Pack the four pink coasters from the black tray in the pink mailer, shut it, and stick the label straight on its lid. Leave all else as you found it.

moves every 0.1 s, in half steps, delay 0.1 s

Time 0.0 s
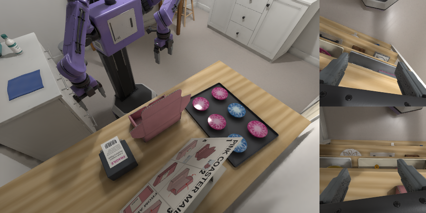C555 R418645360500600500568500574094e422551434 L502641434500600500567500574094e525573513

hold
R500494500 L500494500
R500482500e500482500 L500482500e500482500
R500462500e500464500 L500462500e500464500
R500444500e500446502 L500444500e500446500
R500430502e497438504 L500430502e498436502
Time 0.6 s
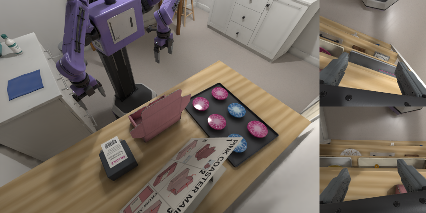C555 R418642360500600500567500574094e422547434 L502638434500600500567500574094e525569513

R500428502e497436504 L500430502e498436502
R500434500e498438502 L500434500e498436502
R500438500e500440500 L500438500e500440500
R500446500e500442498 L500444500e500442498
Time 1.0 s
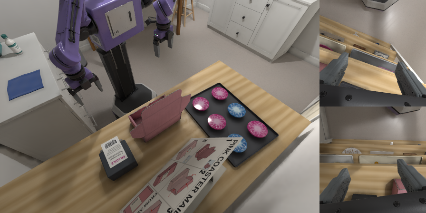C555 R418633360500600500567500574094e422540435 L502629434500600500567500574094e525562514

R500456500e503446494 L500456500e502448498
hold
hold
hold
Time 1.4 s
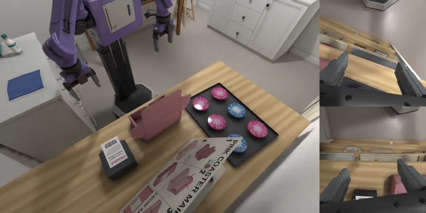C555 R418626360500600500568500574094e422531434 L502622434500600500567500574094e525554513

hold
hold
hold
L500498500
L505498497498498498500
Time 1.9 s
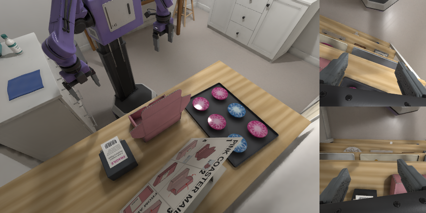C555 R418625360500600500567500574094e422531434 L502621434500600500567500574094e525553513

L518500491493496495500
L533500481485492490500
L555498472476486484500
L575494461467482477500
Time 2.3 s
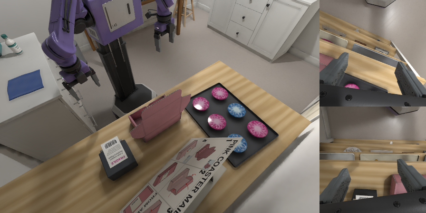C555 R418625360500600500567500574094e422531434 L505622432503600496566501575094e526553514

L594488452458476473500
L610480444448474470500e523508536
L621468435438472468500e526512542
L628452432428474469500
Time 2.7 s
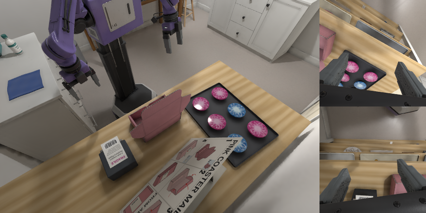C555 R418625360500600500567500574094e422531434 L518620425518596477557509582094e528553518

L628436432420478470500
L621420435413484473500e527516565
L606406441408492478500e526518569
L584396450407502484500e525520575
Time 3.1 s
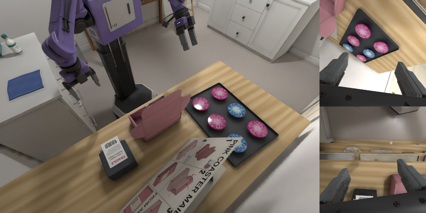C555 R418625360500600500567500574094e422531434 L539609414538571441551538578094e533556528

L556394464409514488500e525524579
L527398482414528495500e524528584
L496408501423542500500e521532588
L475418520435554504500e516534592
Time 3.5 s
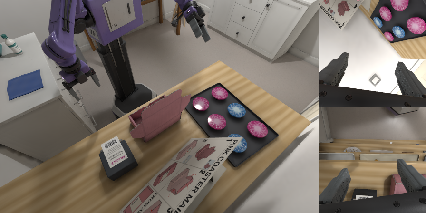C555 R418625360500600500567500574094e422530434 L547594409533536413559565549094e536560540

L466430539450560507500e512538593
L465448559469564507500e506536592
L470478578489564506500e500536591
L477512596507560505500e497538589
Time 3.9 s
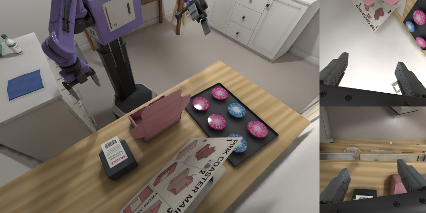C555 R418625360500600500567500574094e422530434 L542585414507516402566574517094e537563550

L489550612528554502500e493540586
L505586626546542501500e490542581
L525614639561530499500e488546577
L546634653573516497500e485544575
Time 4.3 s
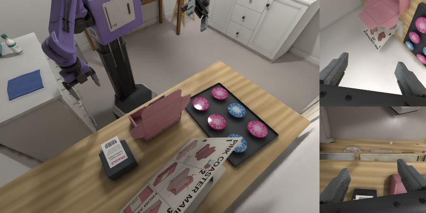C555 R418625360500600500567500574094e422531434 L541593433479531407568573509094e536571566

L566644664582504494500e484546568
L583646672586490493500e480542564
L598642681586478491500e479542558
L606632684585468487500e478538553
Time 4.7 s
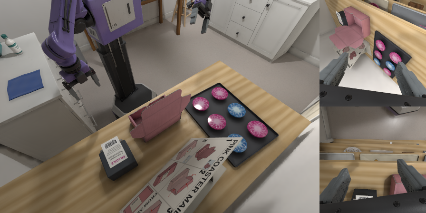C555 R418625360500600500567500574094e422530434 L549612454479561424569564533094e534576574

L608618684581460486500e479540547
L606600680575456483500e480538541
L601582673569452482500e483538534
L593564662564454481500
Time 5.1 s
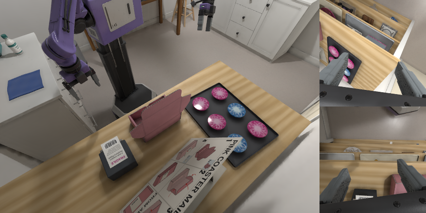C555 R418625360500600500567500574094e422530434 L565629481496588452563540567094e531582582

L581550648556456480500
L569538630547460481500
L557526608537464483500
L544518586530472486500
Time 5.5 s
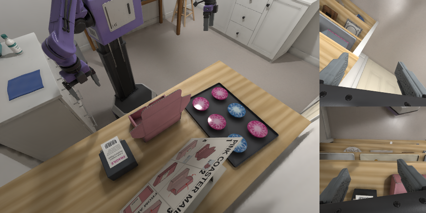C555 R418625360500600500567500574094e422530434 L577637503512597479548513587094e528587587

L531512563522480489500
L518506539
L509502520507492497500
hold
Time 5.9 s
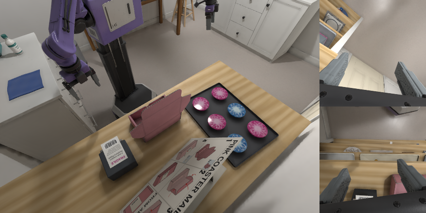C555 R418625360500600500567500574094e422530434 L581639512519598491539501592094e527590588

L502500502
hold
hold
B501500498
B505500490
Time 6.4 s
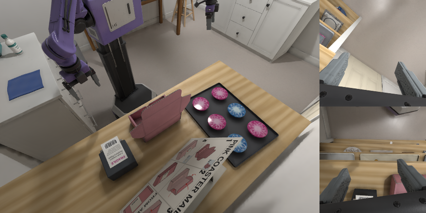C555 R418625360500600500568500574094e422530434 L582639513519598492538500593094e527590588

B510500478
R499502496 L501500496 B517499464
L501500492 B523499452
B528499442
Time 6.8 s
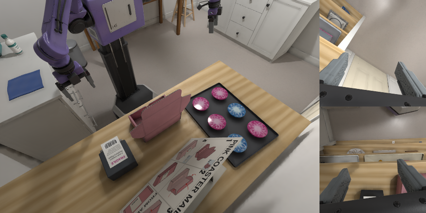C555 R410625358500600500573500569094e421530431 L585639498518598490544501590094e534590580

R499502496 B531498434
L499500496 B535498425
R496500501 L498500498500502498500 B538497420
B539497418
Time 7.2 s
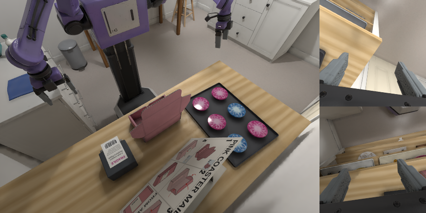C555 R387625351500600500586500551094e413530420 L589639450516598486563501578094e558589538

B539497417
B539497420
L498498502500500500500 B537497423
B534497428
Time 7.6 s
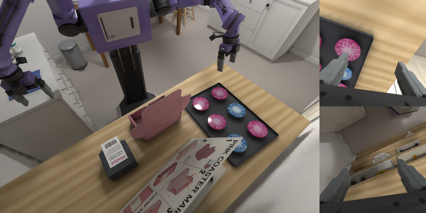C555 R362625350500600500595500530094e403530411 L581639399513598483580500560094e571589492

B531498436
B527498446
B521499456
R502498502 L501498504 B515499467
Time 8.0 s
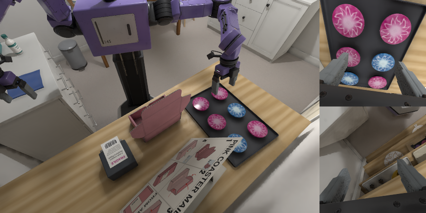C555 R345625352500600500599500514094e395530407 L568639366510598482588500547094e574589459

B509499480
R504498503 L503498507
R504498501 L503498507
hold
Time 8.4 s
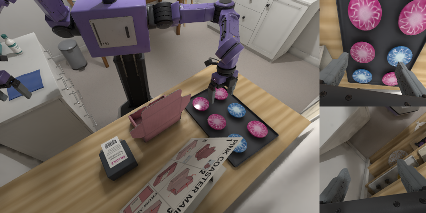C555 R341625353500600500599500511094e394530406 L565639359509598481590500544094e574589452

hold
hold
hold
hold
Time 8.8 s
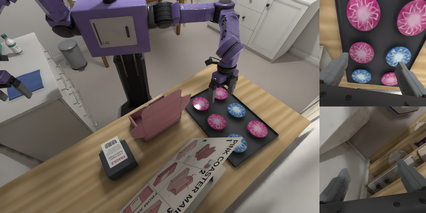C555 R342625353500600500599500511094e394530406 L566639360509598481590500544094e574590453

hold
hold
hold
hold
R520498477497482495495 L480514509 B500500500
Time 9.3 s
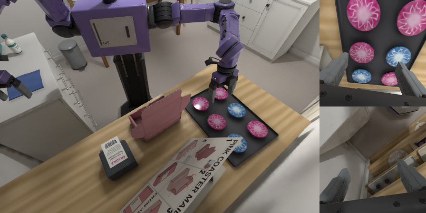C555 R342625353500600500599500511094e394530406 L566639360509598481590500544094e574590453

R541496456491466491489 L459528520
R561494434488450484500 L436548535
R568494425487442482495 L422560545
R573494422487438482500 L424562549
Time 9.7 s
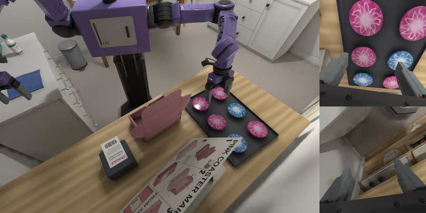C555 R347625347505600497596496527078e390530406 L560643363509598481590500544094e574593455

R573494422487438482494e462504484 L433556544
R574492422487438482500e463508480 L455538532
R574492422485438481495e461512474
R574492422485436480500e458516471
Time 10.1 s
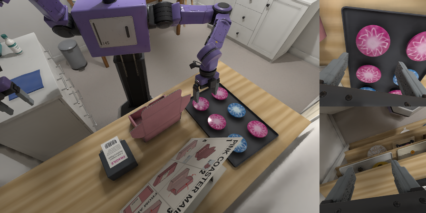C555 R357624337514599494584491553072e386530404 L551650369509598481590500544094e574596458

R574492422485438480494
R574492424485438480500
R574492424485438481495
R574492424485438481500
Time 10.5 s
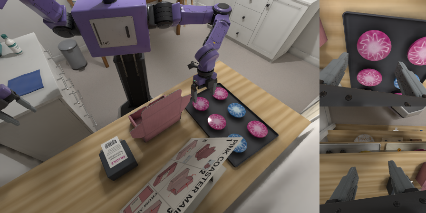C555 R370623324528596494558488581056e378534398 L550652369509598481590500544094e574597458

R572492424485438481495
R572492424487438482500 L500500500
R572492426487438480494
R572492426487438480500
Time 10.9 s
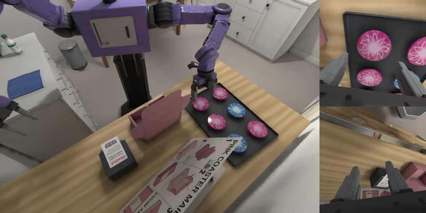C555 R381621313538593498528490596045e373542389 L550651370509598481590500544094e574597458

R572492428485438480495
R570492428485440481500
R565492433487444482500
R546496452490460486500
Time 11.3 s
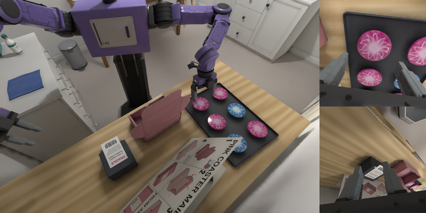C555 R390620303545589505499495600040e371551382 L550651369509598481590500544094e574597458

R527498472493476491500
hold
hold
hold
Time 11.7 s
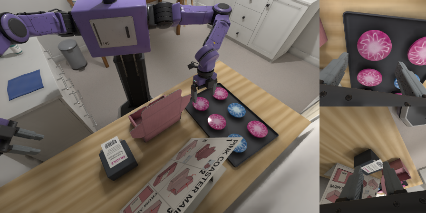C555 R396620297549587510481499598040e372562375 L550652369509598481590500544094e574597458

R500500500
L500504500
L500526502
L499550504
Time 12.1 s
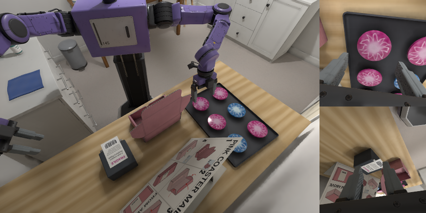C555 R396620297549587510480500598040e372563375 L550652369509598481590500544094e574597458

L501568506
L501574504
L502568500
L503556496
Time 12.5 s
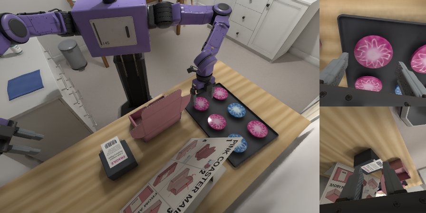C555 R396620297549587510481500598040e372563375 L550660370509598481590500544094e574597458

L503538496500500500500
hold
hold
hold
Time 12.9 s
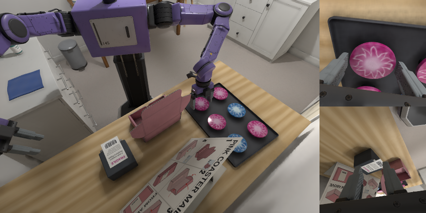C555 R396620297549587510481500598040e372563375 L550667370509598482590500544094e574596456

hold
L500500500500500500460
L500500500500500500460
L500500500500500500460
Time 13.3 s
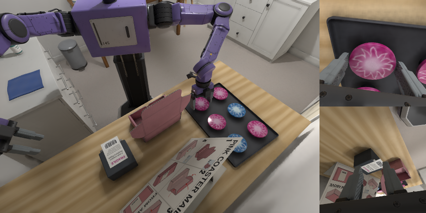C555 R396620297549587510481500598040e372563375 L550667370509598481590500544086e574596456

L500500500500500500490
L500500500500500500490
L500500500500500500490
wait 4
L492470501
L479440503
L446420506
L414418509
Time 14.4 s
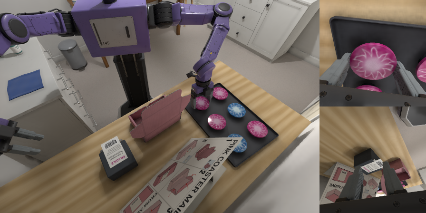C555 R396620297549587510481500598040e372563375 L549664370509598481590500544085e574596457

L384430505
L367442494
L360458477
L358472460
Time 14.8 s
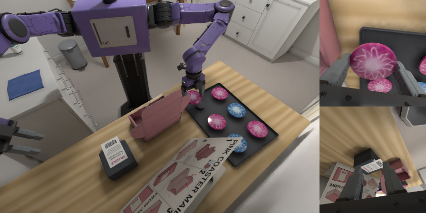C555 R396620297549587510481500598040e372563375 L535653370510598481590500544085e574589451

L363484443e438392349
L365494429e420408346
L369500417500500502500e407432350
L370504411e398450359
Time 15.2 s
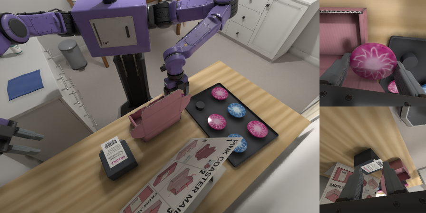C555 R396620297549587510481500598040e372562375 L513649361510598482590499544085e564569424

L379506415e401468378
L394506425e408482399
L425504448e437492434
L456502469
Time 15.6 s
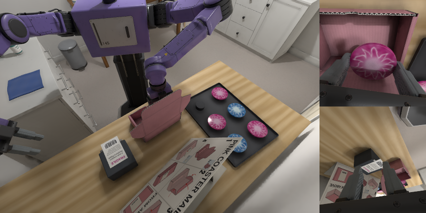C555 R396620297549587510481500598040e372562375 L496650349510598482590499544085e550565407

L480500487
hold
hold
hold
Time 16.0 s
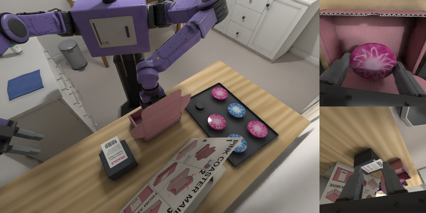C555 R396620297549587510481500598040e372562375 L492650347510598482590499544085e548565405

L500530498
L500564498
L502596500e492544472
L502608500e492552471
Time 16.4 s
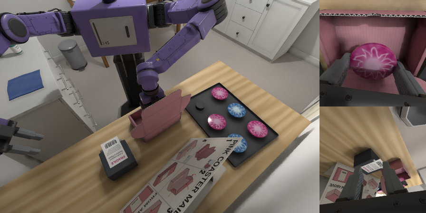C555 R396620297549587510481500598040e372562375 L492655346510598482590499544085e547568403

L502600500
L500580500
L500552502
L500528502498502502510
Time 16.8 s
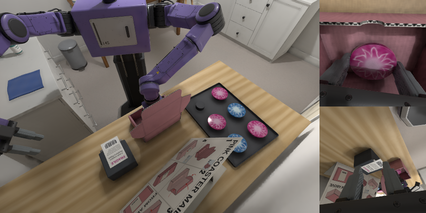C555 R396620297549587510481500598040e372562375 L492669346510598482590499544085e546573399

hold
hold
L500500500500500500500
hold
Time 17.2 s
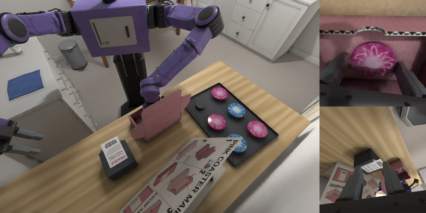C555 R396620297549587510481500598040e372562375 L492672346509598481590500543094e545575399

hold
hold
L500466500
L502432502e513470522
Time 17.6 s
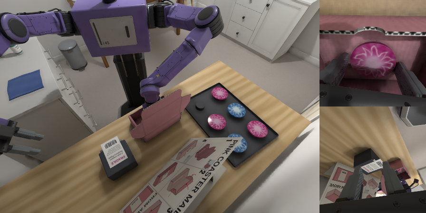C555 R396620297549587510481500598040e372562375 L492672346509598481590500544094e545575399

L513396510500498500500e528454543
L531382525500496500500e543450561
L562398548500492500500e564460585
L589426568500488500500e579480603
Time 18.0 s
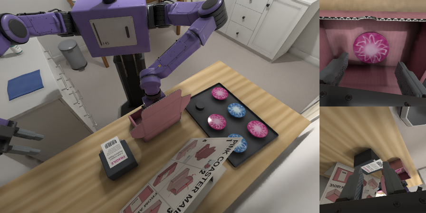C555 R396620297549586510481500598040e372563375 L494658348509598481590500544094e548569403

L610458586502486500500e591506621
L622476591502484500500e595530636
L628486592502482498500e593556648
L630492589502482498500
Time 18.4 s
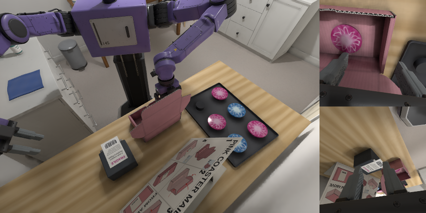C555 R396620297549586510480500598040e372563375 L510650360510598481586501551094e561568421

L635498583502482498500
L638502576502482500500
L642506566502482500500
L643512558502484498500
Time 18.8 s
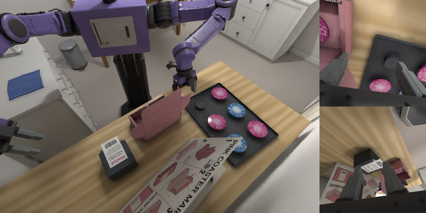C555 R396620297549586510480500598040e372563375 L533649373511598482581501559094e574589451

L646516552502484498500
L650518549502482498500
L653518547502482498500
L655520546503482496500
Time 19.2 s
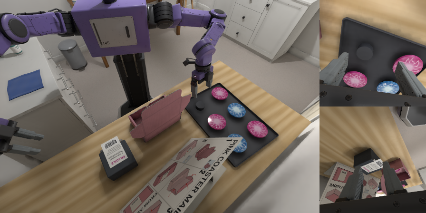C555 R396620297549586510481500598040e372563375 L552651379512598483576502564094e572606465

L645518544503484496500
L629516540502484498500
L591512528
L554506516
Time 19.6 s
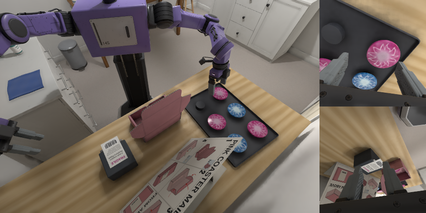C555 R396620297549587510481500598040e372563375 L573653385514598485571501570094e567616475

hold
hold
L502500502500500498500
hold
hold
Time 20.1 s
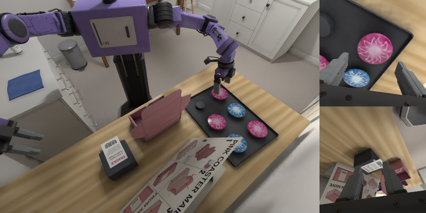C555 R396620297549587510481500598040e372563375 L577654387514598486569500572094e566617477

L502522502e492518501
L504544503e487526506
L506560503
L506562501
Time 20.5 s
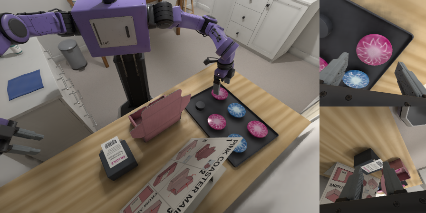C555 R396620297549587510481500598040e372562375 L577657387515598486570500572094e565620477

L506558501
L504548499
L502532498
hold
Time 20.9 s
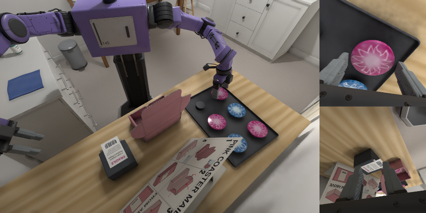C555 R396620297549587510481500598040e372562375 L578666387515598486570500572094e564622478

hold
hold
hold
L500500500500500500460
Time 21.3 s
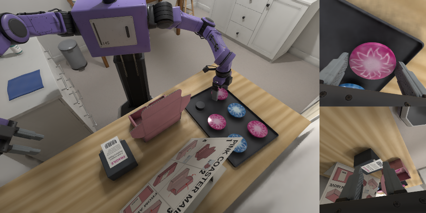C555 R396620297549587510481500598040e372562375 L579667387515598486570500572094e564622478

L500500500500500500460
L500500500500500500460
L500500500500500500490
L500500500500500498490
L500500500500500498490
hold
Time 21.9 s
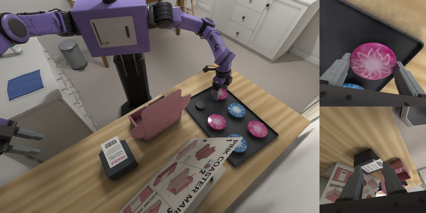C555 R396620297549587510481500598040e372562375 L579667387515598486570500572085e564622478

L500500500500500500500
hold
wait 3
L494472499
L481446495e509486493
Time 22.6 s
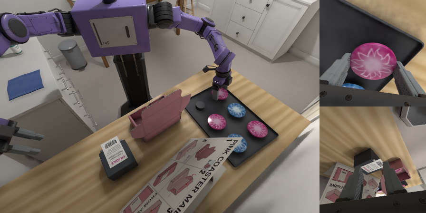C555 R396620297549587510481500598040e372562375 L578667387515598486570500572085e564622478

L448432486e519472483
L414436477e527460472
L385450470e535446459
L370462466e537434443
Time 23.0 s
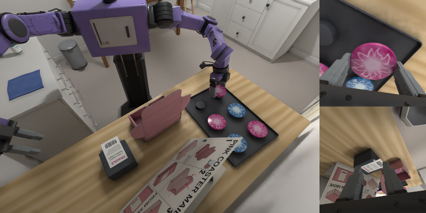C555 R396620297549587510481500598040e372563375 L569657384516598485569500572085e567617474

L362468465
L360472463
L358474462
L359476458
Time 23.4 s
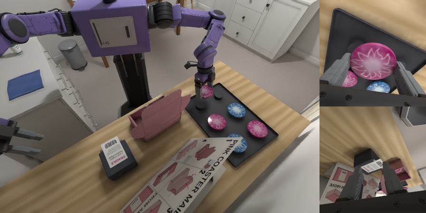C555 R396620297549587510481500598040e372562375 L551653379516598486569499572085e572608467

L361480455
L364484449
L367490441e450350347
L368492434e430376346
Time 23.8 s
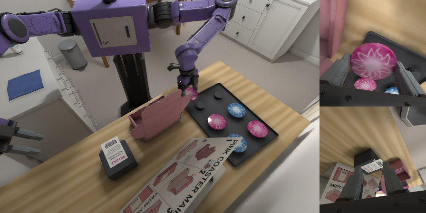C555 R396620297549587510481500598040e372562375 L531650372517598486569499572085e574584447

L368496425e418406350
L371500420e406430356
L371504414e399452365
L376506412e395468377
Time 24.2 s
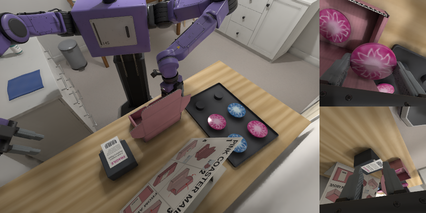C555 R396620297549587510481500598040e372562375 L510650359517598487569498572085e559564419

L385506418e401484394
L400504428e414494414
L429502449
L458500469
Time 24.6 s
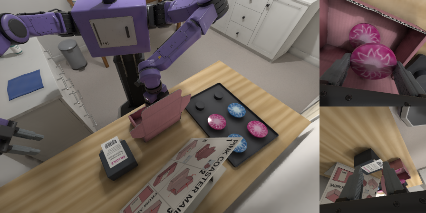C555 R396620297549587510481500598040e372563375 L496651349516598487569498572085e547562406

hold
hold
hold
hold
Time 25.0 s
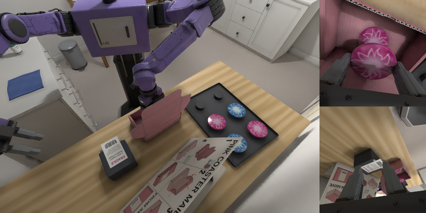C555 R396620297549587510481500598040e372562375 L492651347515598486570500572085e543562403

L500530500
L500560500
L500588500e494540475
L500598500498500502500e490550470
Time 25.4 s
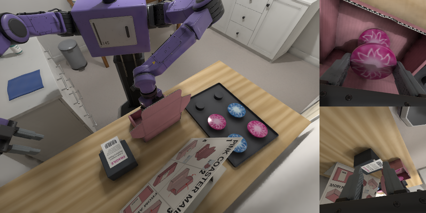C555 R396620297549587510481500598040e372562375 L492655347516598486569499572085e543563401

L500590500e492546474
L500574500e491538478
L500546502
L498524502500500500510
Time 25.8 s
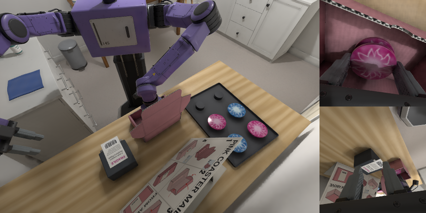C555 R396620297549587510481500598040e372562375 L492669346515598485569500572085e541571397

L500510502500500500500
hold
hold
L500500500
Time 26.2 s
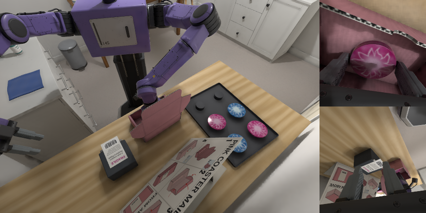C555 R396620297549587510481500598040e372562375 L492671347515598485569500572094e541572396

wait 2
L500466500
L502432500e513468522
L515398508e530452543
L533386521500504500500e547450562
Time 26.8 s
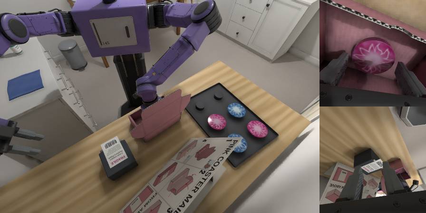C555 R396620297549586510481500598040e372563375 L492664347515598485569501572094e542568399

L567400538500506500500e570462583
L595424555500510500500e592484603
L615450568502512500500e605508621
L626464574502514500500e605530633
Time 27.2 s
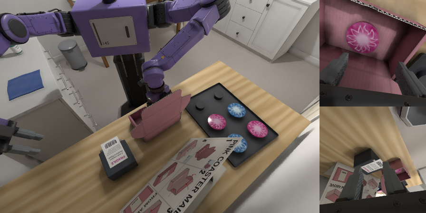C555 R396620297549586510480500598040e372563375 L504650353514598484572501569094e554564413

L630472576502514498500e601550645
L630474578502514498500e594578654
L628476578502514498500
L630478574502514498500
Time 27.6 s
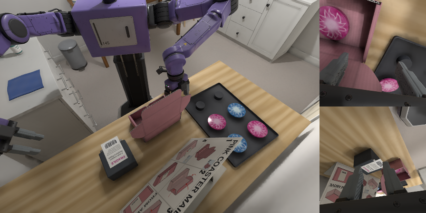C555 R396620297549586510480500598040e372563375 L521646363513598483577501564094e566569430

L634482563500516498500
L638488547502516498500
L637500515502518498500
L635510480502516498500
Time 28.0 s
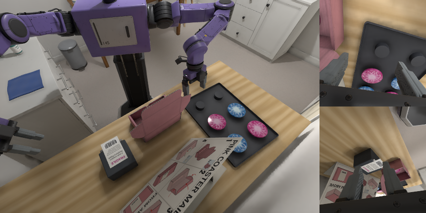C555 R396620297549586510480500598040e372563375 L543643372511598482582501557094e574595457

L620524439502516498500
L603532408502514498500
L584540385500514498500
L566544374500514498500
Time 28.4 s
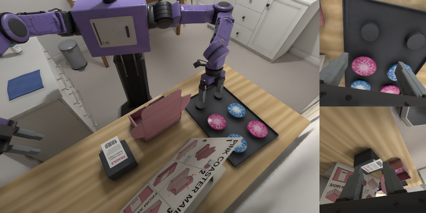C555 R396620297549587510481500598040e372562375 L558646364509598483586501551094e574594456

L545542377498514498500
L527538391496512497500
L512526421
L505516454
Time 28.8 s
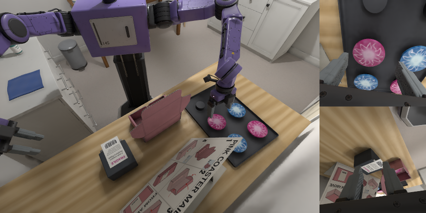C555 R396620297549587510481500598040e372562375 L565652346509598483589500545094e571577438

hold
hold
hold
hold
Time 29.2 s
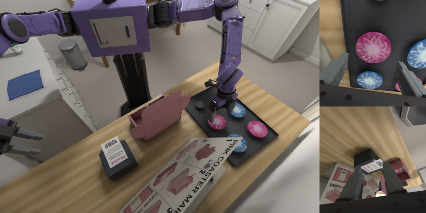C555 R396620297549587510481500598040e372562375 L566654343509598481590500544094e569575433

L498522500e501512494
L498544502
L497560504500500498500
L500564502
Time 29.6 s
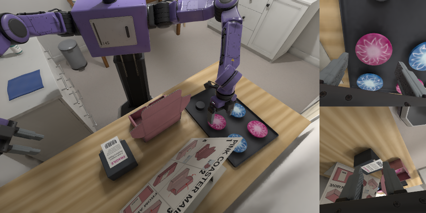C555 R396620297549587510481500598040e372563375 L565658342509598481590500544094e569577432

L500558498
L503548496
L503534496
hold
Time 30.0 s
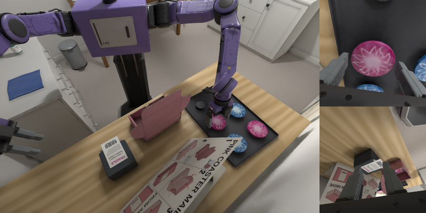C555 R396620297549587510481500598040e372563375 L565666342510598481590500544094e568578429

hold
hold
hold
L500500500500500500460
L500500500500500500460
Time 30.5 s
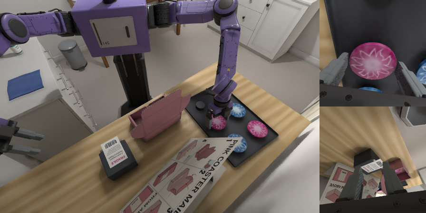C555 R396620297549587510481500598040e372563375 L566667342510598481590500544094e568578428

L500500500500500500460
L500500500500500500490
L500500500500500500490
L500500500500500500490
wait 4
L495470505
L489442517
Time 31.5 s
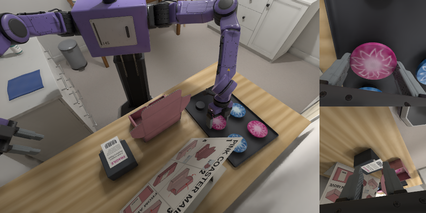C555 R396620297549587510481500598040e372563375 L566667342510598481590500544085e568578428

L469426544e521498564
L448432575e528518585
L430446601
L420460613
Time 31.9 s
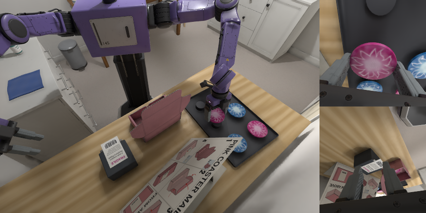C555 R396620297549586510480500598040e372563375 L560657351510598481590500544085e572580440

L414466616
L408472615
L397472604
L386476588
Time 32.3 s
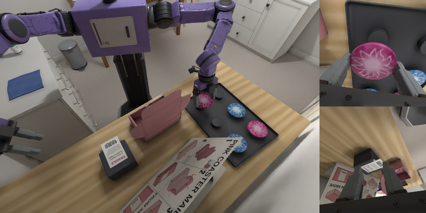C555 R396620297549586510480500598040e372563375 L549653366509598481590500544085e574590452

L373478552
L364484516
L364492475e471338370
L369500446e443338342
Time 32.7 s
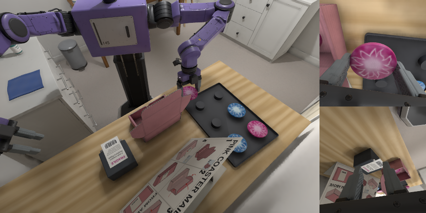C555 R396620297549587510481500598040e372562375 L528649373511598481590499544085e574583448

L372504424e422366334
L372506412e406400336
L373506406e398432347
L373506406e394456360
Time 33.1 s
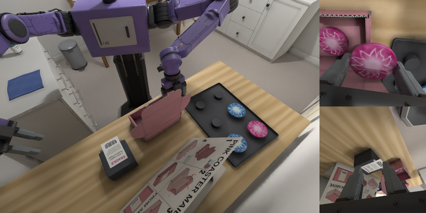C555 R396620297549587510481500598040e372562375 L512650362511598482590498544085e565567429

L382506411e397476379
L395506421
L423504446
L454502469
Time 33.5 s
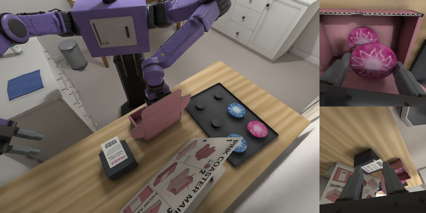C555 R396620297549587510481500598040e372562375 L496650349511598482590498544085e550561410

hold
hold
hold
hold
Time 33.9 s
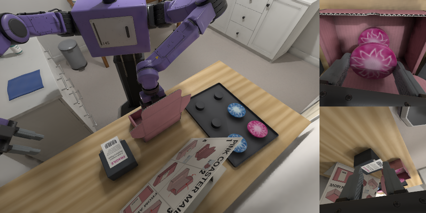C555 R396620297549587510481500598040e372563375 L492651347510598481590500544085e545561405

L498528500
L498556500
L500582500e494538473
L500592500500500502500
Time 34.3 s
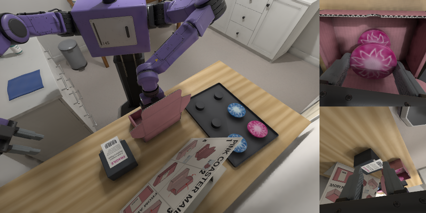C555 R396620297549587510481500598040e372563375 L492655346510598481590499544085e544562404

L500584502
L500568502
L500542502
L500522502500500500510
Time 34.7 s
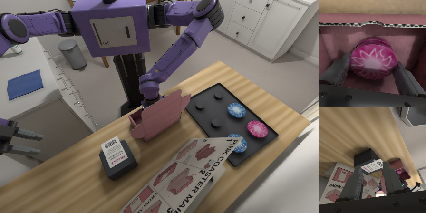C555 R396620297549587510481500598040e372563375 L492668346509598481590500544085e543568399

hold
hold
hold
hold
hold
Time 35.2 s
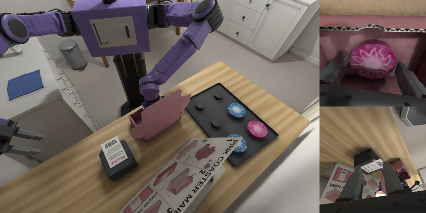C555 R396620297549587510481500598040e372563375 L492669347509598482590500544094e543569399

L500468500
L504436501e516474525
L521406511e534464546
L545398525500498500500
L576416544500494500500
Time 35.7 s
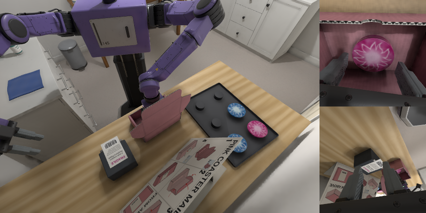C555 R396620297549586510481500598040e372563375 L493660347509598481590500544094e547564404

L602444558500492500500
L619468569500490500500e593514617
L626484574500490498500e598536628
L630490576500490498500e592556637
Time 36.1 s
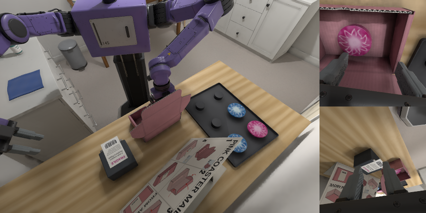C555 R396620297549586510480500598040e372563375 L505651354509598481588501547094e556563416

L630492578500490498500e587582649
L630494576500488498500e576612655
L631496572500488498500
L635500557500488498500
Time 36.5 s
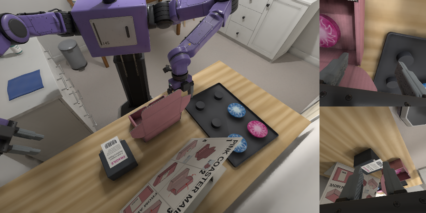C555 R396620297549586510480500598040e372563375 L525649365511598481586501551094e570573438

L636506539502488498500
L635516504502488498500
L632524471502488498500
L621528437501488496500
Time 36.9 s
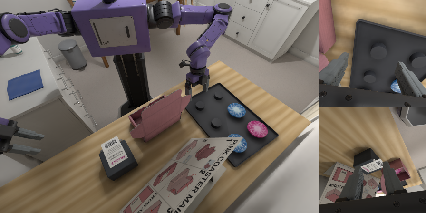C555 R396620297549587510480500598040e372563375 L547650371512598481582501557094e574600459

L612528414500488498500
L612522404499488496500e494378416
L616516400498488498500e484390405
L620508403496488497500e478420406
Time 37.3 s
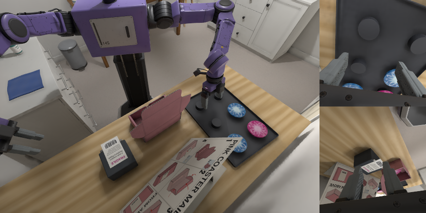C555 R396620297549587510481500598040e372562375 L562654362513598483579500561094e574588452

L623504407496490497500e474446403
L626498414496490497500e473468409
L630496419496490497500
L631494421496490497500
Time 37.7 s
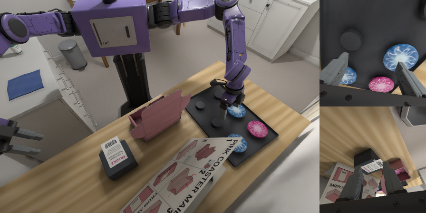C555 R396620297549587510481500598040e372562375 L580655348515598484575500566094e571577437

L631492425496490497500
L622492429496490497500
L607492437496492497500
L573496456
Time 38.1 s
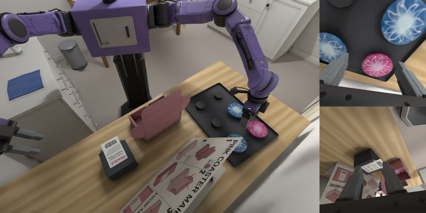C555 R396620297549587510481500598040e372562375 L600654337516597484571500570094e566578423

L542498474
hold
hold
hold
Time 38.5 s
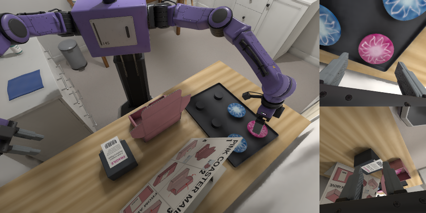C555 R396620297549587510481500598040e372562375 L609654332517597483570500571094e561582413

hold
L504522503
L505544505500498500500
L507560507
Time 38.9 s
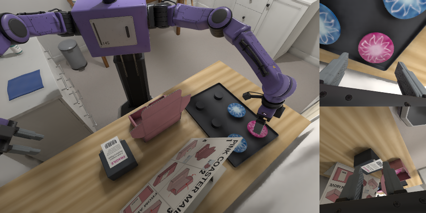C555 R396620297549587510481500598040e372563375 L609655332517597483570500571094e561583413

L507562505
L508556501
L509548497
L507532497
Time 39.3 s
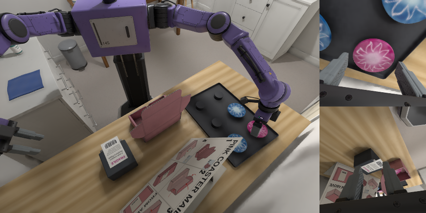C555 R396620297549587510481500598040e372563375 L610663332517597483569500572094e560587412

hold
hold
hold
hold
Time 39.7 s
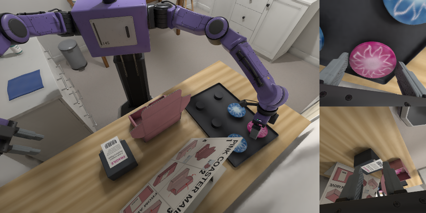C555 R396620297549587510481500598040e372563375 L611667332517597483569500572094e559590410

L500500500500500500460
L500500500500500500460
L500500500500500500460
L498500500500500500490
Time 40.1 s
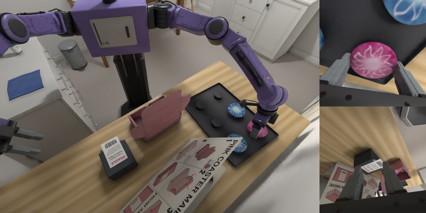C555 R396620297549587510481500598040e372563375 L611667332517597483569500572085e559590410

L498500500500500500490
L500500500500500500490
L500500500
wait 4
L491470507
L480444515e526450544
L450432535e543426579
L418438558e552428609
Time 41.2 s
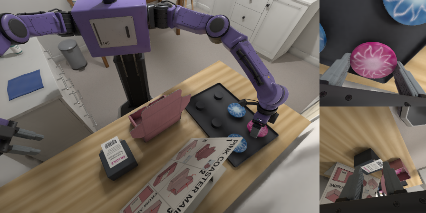C555 R396620297549587510481500598040e372563375 L610665332518597483569500572085e560587412

L391456577e552440623
L374470584e547466629
L367480587
L365484587
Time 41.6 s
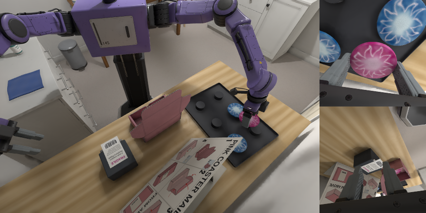C555 R396620297549586510480500598040e372563375 L597656342518597483569500572085e568577429

L365484589
L365482589e524562595
L365482587e519588586
L367482587e511606573
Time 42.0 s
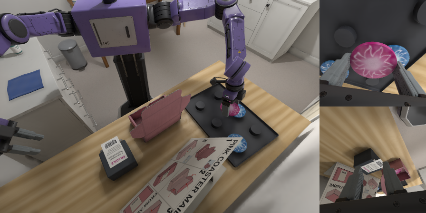C555 R396620297549586510480500598040e372563375 L575653356517597483569500572085e574584449

L368482585e505600561
L368482581e499578546
L364484570e500526516
L358484553
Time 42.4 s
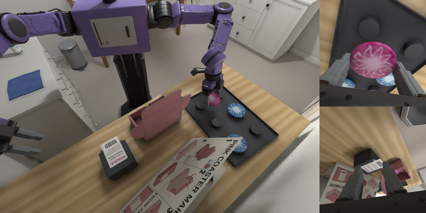C555 R396620297549587510481500598040e372563375 L555651369517597482570501572085e574597457

L352488526e496386435
L350492500e478338390
L355498470e449312355
L360502446e421332338
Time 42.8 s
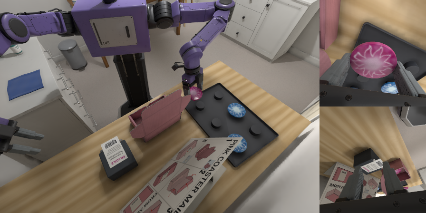C555 R396620297549587510481500598040e372563375 L536649373518597482569500572085e574585450

L361506426e400370331
L363506415e389412338
L364508409e387444351
L366506407e385468365
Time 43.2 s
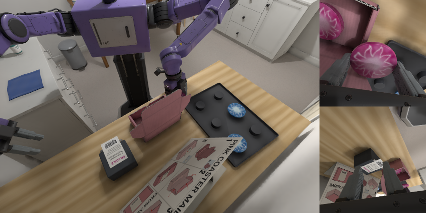C555 R396620297549587510481500598040e372562375 L514649362519597484569499572085e557560420

L374506412e390486384
L386506422e401498404
L419504445
L452502468
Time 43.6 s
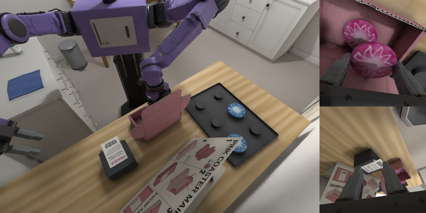C555 R396620297549587510481500598040e372562375 L496650349518597484569499572085e542558405

L478500487
hold
hold
hold
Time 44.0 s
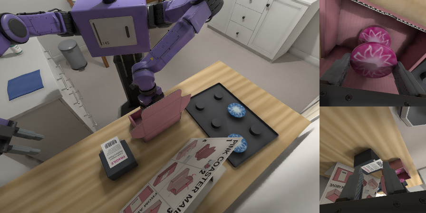C555 R396620297549587510481500598040e372562375 L492650346517597483569500572085e540558403

hold
hold
L500526502
L500550502
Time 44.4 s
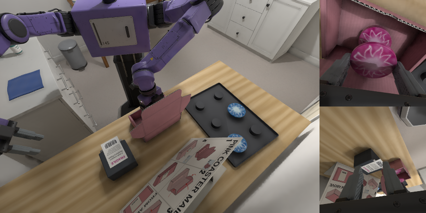C555 R396620297549586510481500598040e372562375 L492650346517597483569500572085e540558403

L499574504e490534474
L500582502e490540472
L500576502e492538474
L500562502e493532479
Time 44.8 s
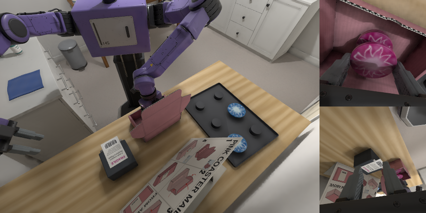C555 R396620297549587510481500598040e372563375 L492659346518597483569500572085e539562400

L500538502
L500520502500500500510
hold
hold
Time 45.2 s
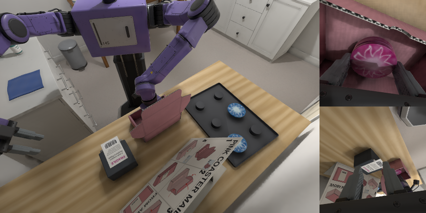C555 R396620297549587510481500598040e372562375 L492667346518597483569500572094e538566397

hold
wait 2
L500474500
L500448502
L495416505e512458530
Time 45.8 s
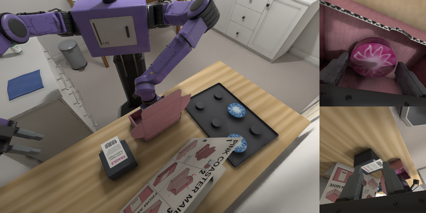C555 R396620297549587510481500598040e372562375 L492666346518597484569500572094e538565398

L492400515e513452536
L485404522e509452536
L482420526e504458529
L485448522
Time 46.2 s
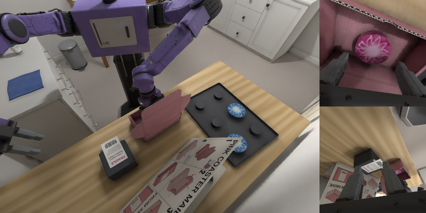C555 R396620297549586510481500598040e372563375 L491652348517597483569500572094e540558403

hold
hold
hold
hold
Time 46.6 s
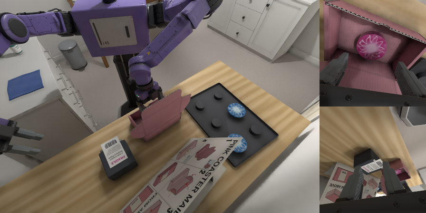C555 R396620297549586510481500598040e372562375 L489647351518597483569500572094e540556404

B500500501
B498500508
B495500522
L502500502 B491500538
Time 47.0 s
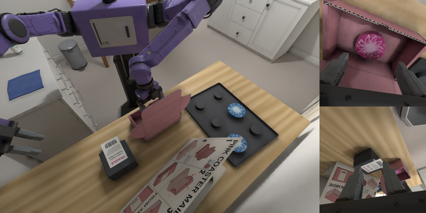C555 R400620297549586511478500598040e374562374 L491647352518597484568499574094e541555407

R508496503 B487499553
L505498505 B484499564
L505498505 B483499572
R502498502 B482499575
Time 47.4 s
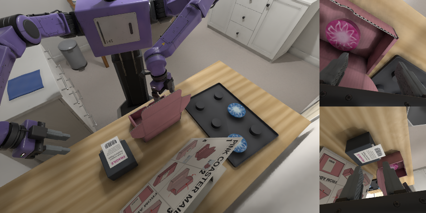C555 R429620299546587519462500592040e389562370 L509647369520597487554500584094e548555432

R500500500 B482499576
B482499572
B484499564
B487499554
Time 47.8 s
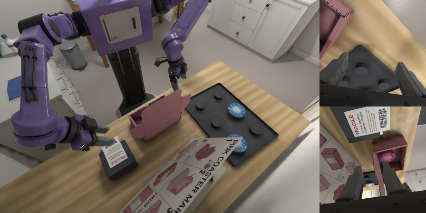C555 R461620307541587528444500583040e408562369 L526647393522597491536500593094e551555462

B491499540
R497502495 L497500495 B494500524
R495504495
R493502495 L495500493
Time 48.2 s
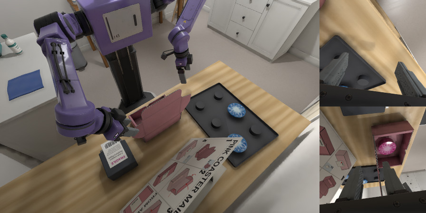C555 R473620312539587531438500578040e415562370 L531647403523597493528500596094e551555473

hold
hold
hold
L502500502
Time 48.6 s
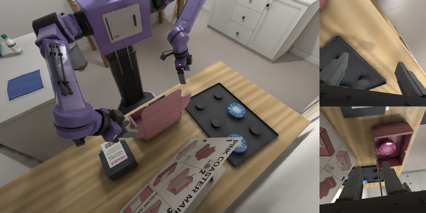C555 R472620312539587531438500578040e415562370 L530647402523597493529500596094e551555473

hold
hold
L497490481497492520495
L493480465494486542489
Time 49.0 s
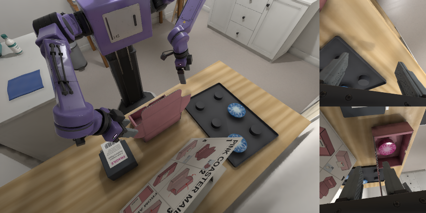C555 R472620312539586531438500578040e415562370 L530647402522597493528500596094e551556473

L492470448489480559500
L491466442488476567495e541556526
L489462440488476569500
L489460438487474571494
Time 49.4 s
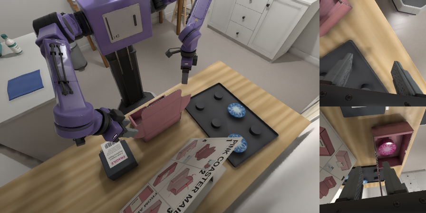C555 R473620312539587531438500578040e415562370 L529642394492599489515512598078e556562476

L490458436487476571500
L490456436487474571495
L491456436487476571500
L493454436487474571494e519564497
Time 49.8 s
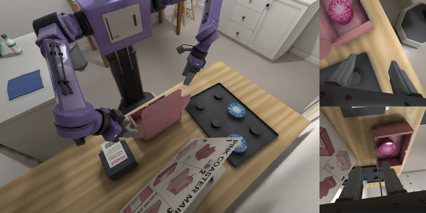C555 R472620312539587531438500578040e415562370 L527636384459589480496520598067e560570477

L494452434487474571500
L496452435487474573495
L496450435487474573500
L498450435487474571495
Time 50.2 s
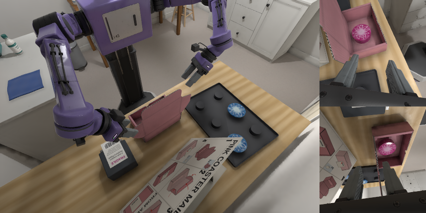C555 R472620312539587531438500578040e415562370 L526629375433567468476521595056e561580475

L498448435487474571500
L500448435487474571494
L502448436487474571500
L502448436487474571495
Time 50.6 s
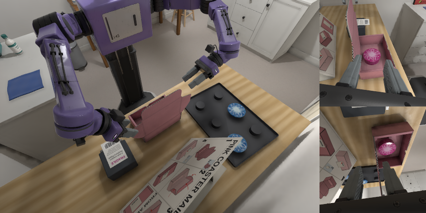C555 R472620312539587531438500578040e415562370 L526622366420542456459516590045e561586473

L504448436487476571500e489572480
L505450438488476569500
L505462454490482551500
hold
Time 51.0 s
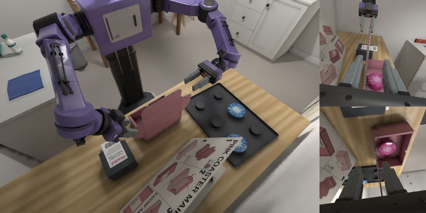C555 R472620312539587531438500578040e415563370 L527615356417509444444504583040e560596470

hold
hold
hold
hold
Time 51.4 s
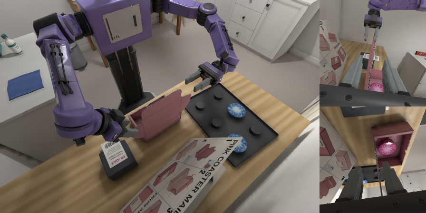C555 R472620312539587531438500578040e415563370 L527613354419501441441500581040e559600468

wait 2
R490520500500504500493 L484500487500500502491
R482540501500506500490 L467500477500498502490
R483560506500508500500 L451500464
R489568508 L443500459
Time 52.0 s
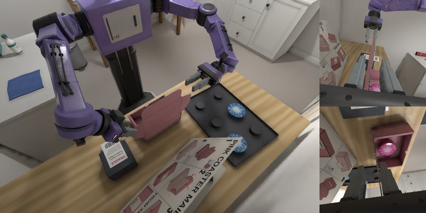C555 R472622312540586531439500579030e414562370 L526613353419500441441500581030e559600467

R502566512500506500500 L445500461
R512558514 L451500464
R514540512 L465500477
hold
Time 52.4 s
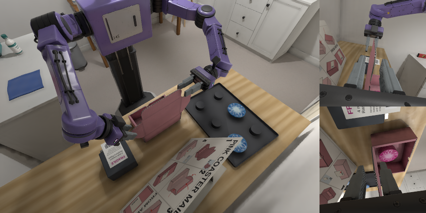C555 R471632313541586530441500581030e414562370 L517613347419500441441500581030e556600462

hold
R502502502
hold
R500500502500500500470 L500498500500500500470
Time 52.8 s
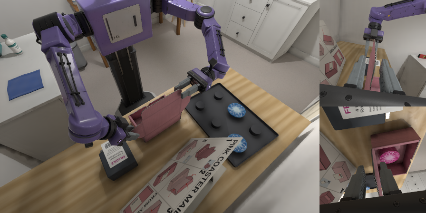C555 R472634314541586529442500581030e415562370 L515613345419500441441500581030e555600461

R500500500
hold
hold
hold
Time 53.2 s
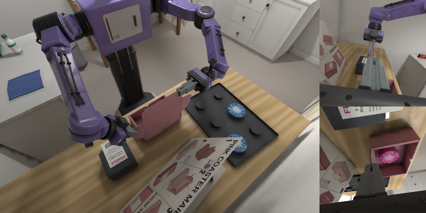C555 R472634314541586530441500581002e415562370 L515613345419500441441500581002e555600461

L500500500
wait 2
L497500504489500492500
L493500509476500482500
L490502515460500472500
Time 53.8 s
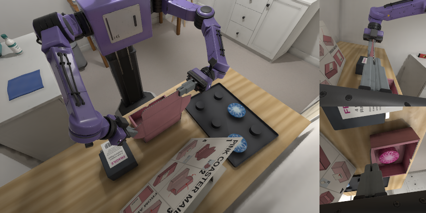C555 R472634314541586530442500581002e415562370 L515613345419500441441502581002e555600461

L487504520447500462500
L485508522436500454500e509526522
L482512524431500449500e508532526
L482516524425500446500
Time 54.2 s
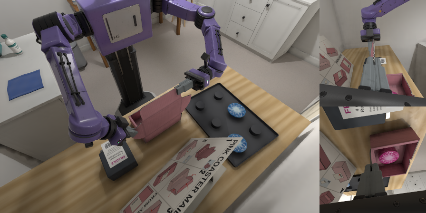C555 R472634314541586529441501581002e415562370 L512613349419500441445539574002e557603464

L482520524424500444500
L485524522424500444500
L487528518424500444500
L487530516424502444500
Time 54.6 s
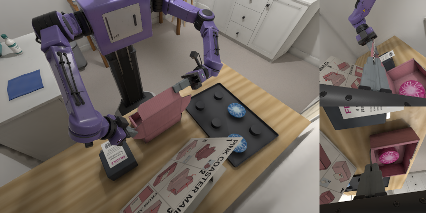C555 R472635314541586529442501581002e415561370 L510616352420500441460574554002e557607467

L490532513424502444500
L493534509424500444500
L495536507424500444500e489546506
L497536504424500444500
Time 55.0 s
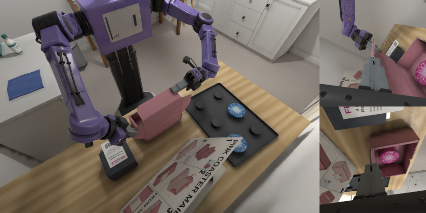C555 R472635314541586529442501581002e415561370 L509621354419500441489598515002e557614470

L500536500426500444500
L503536496426500444500
L505534493425500446500
L505532491427500446500
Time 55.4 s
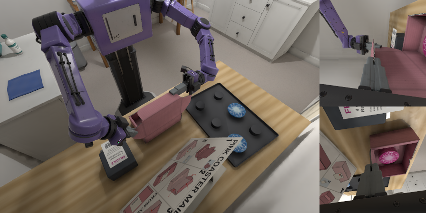C555 R472634314541586529442501581002e415562370 L509626354419500441513597481002e555619470

L508530489431498449500
L508526487438498454500e477530488
L508522487445498459500
L508516489454498467500
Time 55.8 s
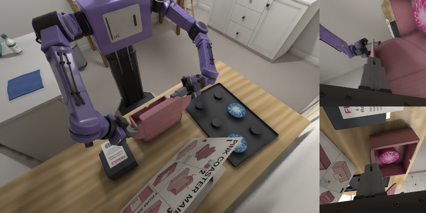C555 R472634314541586529442501581002e415562370 L510630352419500441537578449002e552623468

L505512491463498474500
L503508492476498482500
L503504496489500492500
L498500500506500503500
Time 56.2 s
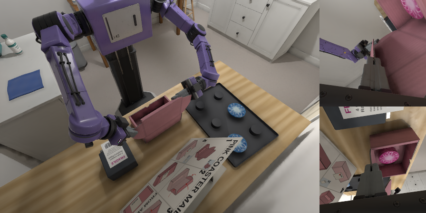C555 R472634314541586529442501581002e415562370 L511632351419500441546562436002e549626467

L495494505520500515500
L493488509538500528500
L490484513551500536500
L490482513555500541500
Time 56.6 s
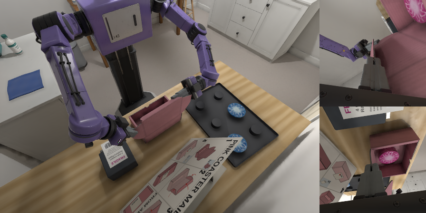C555 R472634314541586529442500581002e415562370 L510630352419500441539574446002e551624468

L492482511551500538540e514484512
L495486507536500528540e509490507
L497492504522500515540e503498505
L500496502509500507513e502498500
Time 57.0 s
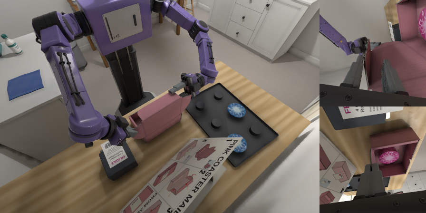C555 R472634314541586529442500581002e415562370 L509628353419500441526589464045e553622469

hold
hold
hold
hold
L526490518497500495500
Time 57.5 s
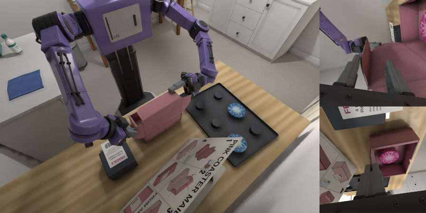C555 R472634314541586529442500581002e415562370 L509628353419499441524591466050e553622469

L553482534493500493500
L582474549489500492500
L591472552487502490500
L579480542485508478500e518480525
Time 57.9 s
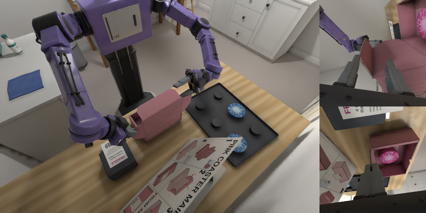C555 R472634314541586529442500581002e415562370 L519625359420500441528588462050e557620475

L560488529481514463497
L540498516480520446500
L533504509478524434500
L528508504477526428500
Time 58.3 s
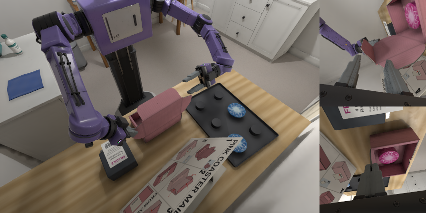C555 R472634314541586529442500581002e415562370 L527624362416513447543576451047e558615474

L530510501475526425496
L529510498475526423500
L531510497475526423500
L529510496475526423500e498460473
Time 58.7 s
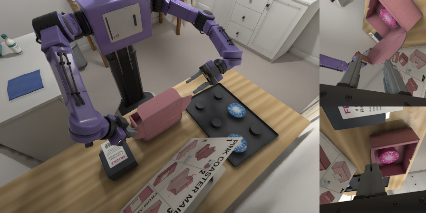C555 R472634314541586529442500581002e415562370 L530625363419535454558552437043e558609471

L527510494475526423497
L526508492475526423500
L522506491479526424494
L511504483493522428500
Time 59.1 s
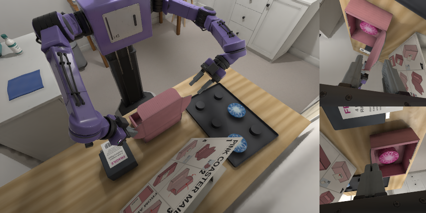C555 R472634314541586529442500581002e415562370 L535627361434562458562514423034e558602467

L499504478510516435496
L482510471520508446500
L472520469523502457500
L466534471516500472500
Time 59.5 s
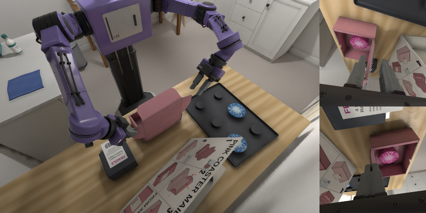C555 R472634314541586529442500581002e415562370 L533628358453582467559501419030e554593459

L467544475e471506461
L476538482
L485524490500500498470
L494510497500500498500
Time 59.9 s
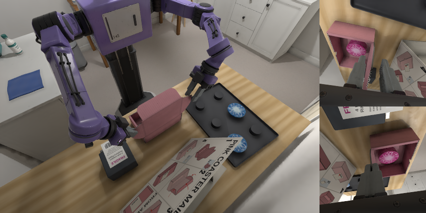C555 R472634314541586529442500581002e415562370 L530634355459586471559500419030e551594455

hold
hold
hold
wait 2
Re481506493
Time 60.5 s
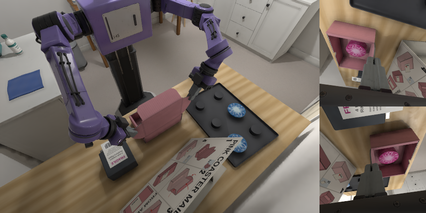C555 R472634314541586529442500581002e415562370 L529634354459586470559500419002e551594454

Re466510487
Re454514481 L498502500
Re451518478
Re451522478
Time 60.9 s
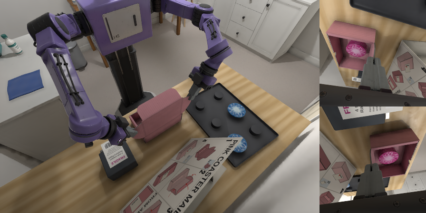C555 R472634314540587529442500581002e410563368 L529634354459586470559500419002e551595454

R500500502500504498500e450516480 L498502500500494500500
R497500506500520498500e451492491 L496502501500480500500
R497500510500534498500 L493502505500466500500
R496500512502546498500 L489502506500454500500
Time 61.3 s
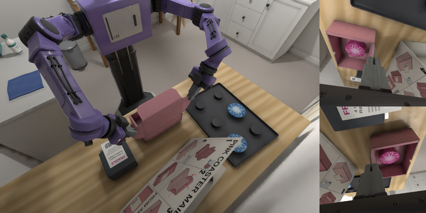C555 R472634315541587527445500584002e404564366 L529634355461586469562500422002e551594455

R496500516502552498500 L487502508500448500500
R495500517502554498500 L484502510502446500500
R497500518502554498500 L484502510502446500500
R497500520500554498500 L482502509500446500500e515476524
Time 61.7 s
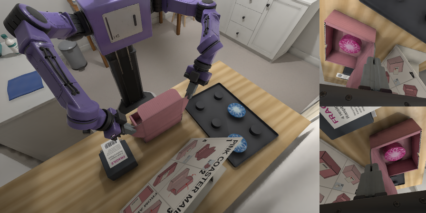C555 R471634317547587514472500596002e397554370 L527634356471586458582500443002e556591462

R499500520500554498500 L481502507500446500500e509478518
R499500520500554498500 L481502507502446500500
R501500520502554500500 L481502505502446500500
R503500521502554500500 L481502503502446500500
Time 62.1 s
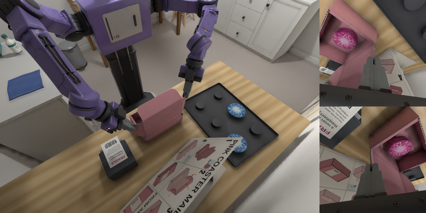C555 R470635320550587499500501600002e395546376 L524634358484586452595500468002e557588464

R503500521502554500500 L479502503502448500500
R505500521502554500500 L479502503502448500500e488470486
R505500521502554500500 L480502501502448500500e483472479
R507500519502554500500 L480502499502448500500e480474475
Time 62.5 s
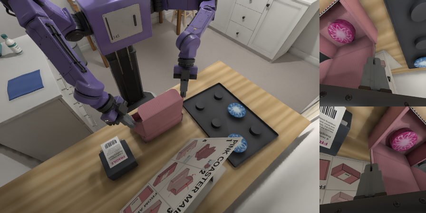C555 R471634322549586487525501597002e398541381 L522634358496586450600500492002e557584464

R509500520502554500500 L480502497500448500500
R509500518502554500500 L478502497500446500500
R511500518502554500500 L479502495500446500500
R512500516502554500500 L481502495500446502500
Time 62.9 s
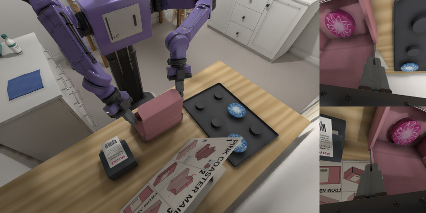C555 R472634325543586474551500586002e406535389 L519634358510586451598500520002e553579460

R514500516502554500500 L481502493502448502500e458476457
R514500514502554500500 L481502491500448502500e456478457
R514502514500550498500 L483504493498452500500e456480459
R510504516495542495500 L482506499490460497500e466482471
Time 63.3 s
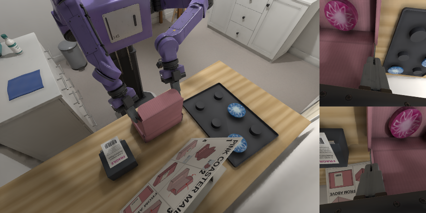C555 R474634328534586463573500568002e418533400 L516634357523586455589500546002e547575453

R503510519486532488500 L481512507481470489500
R494516523477520480500 L481518515472482482500
R486522528467510475500 L480524523465490477500
R479526529464504472500 L480528527459496474500e494494497
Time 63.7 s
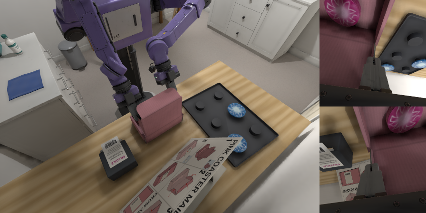C555 R474636331534578448584500555002e422532406 L513636359537578450580500560002e542571450

R479530531460502472500 L478532527458498471500e488502488
R479532529460500472500 L480534527458500471500e485512481
R482534528460500470500 L482536526458500469500
R484538526460500470500 L484538524458500469500
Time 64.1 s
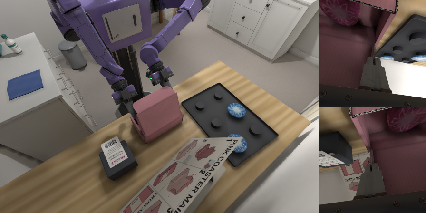C555 R471640335543561434584500554002e415533398 L510640362547562437580501560002e541571449

R486540524458500469500 L485538522456500469500
R487540520458500469500 L487540518456500469500e468556459
R487538518464500472500 L487536516459500474500e473566464
R492526513475500480500 L490524511472500482500e487556478
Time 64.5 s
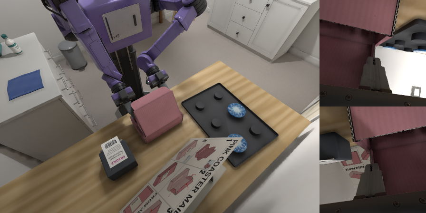C555 R469646338552535422584499555002e426545389 L508647366555536424580502559002e536578442

Le490532486
R497508506
hold
hold
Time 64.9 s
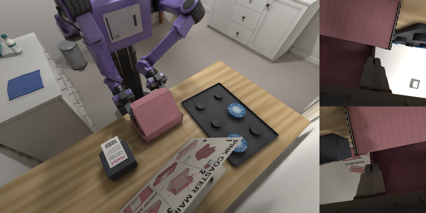C555 R468648339553527420584498554002e431550388 L507648366556528422581503559002e535582441

hold
hold
R502502502502498500514
hold
hold
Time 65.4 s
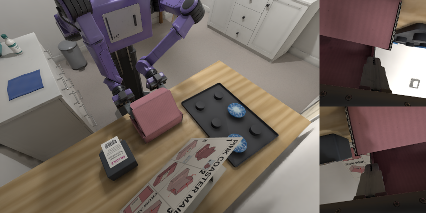C555 R468648339553527420584498554015e431550388 L507648366556528422581503559002e535582441

hold
R495496507
R481488530
R467484542502500502500
R456486534509500507500
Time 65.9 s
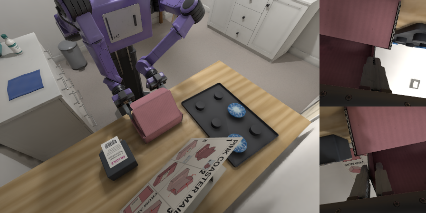C555 R468648340553528420583497555016e431549388 L507648366556529422581503559002e535582441

R455494505516498515500
R456502471527496522500
R466504446536490530493
R481492438541480537500
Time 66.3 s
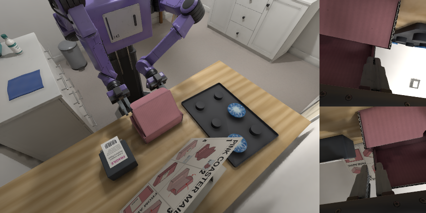C555 R461647342552538424583499556014e421541389 L507648367556529422581503559002e535582441

R495476441546470541492
R510462449548462544500 L500500500
R518456458546456543500
R523458469536448540500
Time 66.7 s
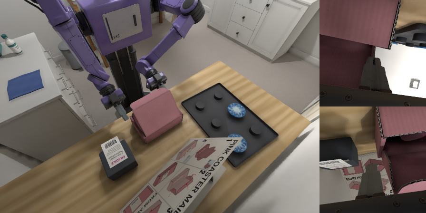C555 R461644333552564443574501567000e402533391 L507648366556528422581503559002e535582441

R528462478525440534500
R531468484516434529500
R534474489510428526500
R539476494509426524500
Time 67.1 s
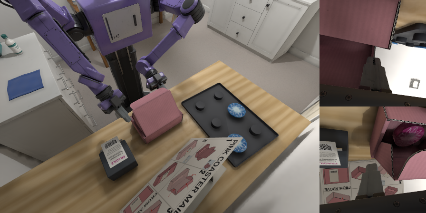C555 R465639330552578466554501584000e390536386 L507648366556529422581503559002e535582441

R541480498507426523500
R542482502507426521500
R549486507507428519500
R561492513506434515500
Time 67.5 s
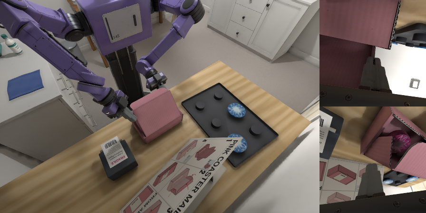C555 R471635329550586489518502598000e383546376 L507648366556529422581503559002e535582441

R580500522504440513500
R604512536501444508500
R618522548499446506500
R617530556499448504500
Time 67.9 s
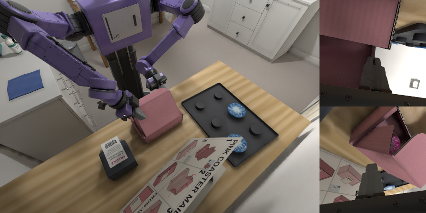C555 R481635332544590506485500599000e391554370 L507648366556529422581503559002e535582441

R597534555499456504500
R561536550500470502500
R530532539
hold
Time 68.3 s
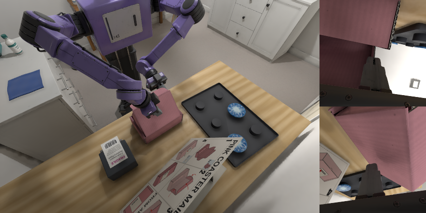C555 R497639340539591517462500592000e406561368 L507648366556529422581502559002e535582441

R502510512
hold
hold
hold
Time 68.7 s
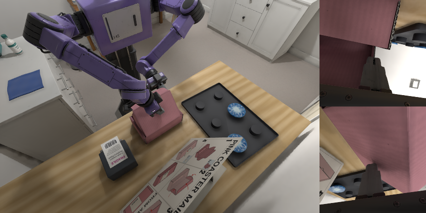C555 R498642343538591517459500591000e407561368 L507648366556529422581502559002e535582441

L500500500498500500514
hold
L500500500
hold
L495496509e506510503
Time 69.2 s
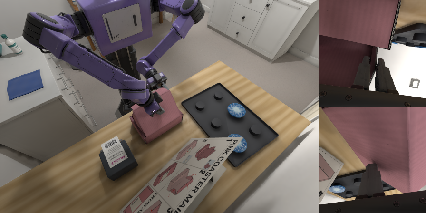C555 R498642343538591517459500591000e407561368 L507648366556528422581503559016e535582441

R500502500500498500500 L480488527e523530512
L467482548502500500503e530552517
L457478556508500503500e537556522
R500504502500498500500 L455478554513502508509e529550521
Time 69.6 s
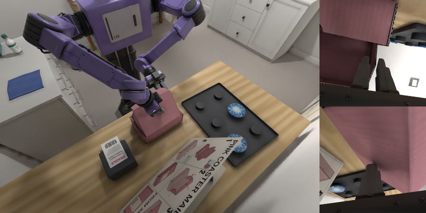C555 R498642343538591518458500591000e407562368 L503646372556529422581503559019e539587443

R499506504e500502498 L455480544524502514500e524524518
R497508506e498500500 L455482530530504517510
R497512508 L452480513530504517500
R495512507 L443472489524504514513
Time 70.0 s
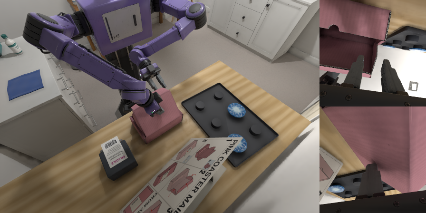C555 R498643343538591518458500591000e407562368 L497643377552543426581501558036e541590445

R495512505 L429462461
R497512506 L422458440509500505511e434490454
L422462427504500503500e430498453
L438476432e435508460
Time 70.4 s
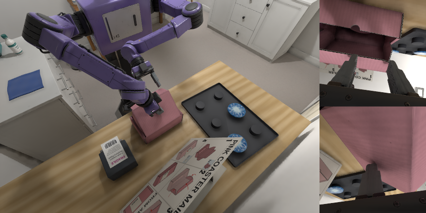C555 R497644344538591518458500591000e407562368 L487639372550550429582500558060e536588441

L462498442
L484520457
R500506502 L501536468
R500508502 L508544477
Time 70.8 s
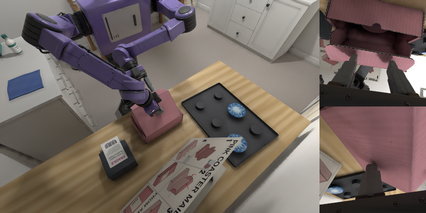C555 R497644344538591518458500591000e407562368 L481638363550550430581500558060e528589436

R497508504 L511544483
R497510504 L510544487
R497510504e496502499 L510542489e498522500
R497510504 L508538489
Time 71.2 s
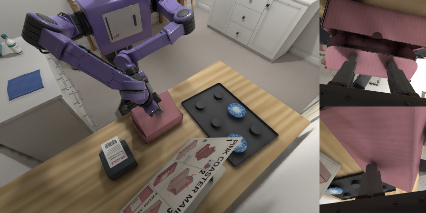C555 R497645345538591518458500591000e406562368 L483645360550550429582500558060e527592435

R497510504 L507534491
R497510504 L505528493
R497510504 L505526495
R497514506 L503522496
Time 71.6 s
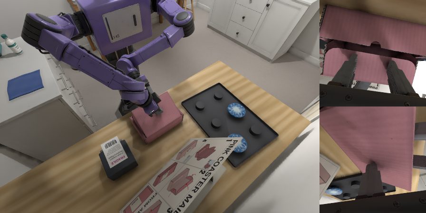C555 R497646345539591518458500591000e406562368 L483650359550550429582500558060e526595435

R497516506 L502518498
R495518505 L500512502
R497516506 L500506502
R497514504 L499502504
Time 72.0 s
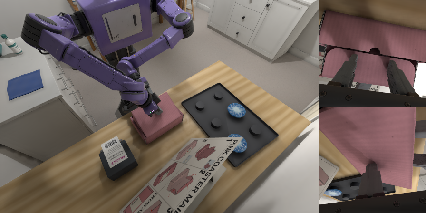C555 R496647346539591518458500591000e406562367 L483652360550550429582500558060e526596435

hold
hold
L502500498
hold
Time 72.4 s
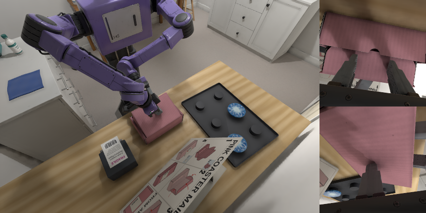C555 R496648346539591518458500591000e406562367 L482652360550550429582500557060e526596435

hold
R500508500
R500512500 L502498500
R500516500 L496486514
R500518500 L492472527502502500493e513490506
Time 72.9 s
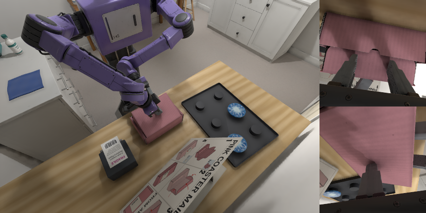C555 R496649346538591518458500591000e406562367 L482652360550550429582500557060e526596435

R500520502 L498466528508518499500e538476518
R500522502 L511468522518534499493e560466533
R500522502 L529476506525550498500e585456553
R500524500 L545480495529558496492e593452567
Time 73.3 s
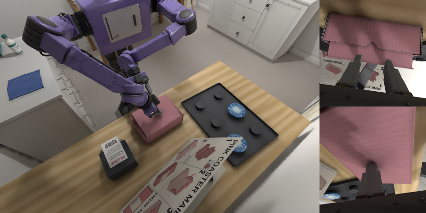C555 R495651347538591518458500591000e406563367 L483647364541555427588496547046e533591438

R500522500 L554484488531564497500e597454579
R500522500 L559482485531566497493e589460582
R500518498 L559482485533568499500e578464583
R500516498 L561482487533566499492e567468579
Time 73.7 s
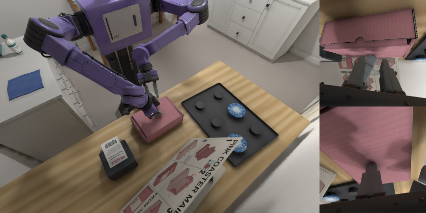C555 R495654347538591518458500591000e406565367 L490645363521565427598490519031e543586447

R500516498 L563482487531566499500
R502514498 L563480487531566499492
L565480488531566499500
L565480488531566499494e522498532
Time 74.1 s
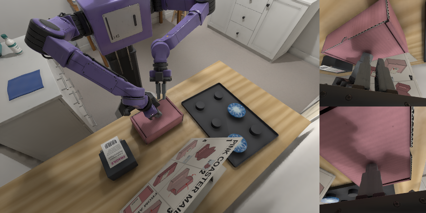C555 R495656347538591518458500591000e407565366 L499643361498577436598489483015e552582458

L567480488531566499500e512514514
L566480490531568499493e504528499
L566482492530568501500
L562482493530564501500
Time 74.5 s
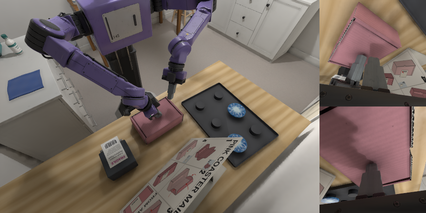C555 R495656347538591518458500591000e407565366 L509640360481586453587493451000e555582461

L543486496522548501500
L525492498
hold
L504500499502506500500
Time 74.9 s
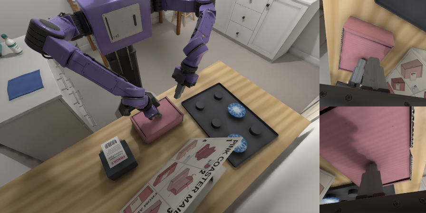C555 R495656347538591518458500591000e407565366 L516638359470590469572500431000e553585457

hold
hold
hold
R491482493496500499500
R477460480488500496510
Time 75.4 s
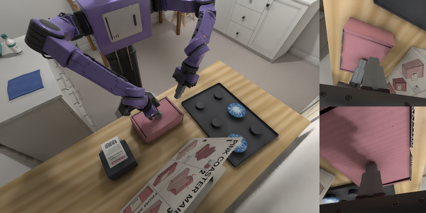C555 R495656347538591518458500591000e407565366 L516638359470591470571500430000e552585457

R446450457473504492509
R415452436455506487510
R390462423444508483500
R379468415440510483507
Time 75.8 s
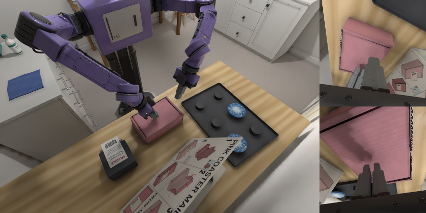C555 R490650342541591508459511591016e400559368 L517638359470590470571501430000e553585457

R376472412438510483500
R373474414438510483500
R369476417436510482500
R366476423436510482500
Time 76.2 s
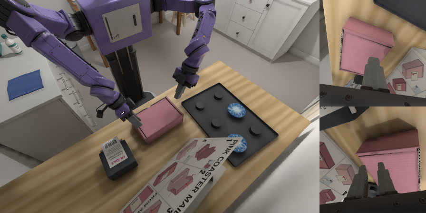C555 R469646327550583474467546582023e388544377 L516638359470591470571500430000e552585457

R361478426436510482500e563440562
R359478428434510482503
R363482433432512482500
R373490442432512482500
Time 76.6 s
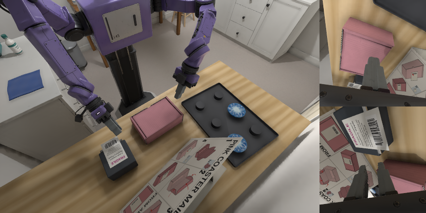C555 R449643317556564447477573564026e395537385 L516638359470590470571500430000e552585457

R397506460430514481500e512552447
R428522483430512481500
R466542509430514481500
R498556528432514482500
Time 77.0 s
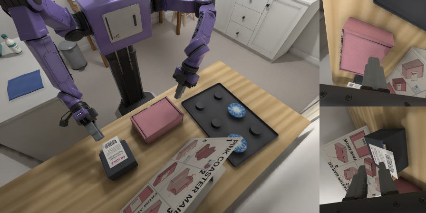C555 R435643311558536427488593536026e397546376 L516638359470591470571500430000e553585457

R522564542438514483500
R534564546448512486500
R527550538463510490500
hold
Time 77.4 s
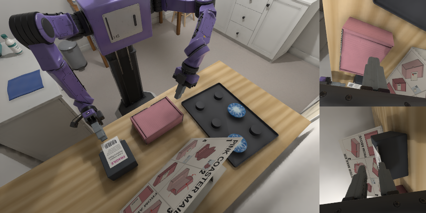C555 R437651316556509418497600509026e402562367 L516638359470591470571500430000e553585457

R508514513490504497500
hold
hold
hold
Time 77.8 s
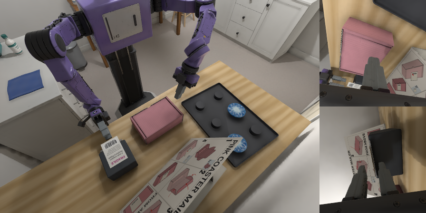C555 R439655319554500416500600500026e406571364 L516638359470591470571500430000e552585457

R508500487
R516500474
R524500463
R526502461
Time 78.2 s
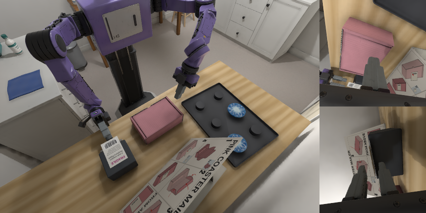C555 R440655317554500416500600500026e406571364 L516638359470591470571500430000e552585457

R521502471
hold
hold
hold
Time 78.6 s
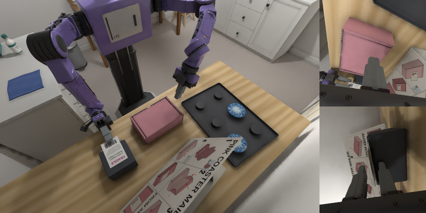C555 R443655313554500416500600500026e406572364 L516638359470591470571500430000e552585457

hold
R500498500500500500474
hold
hold
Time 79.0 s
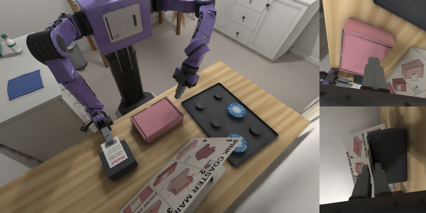C555 R443655312554500416500600500000e406571364 L516638359470591470571500430000e552585457

hold
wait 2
R498480502e487478504
R499456506e482456511
R506436517
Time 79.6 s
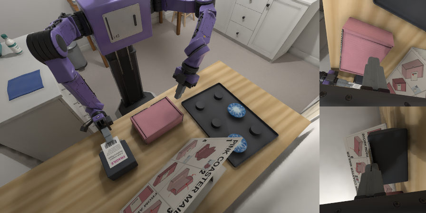C555 R443654312554500416500600500000e406571364 L516638359470591470571500430000e553585457

R518432531
R546446554500498500500
R572466572e531470521 L498500498
R592484587500496500500e548490517 L481500479
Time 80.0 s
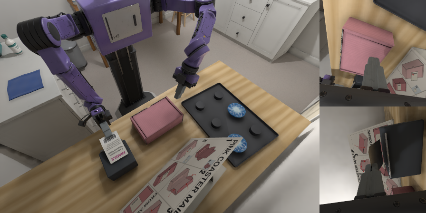C555 R445645316554500416500600500000e404562367 L516638359470591470571500430000e552585457

R601496596500496500500e558504515 L460500456
R604500601e568512516 L434498431
R604504601500496500500e574516519 L418498415
R606504601500496500500e578520522 L407498405
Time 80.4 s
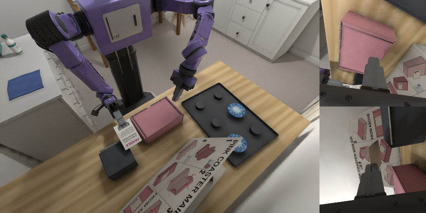C555 R460643329555500416500600500000e412561370 L512638354470591470571501430000e548585452

R606504601500496500500e577522526 L406500403
R599504596500496500500e573522527 L411500410498500500500
R586502584500496500500e563520528 L423500424
R560502560e545514521 L445498447
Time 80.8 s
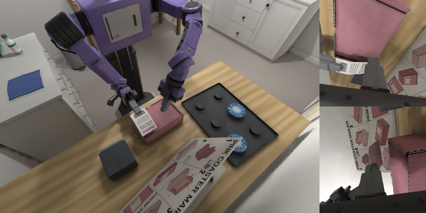C555 R475644344556500417500600500000e424564373 L499638340470591471571501429000e533587438

Re525508512
hold
L495500495
L498500498
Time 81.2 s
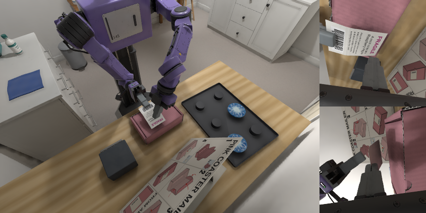C555 R483644352557500418500600500000e429566376 L492638334470591470571500429000e522588433

hold
hold
R500510500504500503500 L500516500
R500524500507500505500 L500534500
R500534500513500508500 L500550500
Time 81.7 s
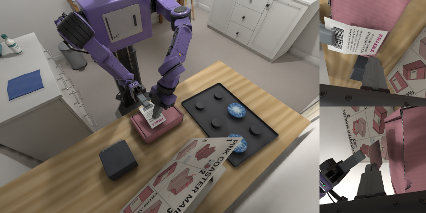C555 R483644352557500418500600500000e429566376 L492638333470591470571500429000e522588433

R498540500515500508500 L500556498
R498540500515500510500 L500558498
R500540502515500510500 L498558498500500498500
R500528502 L500552500
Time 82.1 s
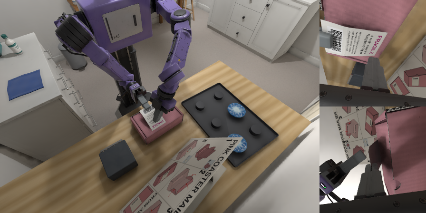C555 R482651352557509418495600508000e427569373 L492647333470591470571500429000e521592432

L500544500
R500508500 L500538500
L500532500
L500522500
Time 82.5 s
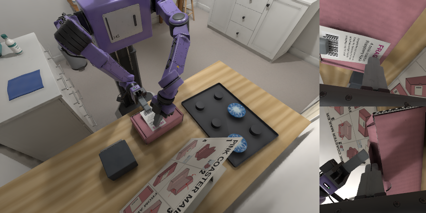C555 R483653352557513419492599511000e426570372 L492653333471591470571500429000e520594432

hold
hold
hold
R500494500500500500513e491498495
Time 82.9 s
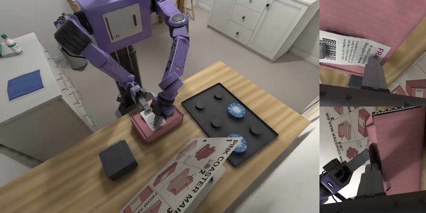C555 R483654352557514419492599511000e426570372 L492655333471591470571500430000e520595432

R500490500e490494497
R500490500
R498492500
R490494513
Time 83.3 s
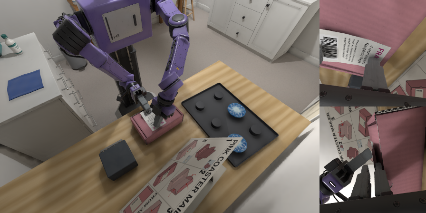C555 R483652352557514419492599511013e425569372 L492655333471591470571499430000e520595432

R480494527
R471492542
R464492549500500500524 L500504500
R467492548 L498496502
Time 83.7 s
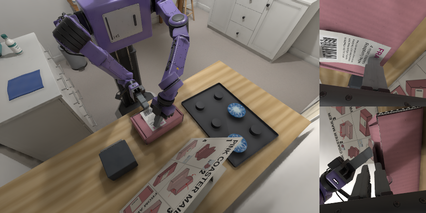C555 R480651355557514419492599511013e426568373 L492655333471591470571499430000e520595432

R469494542500500500537 L495486507
R472500538 L482480524e538486518
R477494533500500500528 L469480544
R479494533e527490524 L466492549
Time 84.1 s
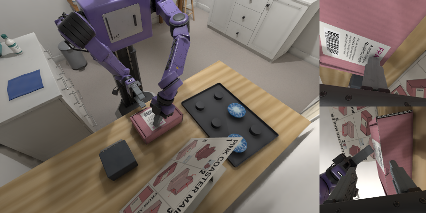C555 R475650362557514419492599511080e431565377 L491654335471591470571500430000e524594434

R479494531e530490529 L473508542
R485496522e523492524 L484520526
Re514494514 L492524511
hold
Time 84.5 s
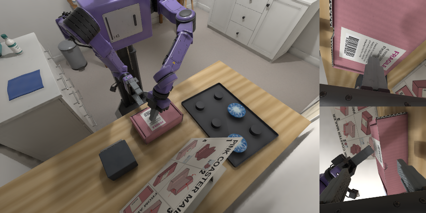C555 R472649367557514419492599511094e434564381 L487654341471591470571499430000e529593436

L498510502
L497496504
L495486509
L482482528
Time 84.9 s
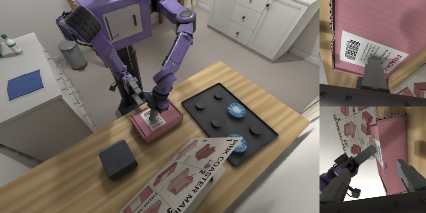C555 R472649367557513419492599511094e435564381 L486655341471591470571499430000e529593436

L469482544
L466494549
R500500502 L472508540
L484518524
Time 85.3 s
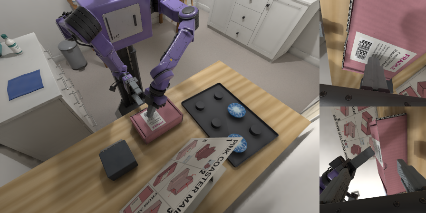C555 R472649367557513419492599511094e435564381 L483653346471591470571499430000e532590438

L492524511
hold
hold
hold
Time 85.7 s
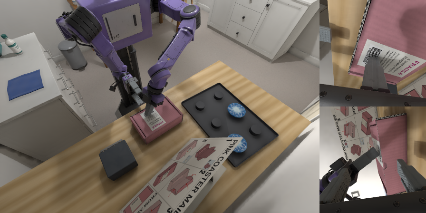C555 R472649367557514419492599511094e435564381 L481656349471591470571500430000e534589439

hold
hold
L501482504e507494507
L505458509500500500521e513482510
L513436520e526472518
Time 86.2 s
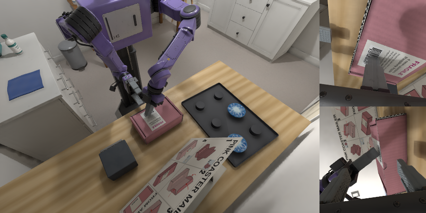C555 R472650367557514419492599511094e435564381 L481655349471591470571500429000e534589439

L522426532500500500540
L533430548500500500526
L541438561500500500531
L548442568
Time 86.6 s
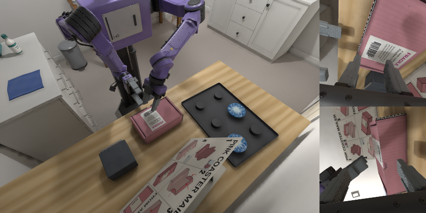C555 R472649367557513419492599511094e435564381 L484645354471591469571499430061e538585443

L550446570502500500520
L548450568e555472567
L543454563e547480562
L530468545e532488543
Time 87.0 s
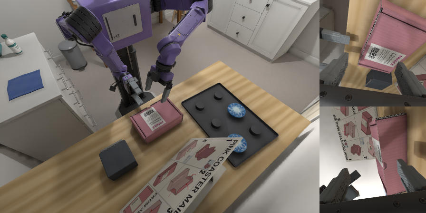C555 R472650367557513419492599511094e435564381 L492636365471591469571499430094e549578455

hold
hold
L502498502
hold
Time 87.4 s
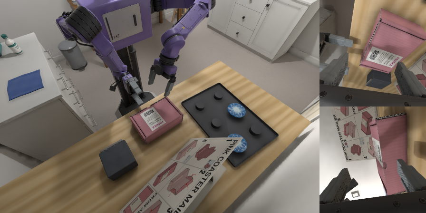C555 R472649367557514419492599511094e435564381 L495634368471591470571500430094e551577458

hold
hold
hold
hold
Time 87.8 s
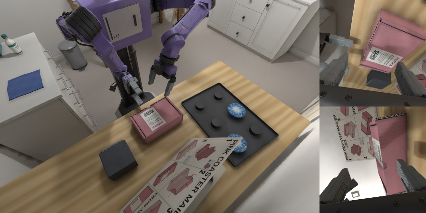C555 R472649367557514419492599511094e435564381 L495634368471591470571500430094e551577458

hold
hold
hold
hold
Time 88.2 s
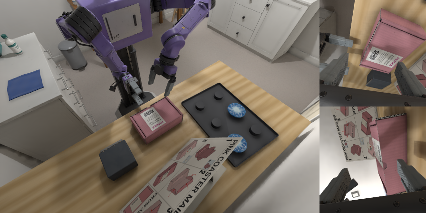C555 R472649367557514419492599511094e435564381 L495634368471591470571500430094e551577458

done
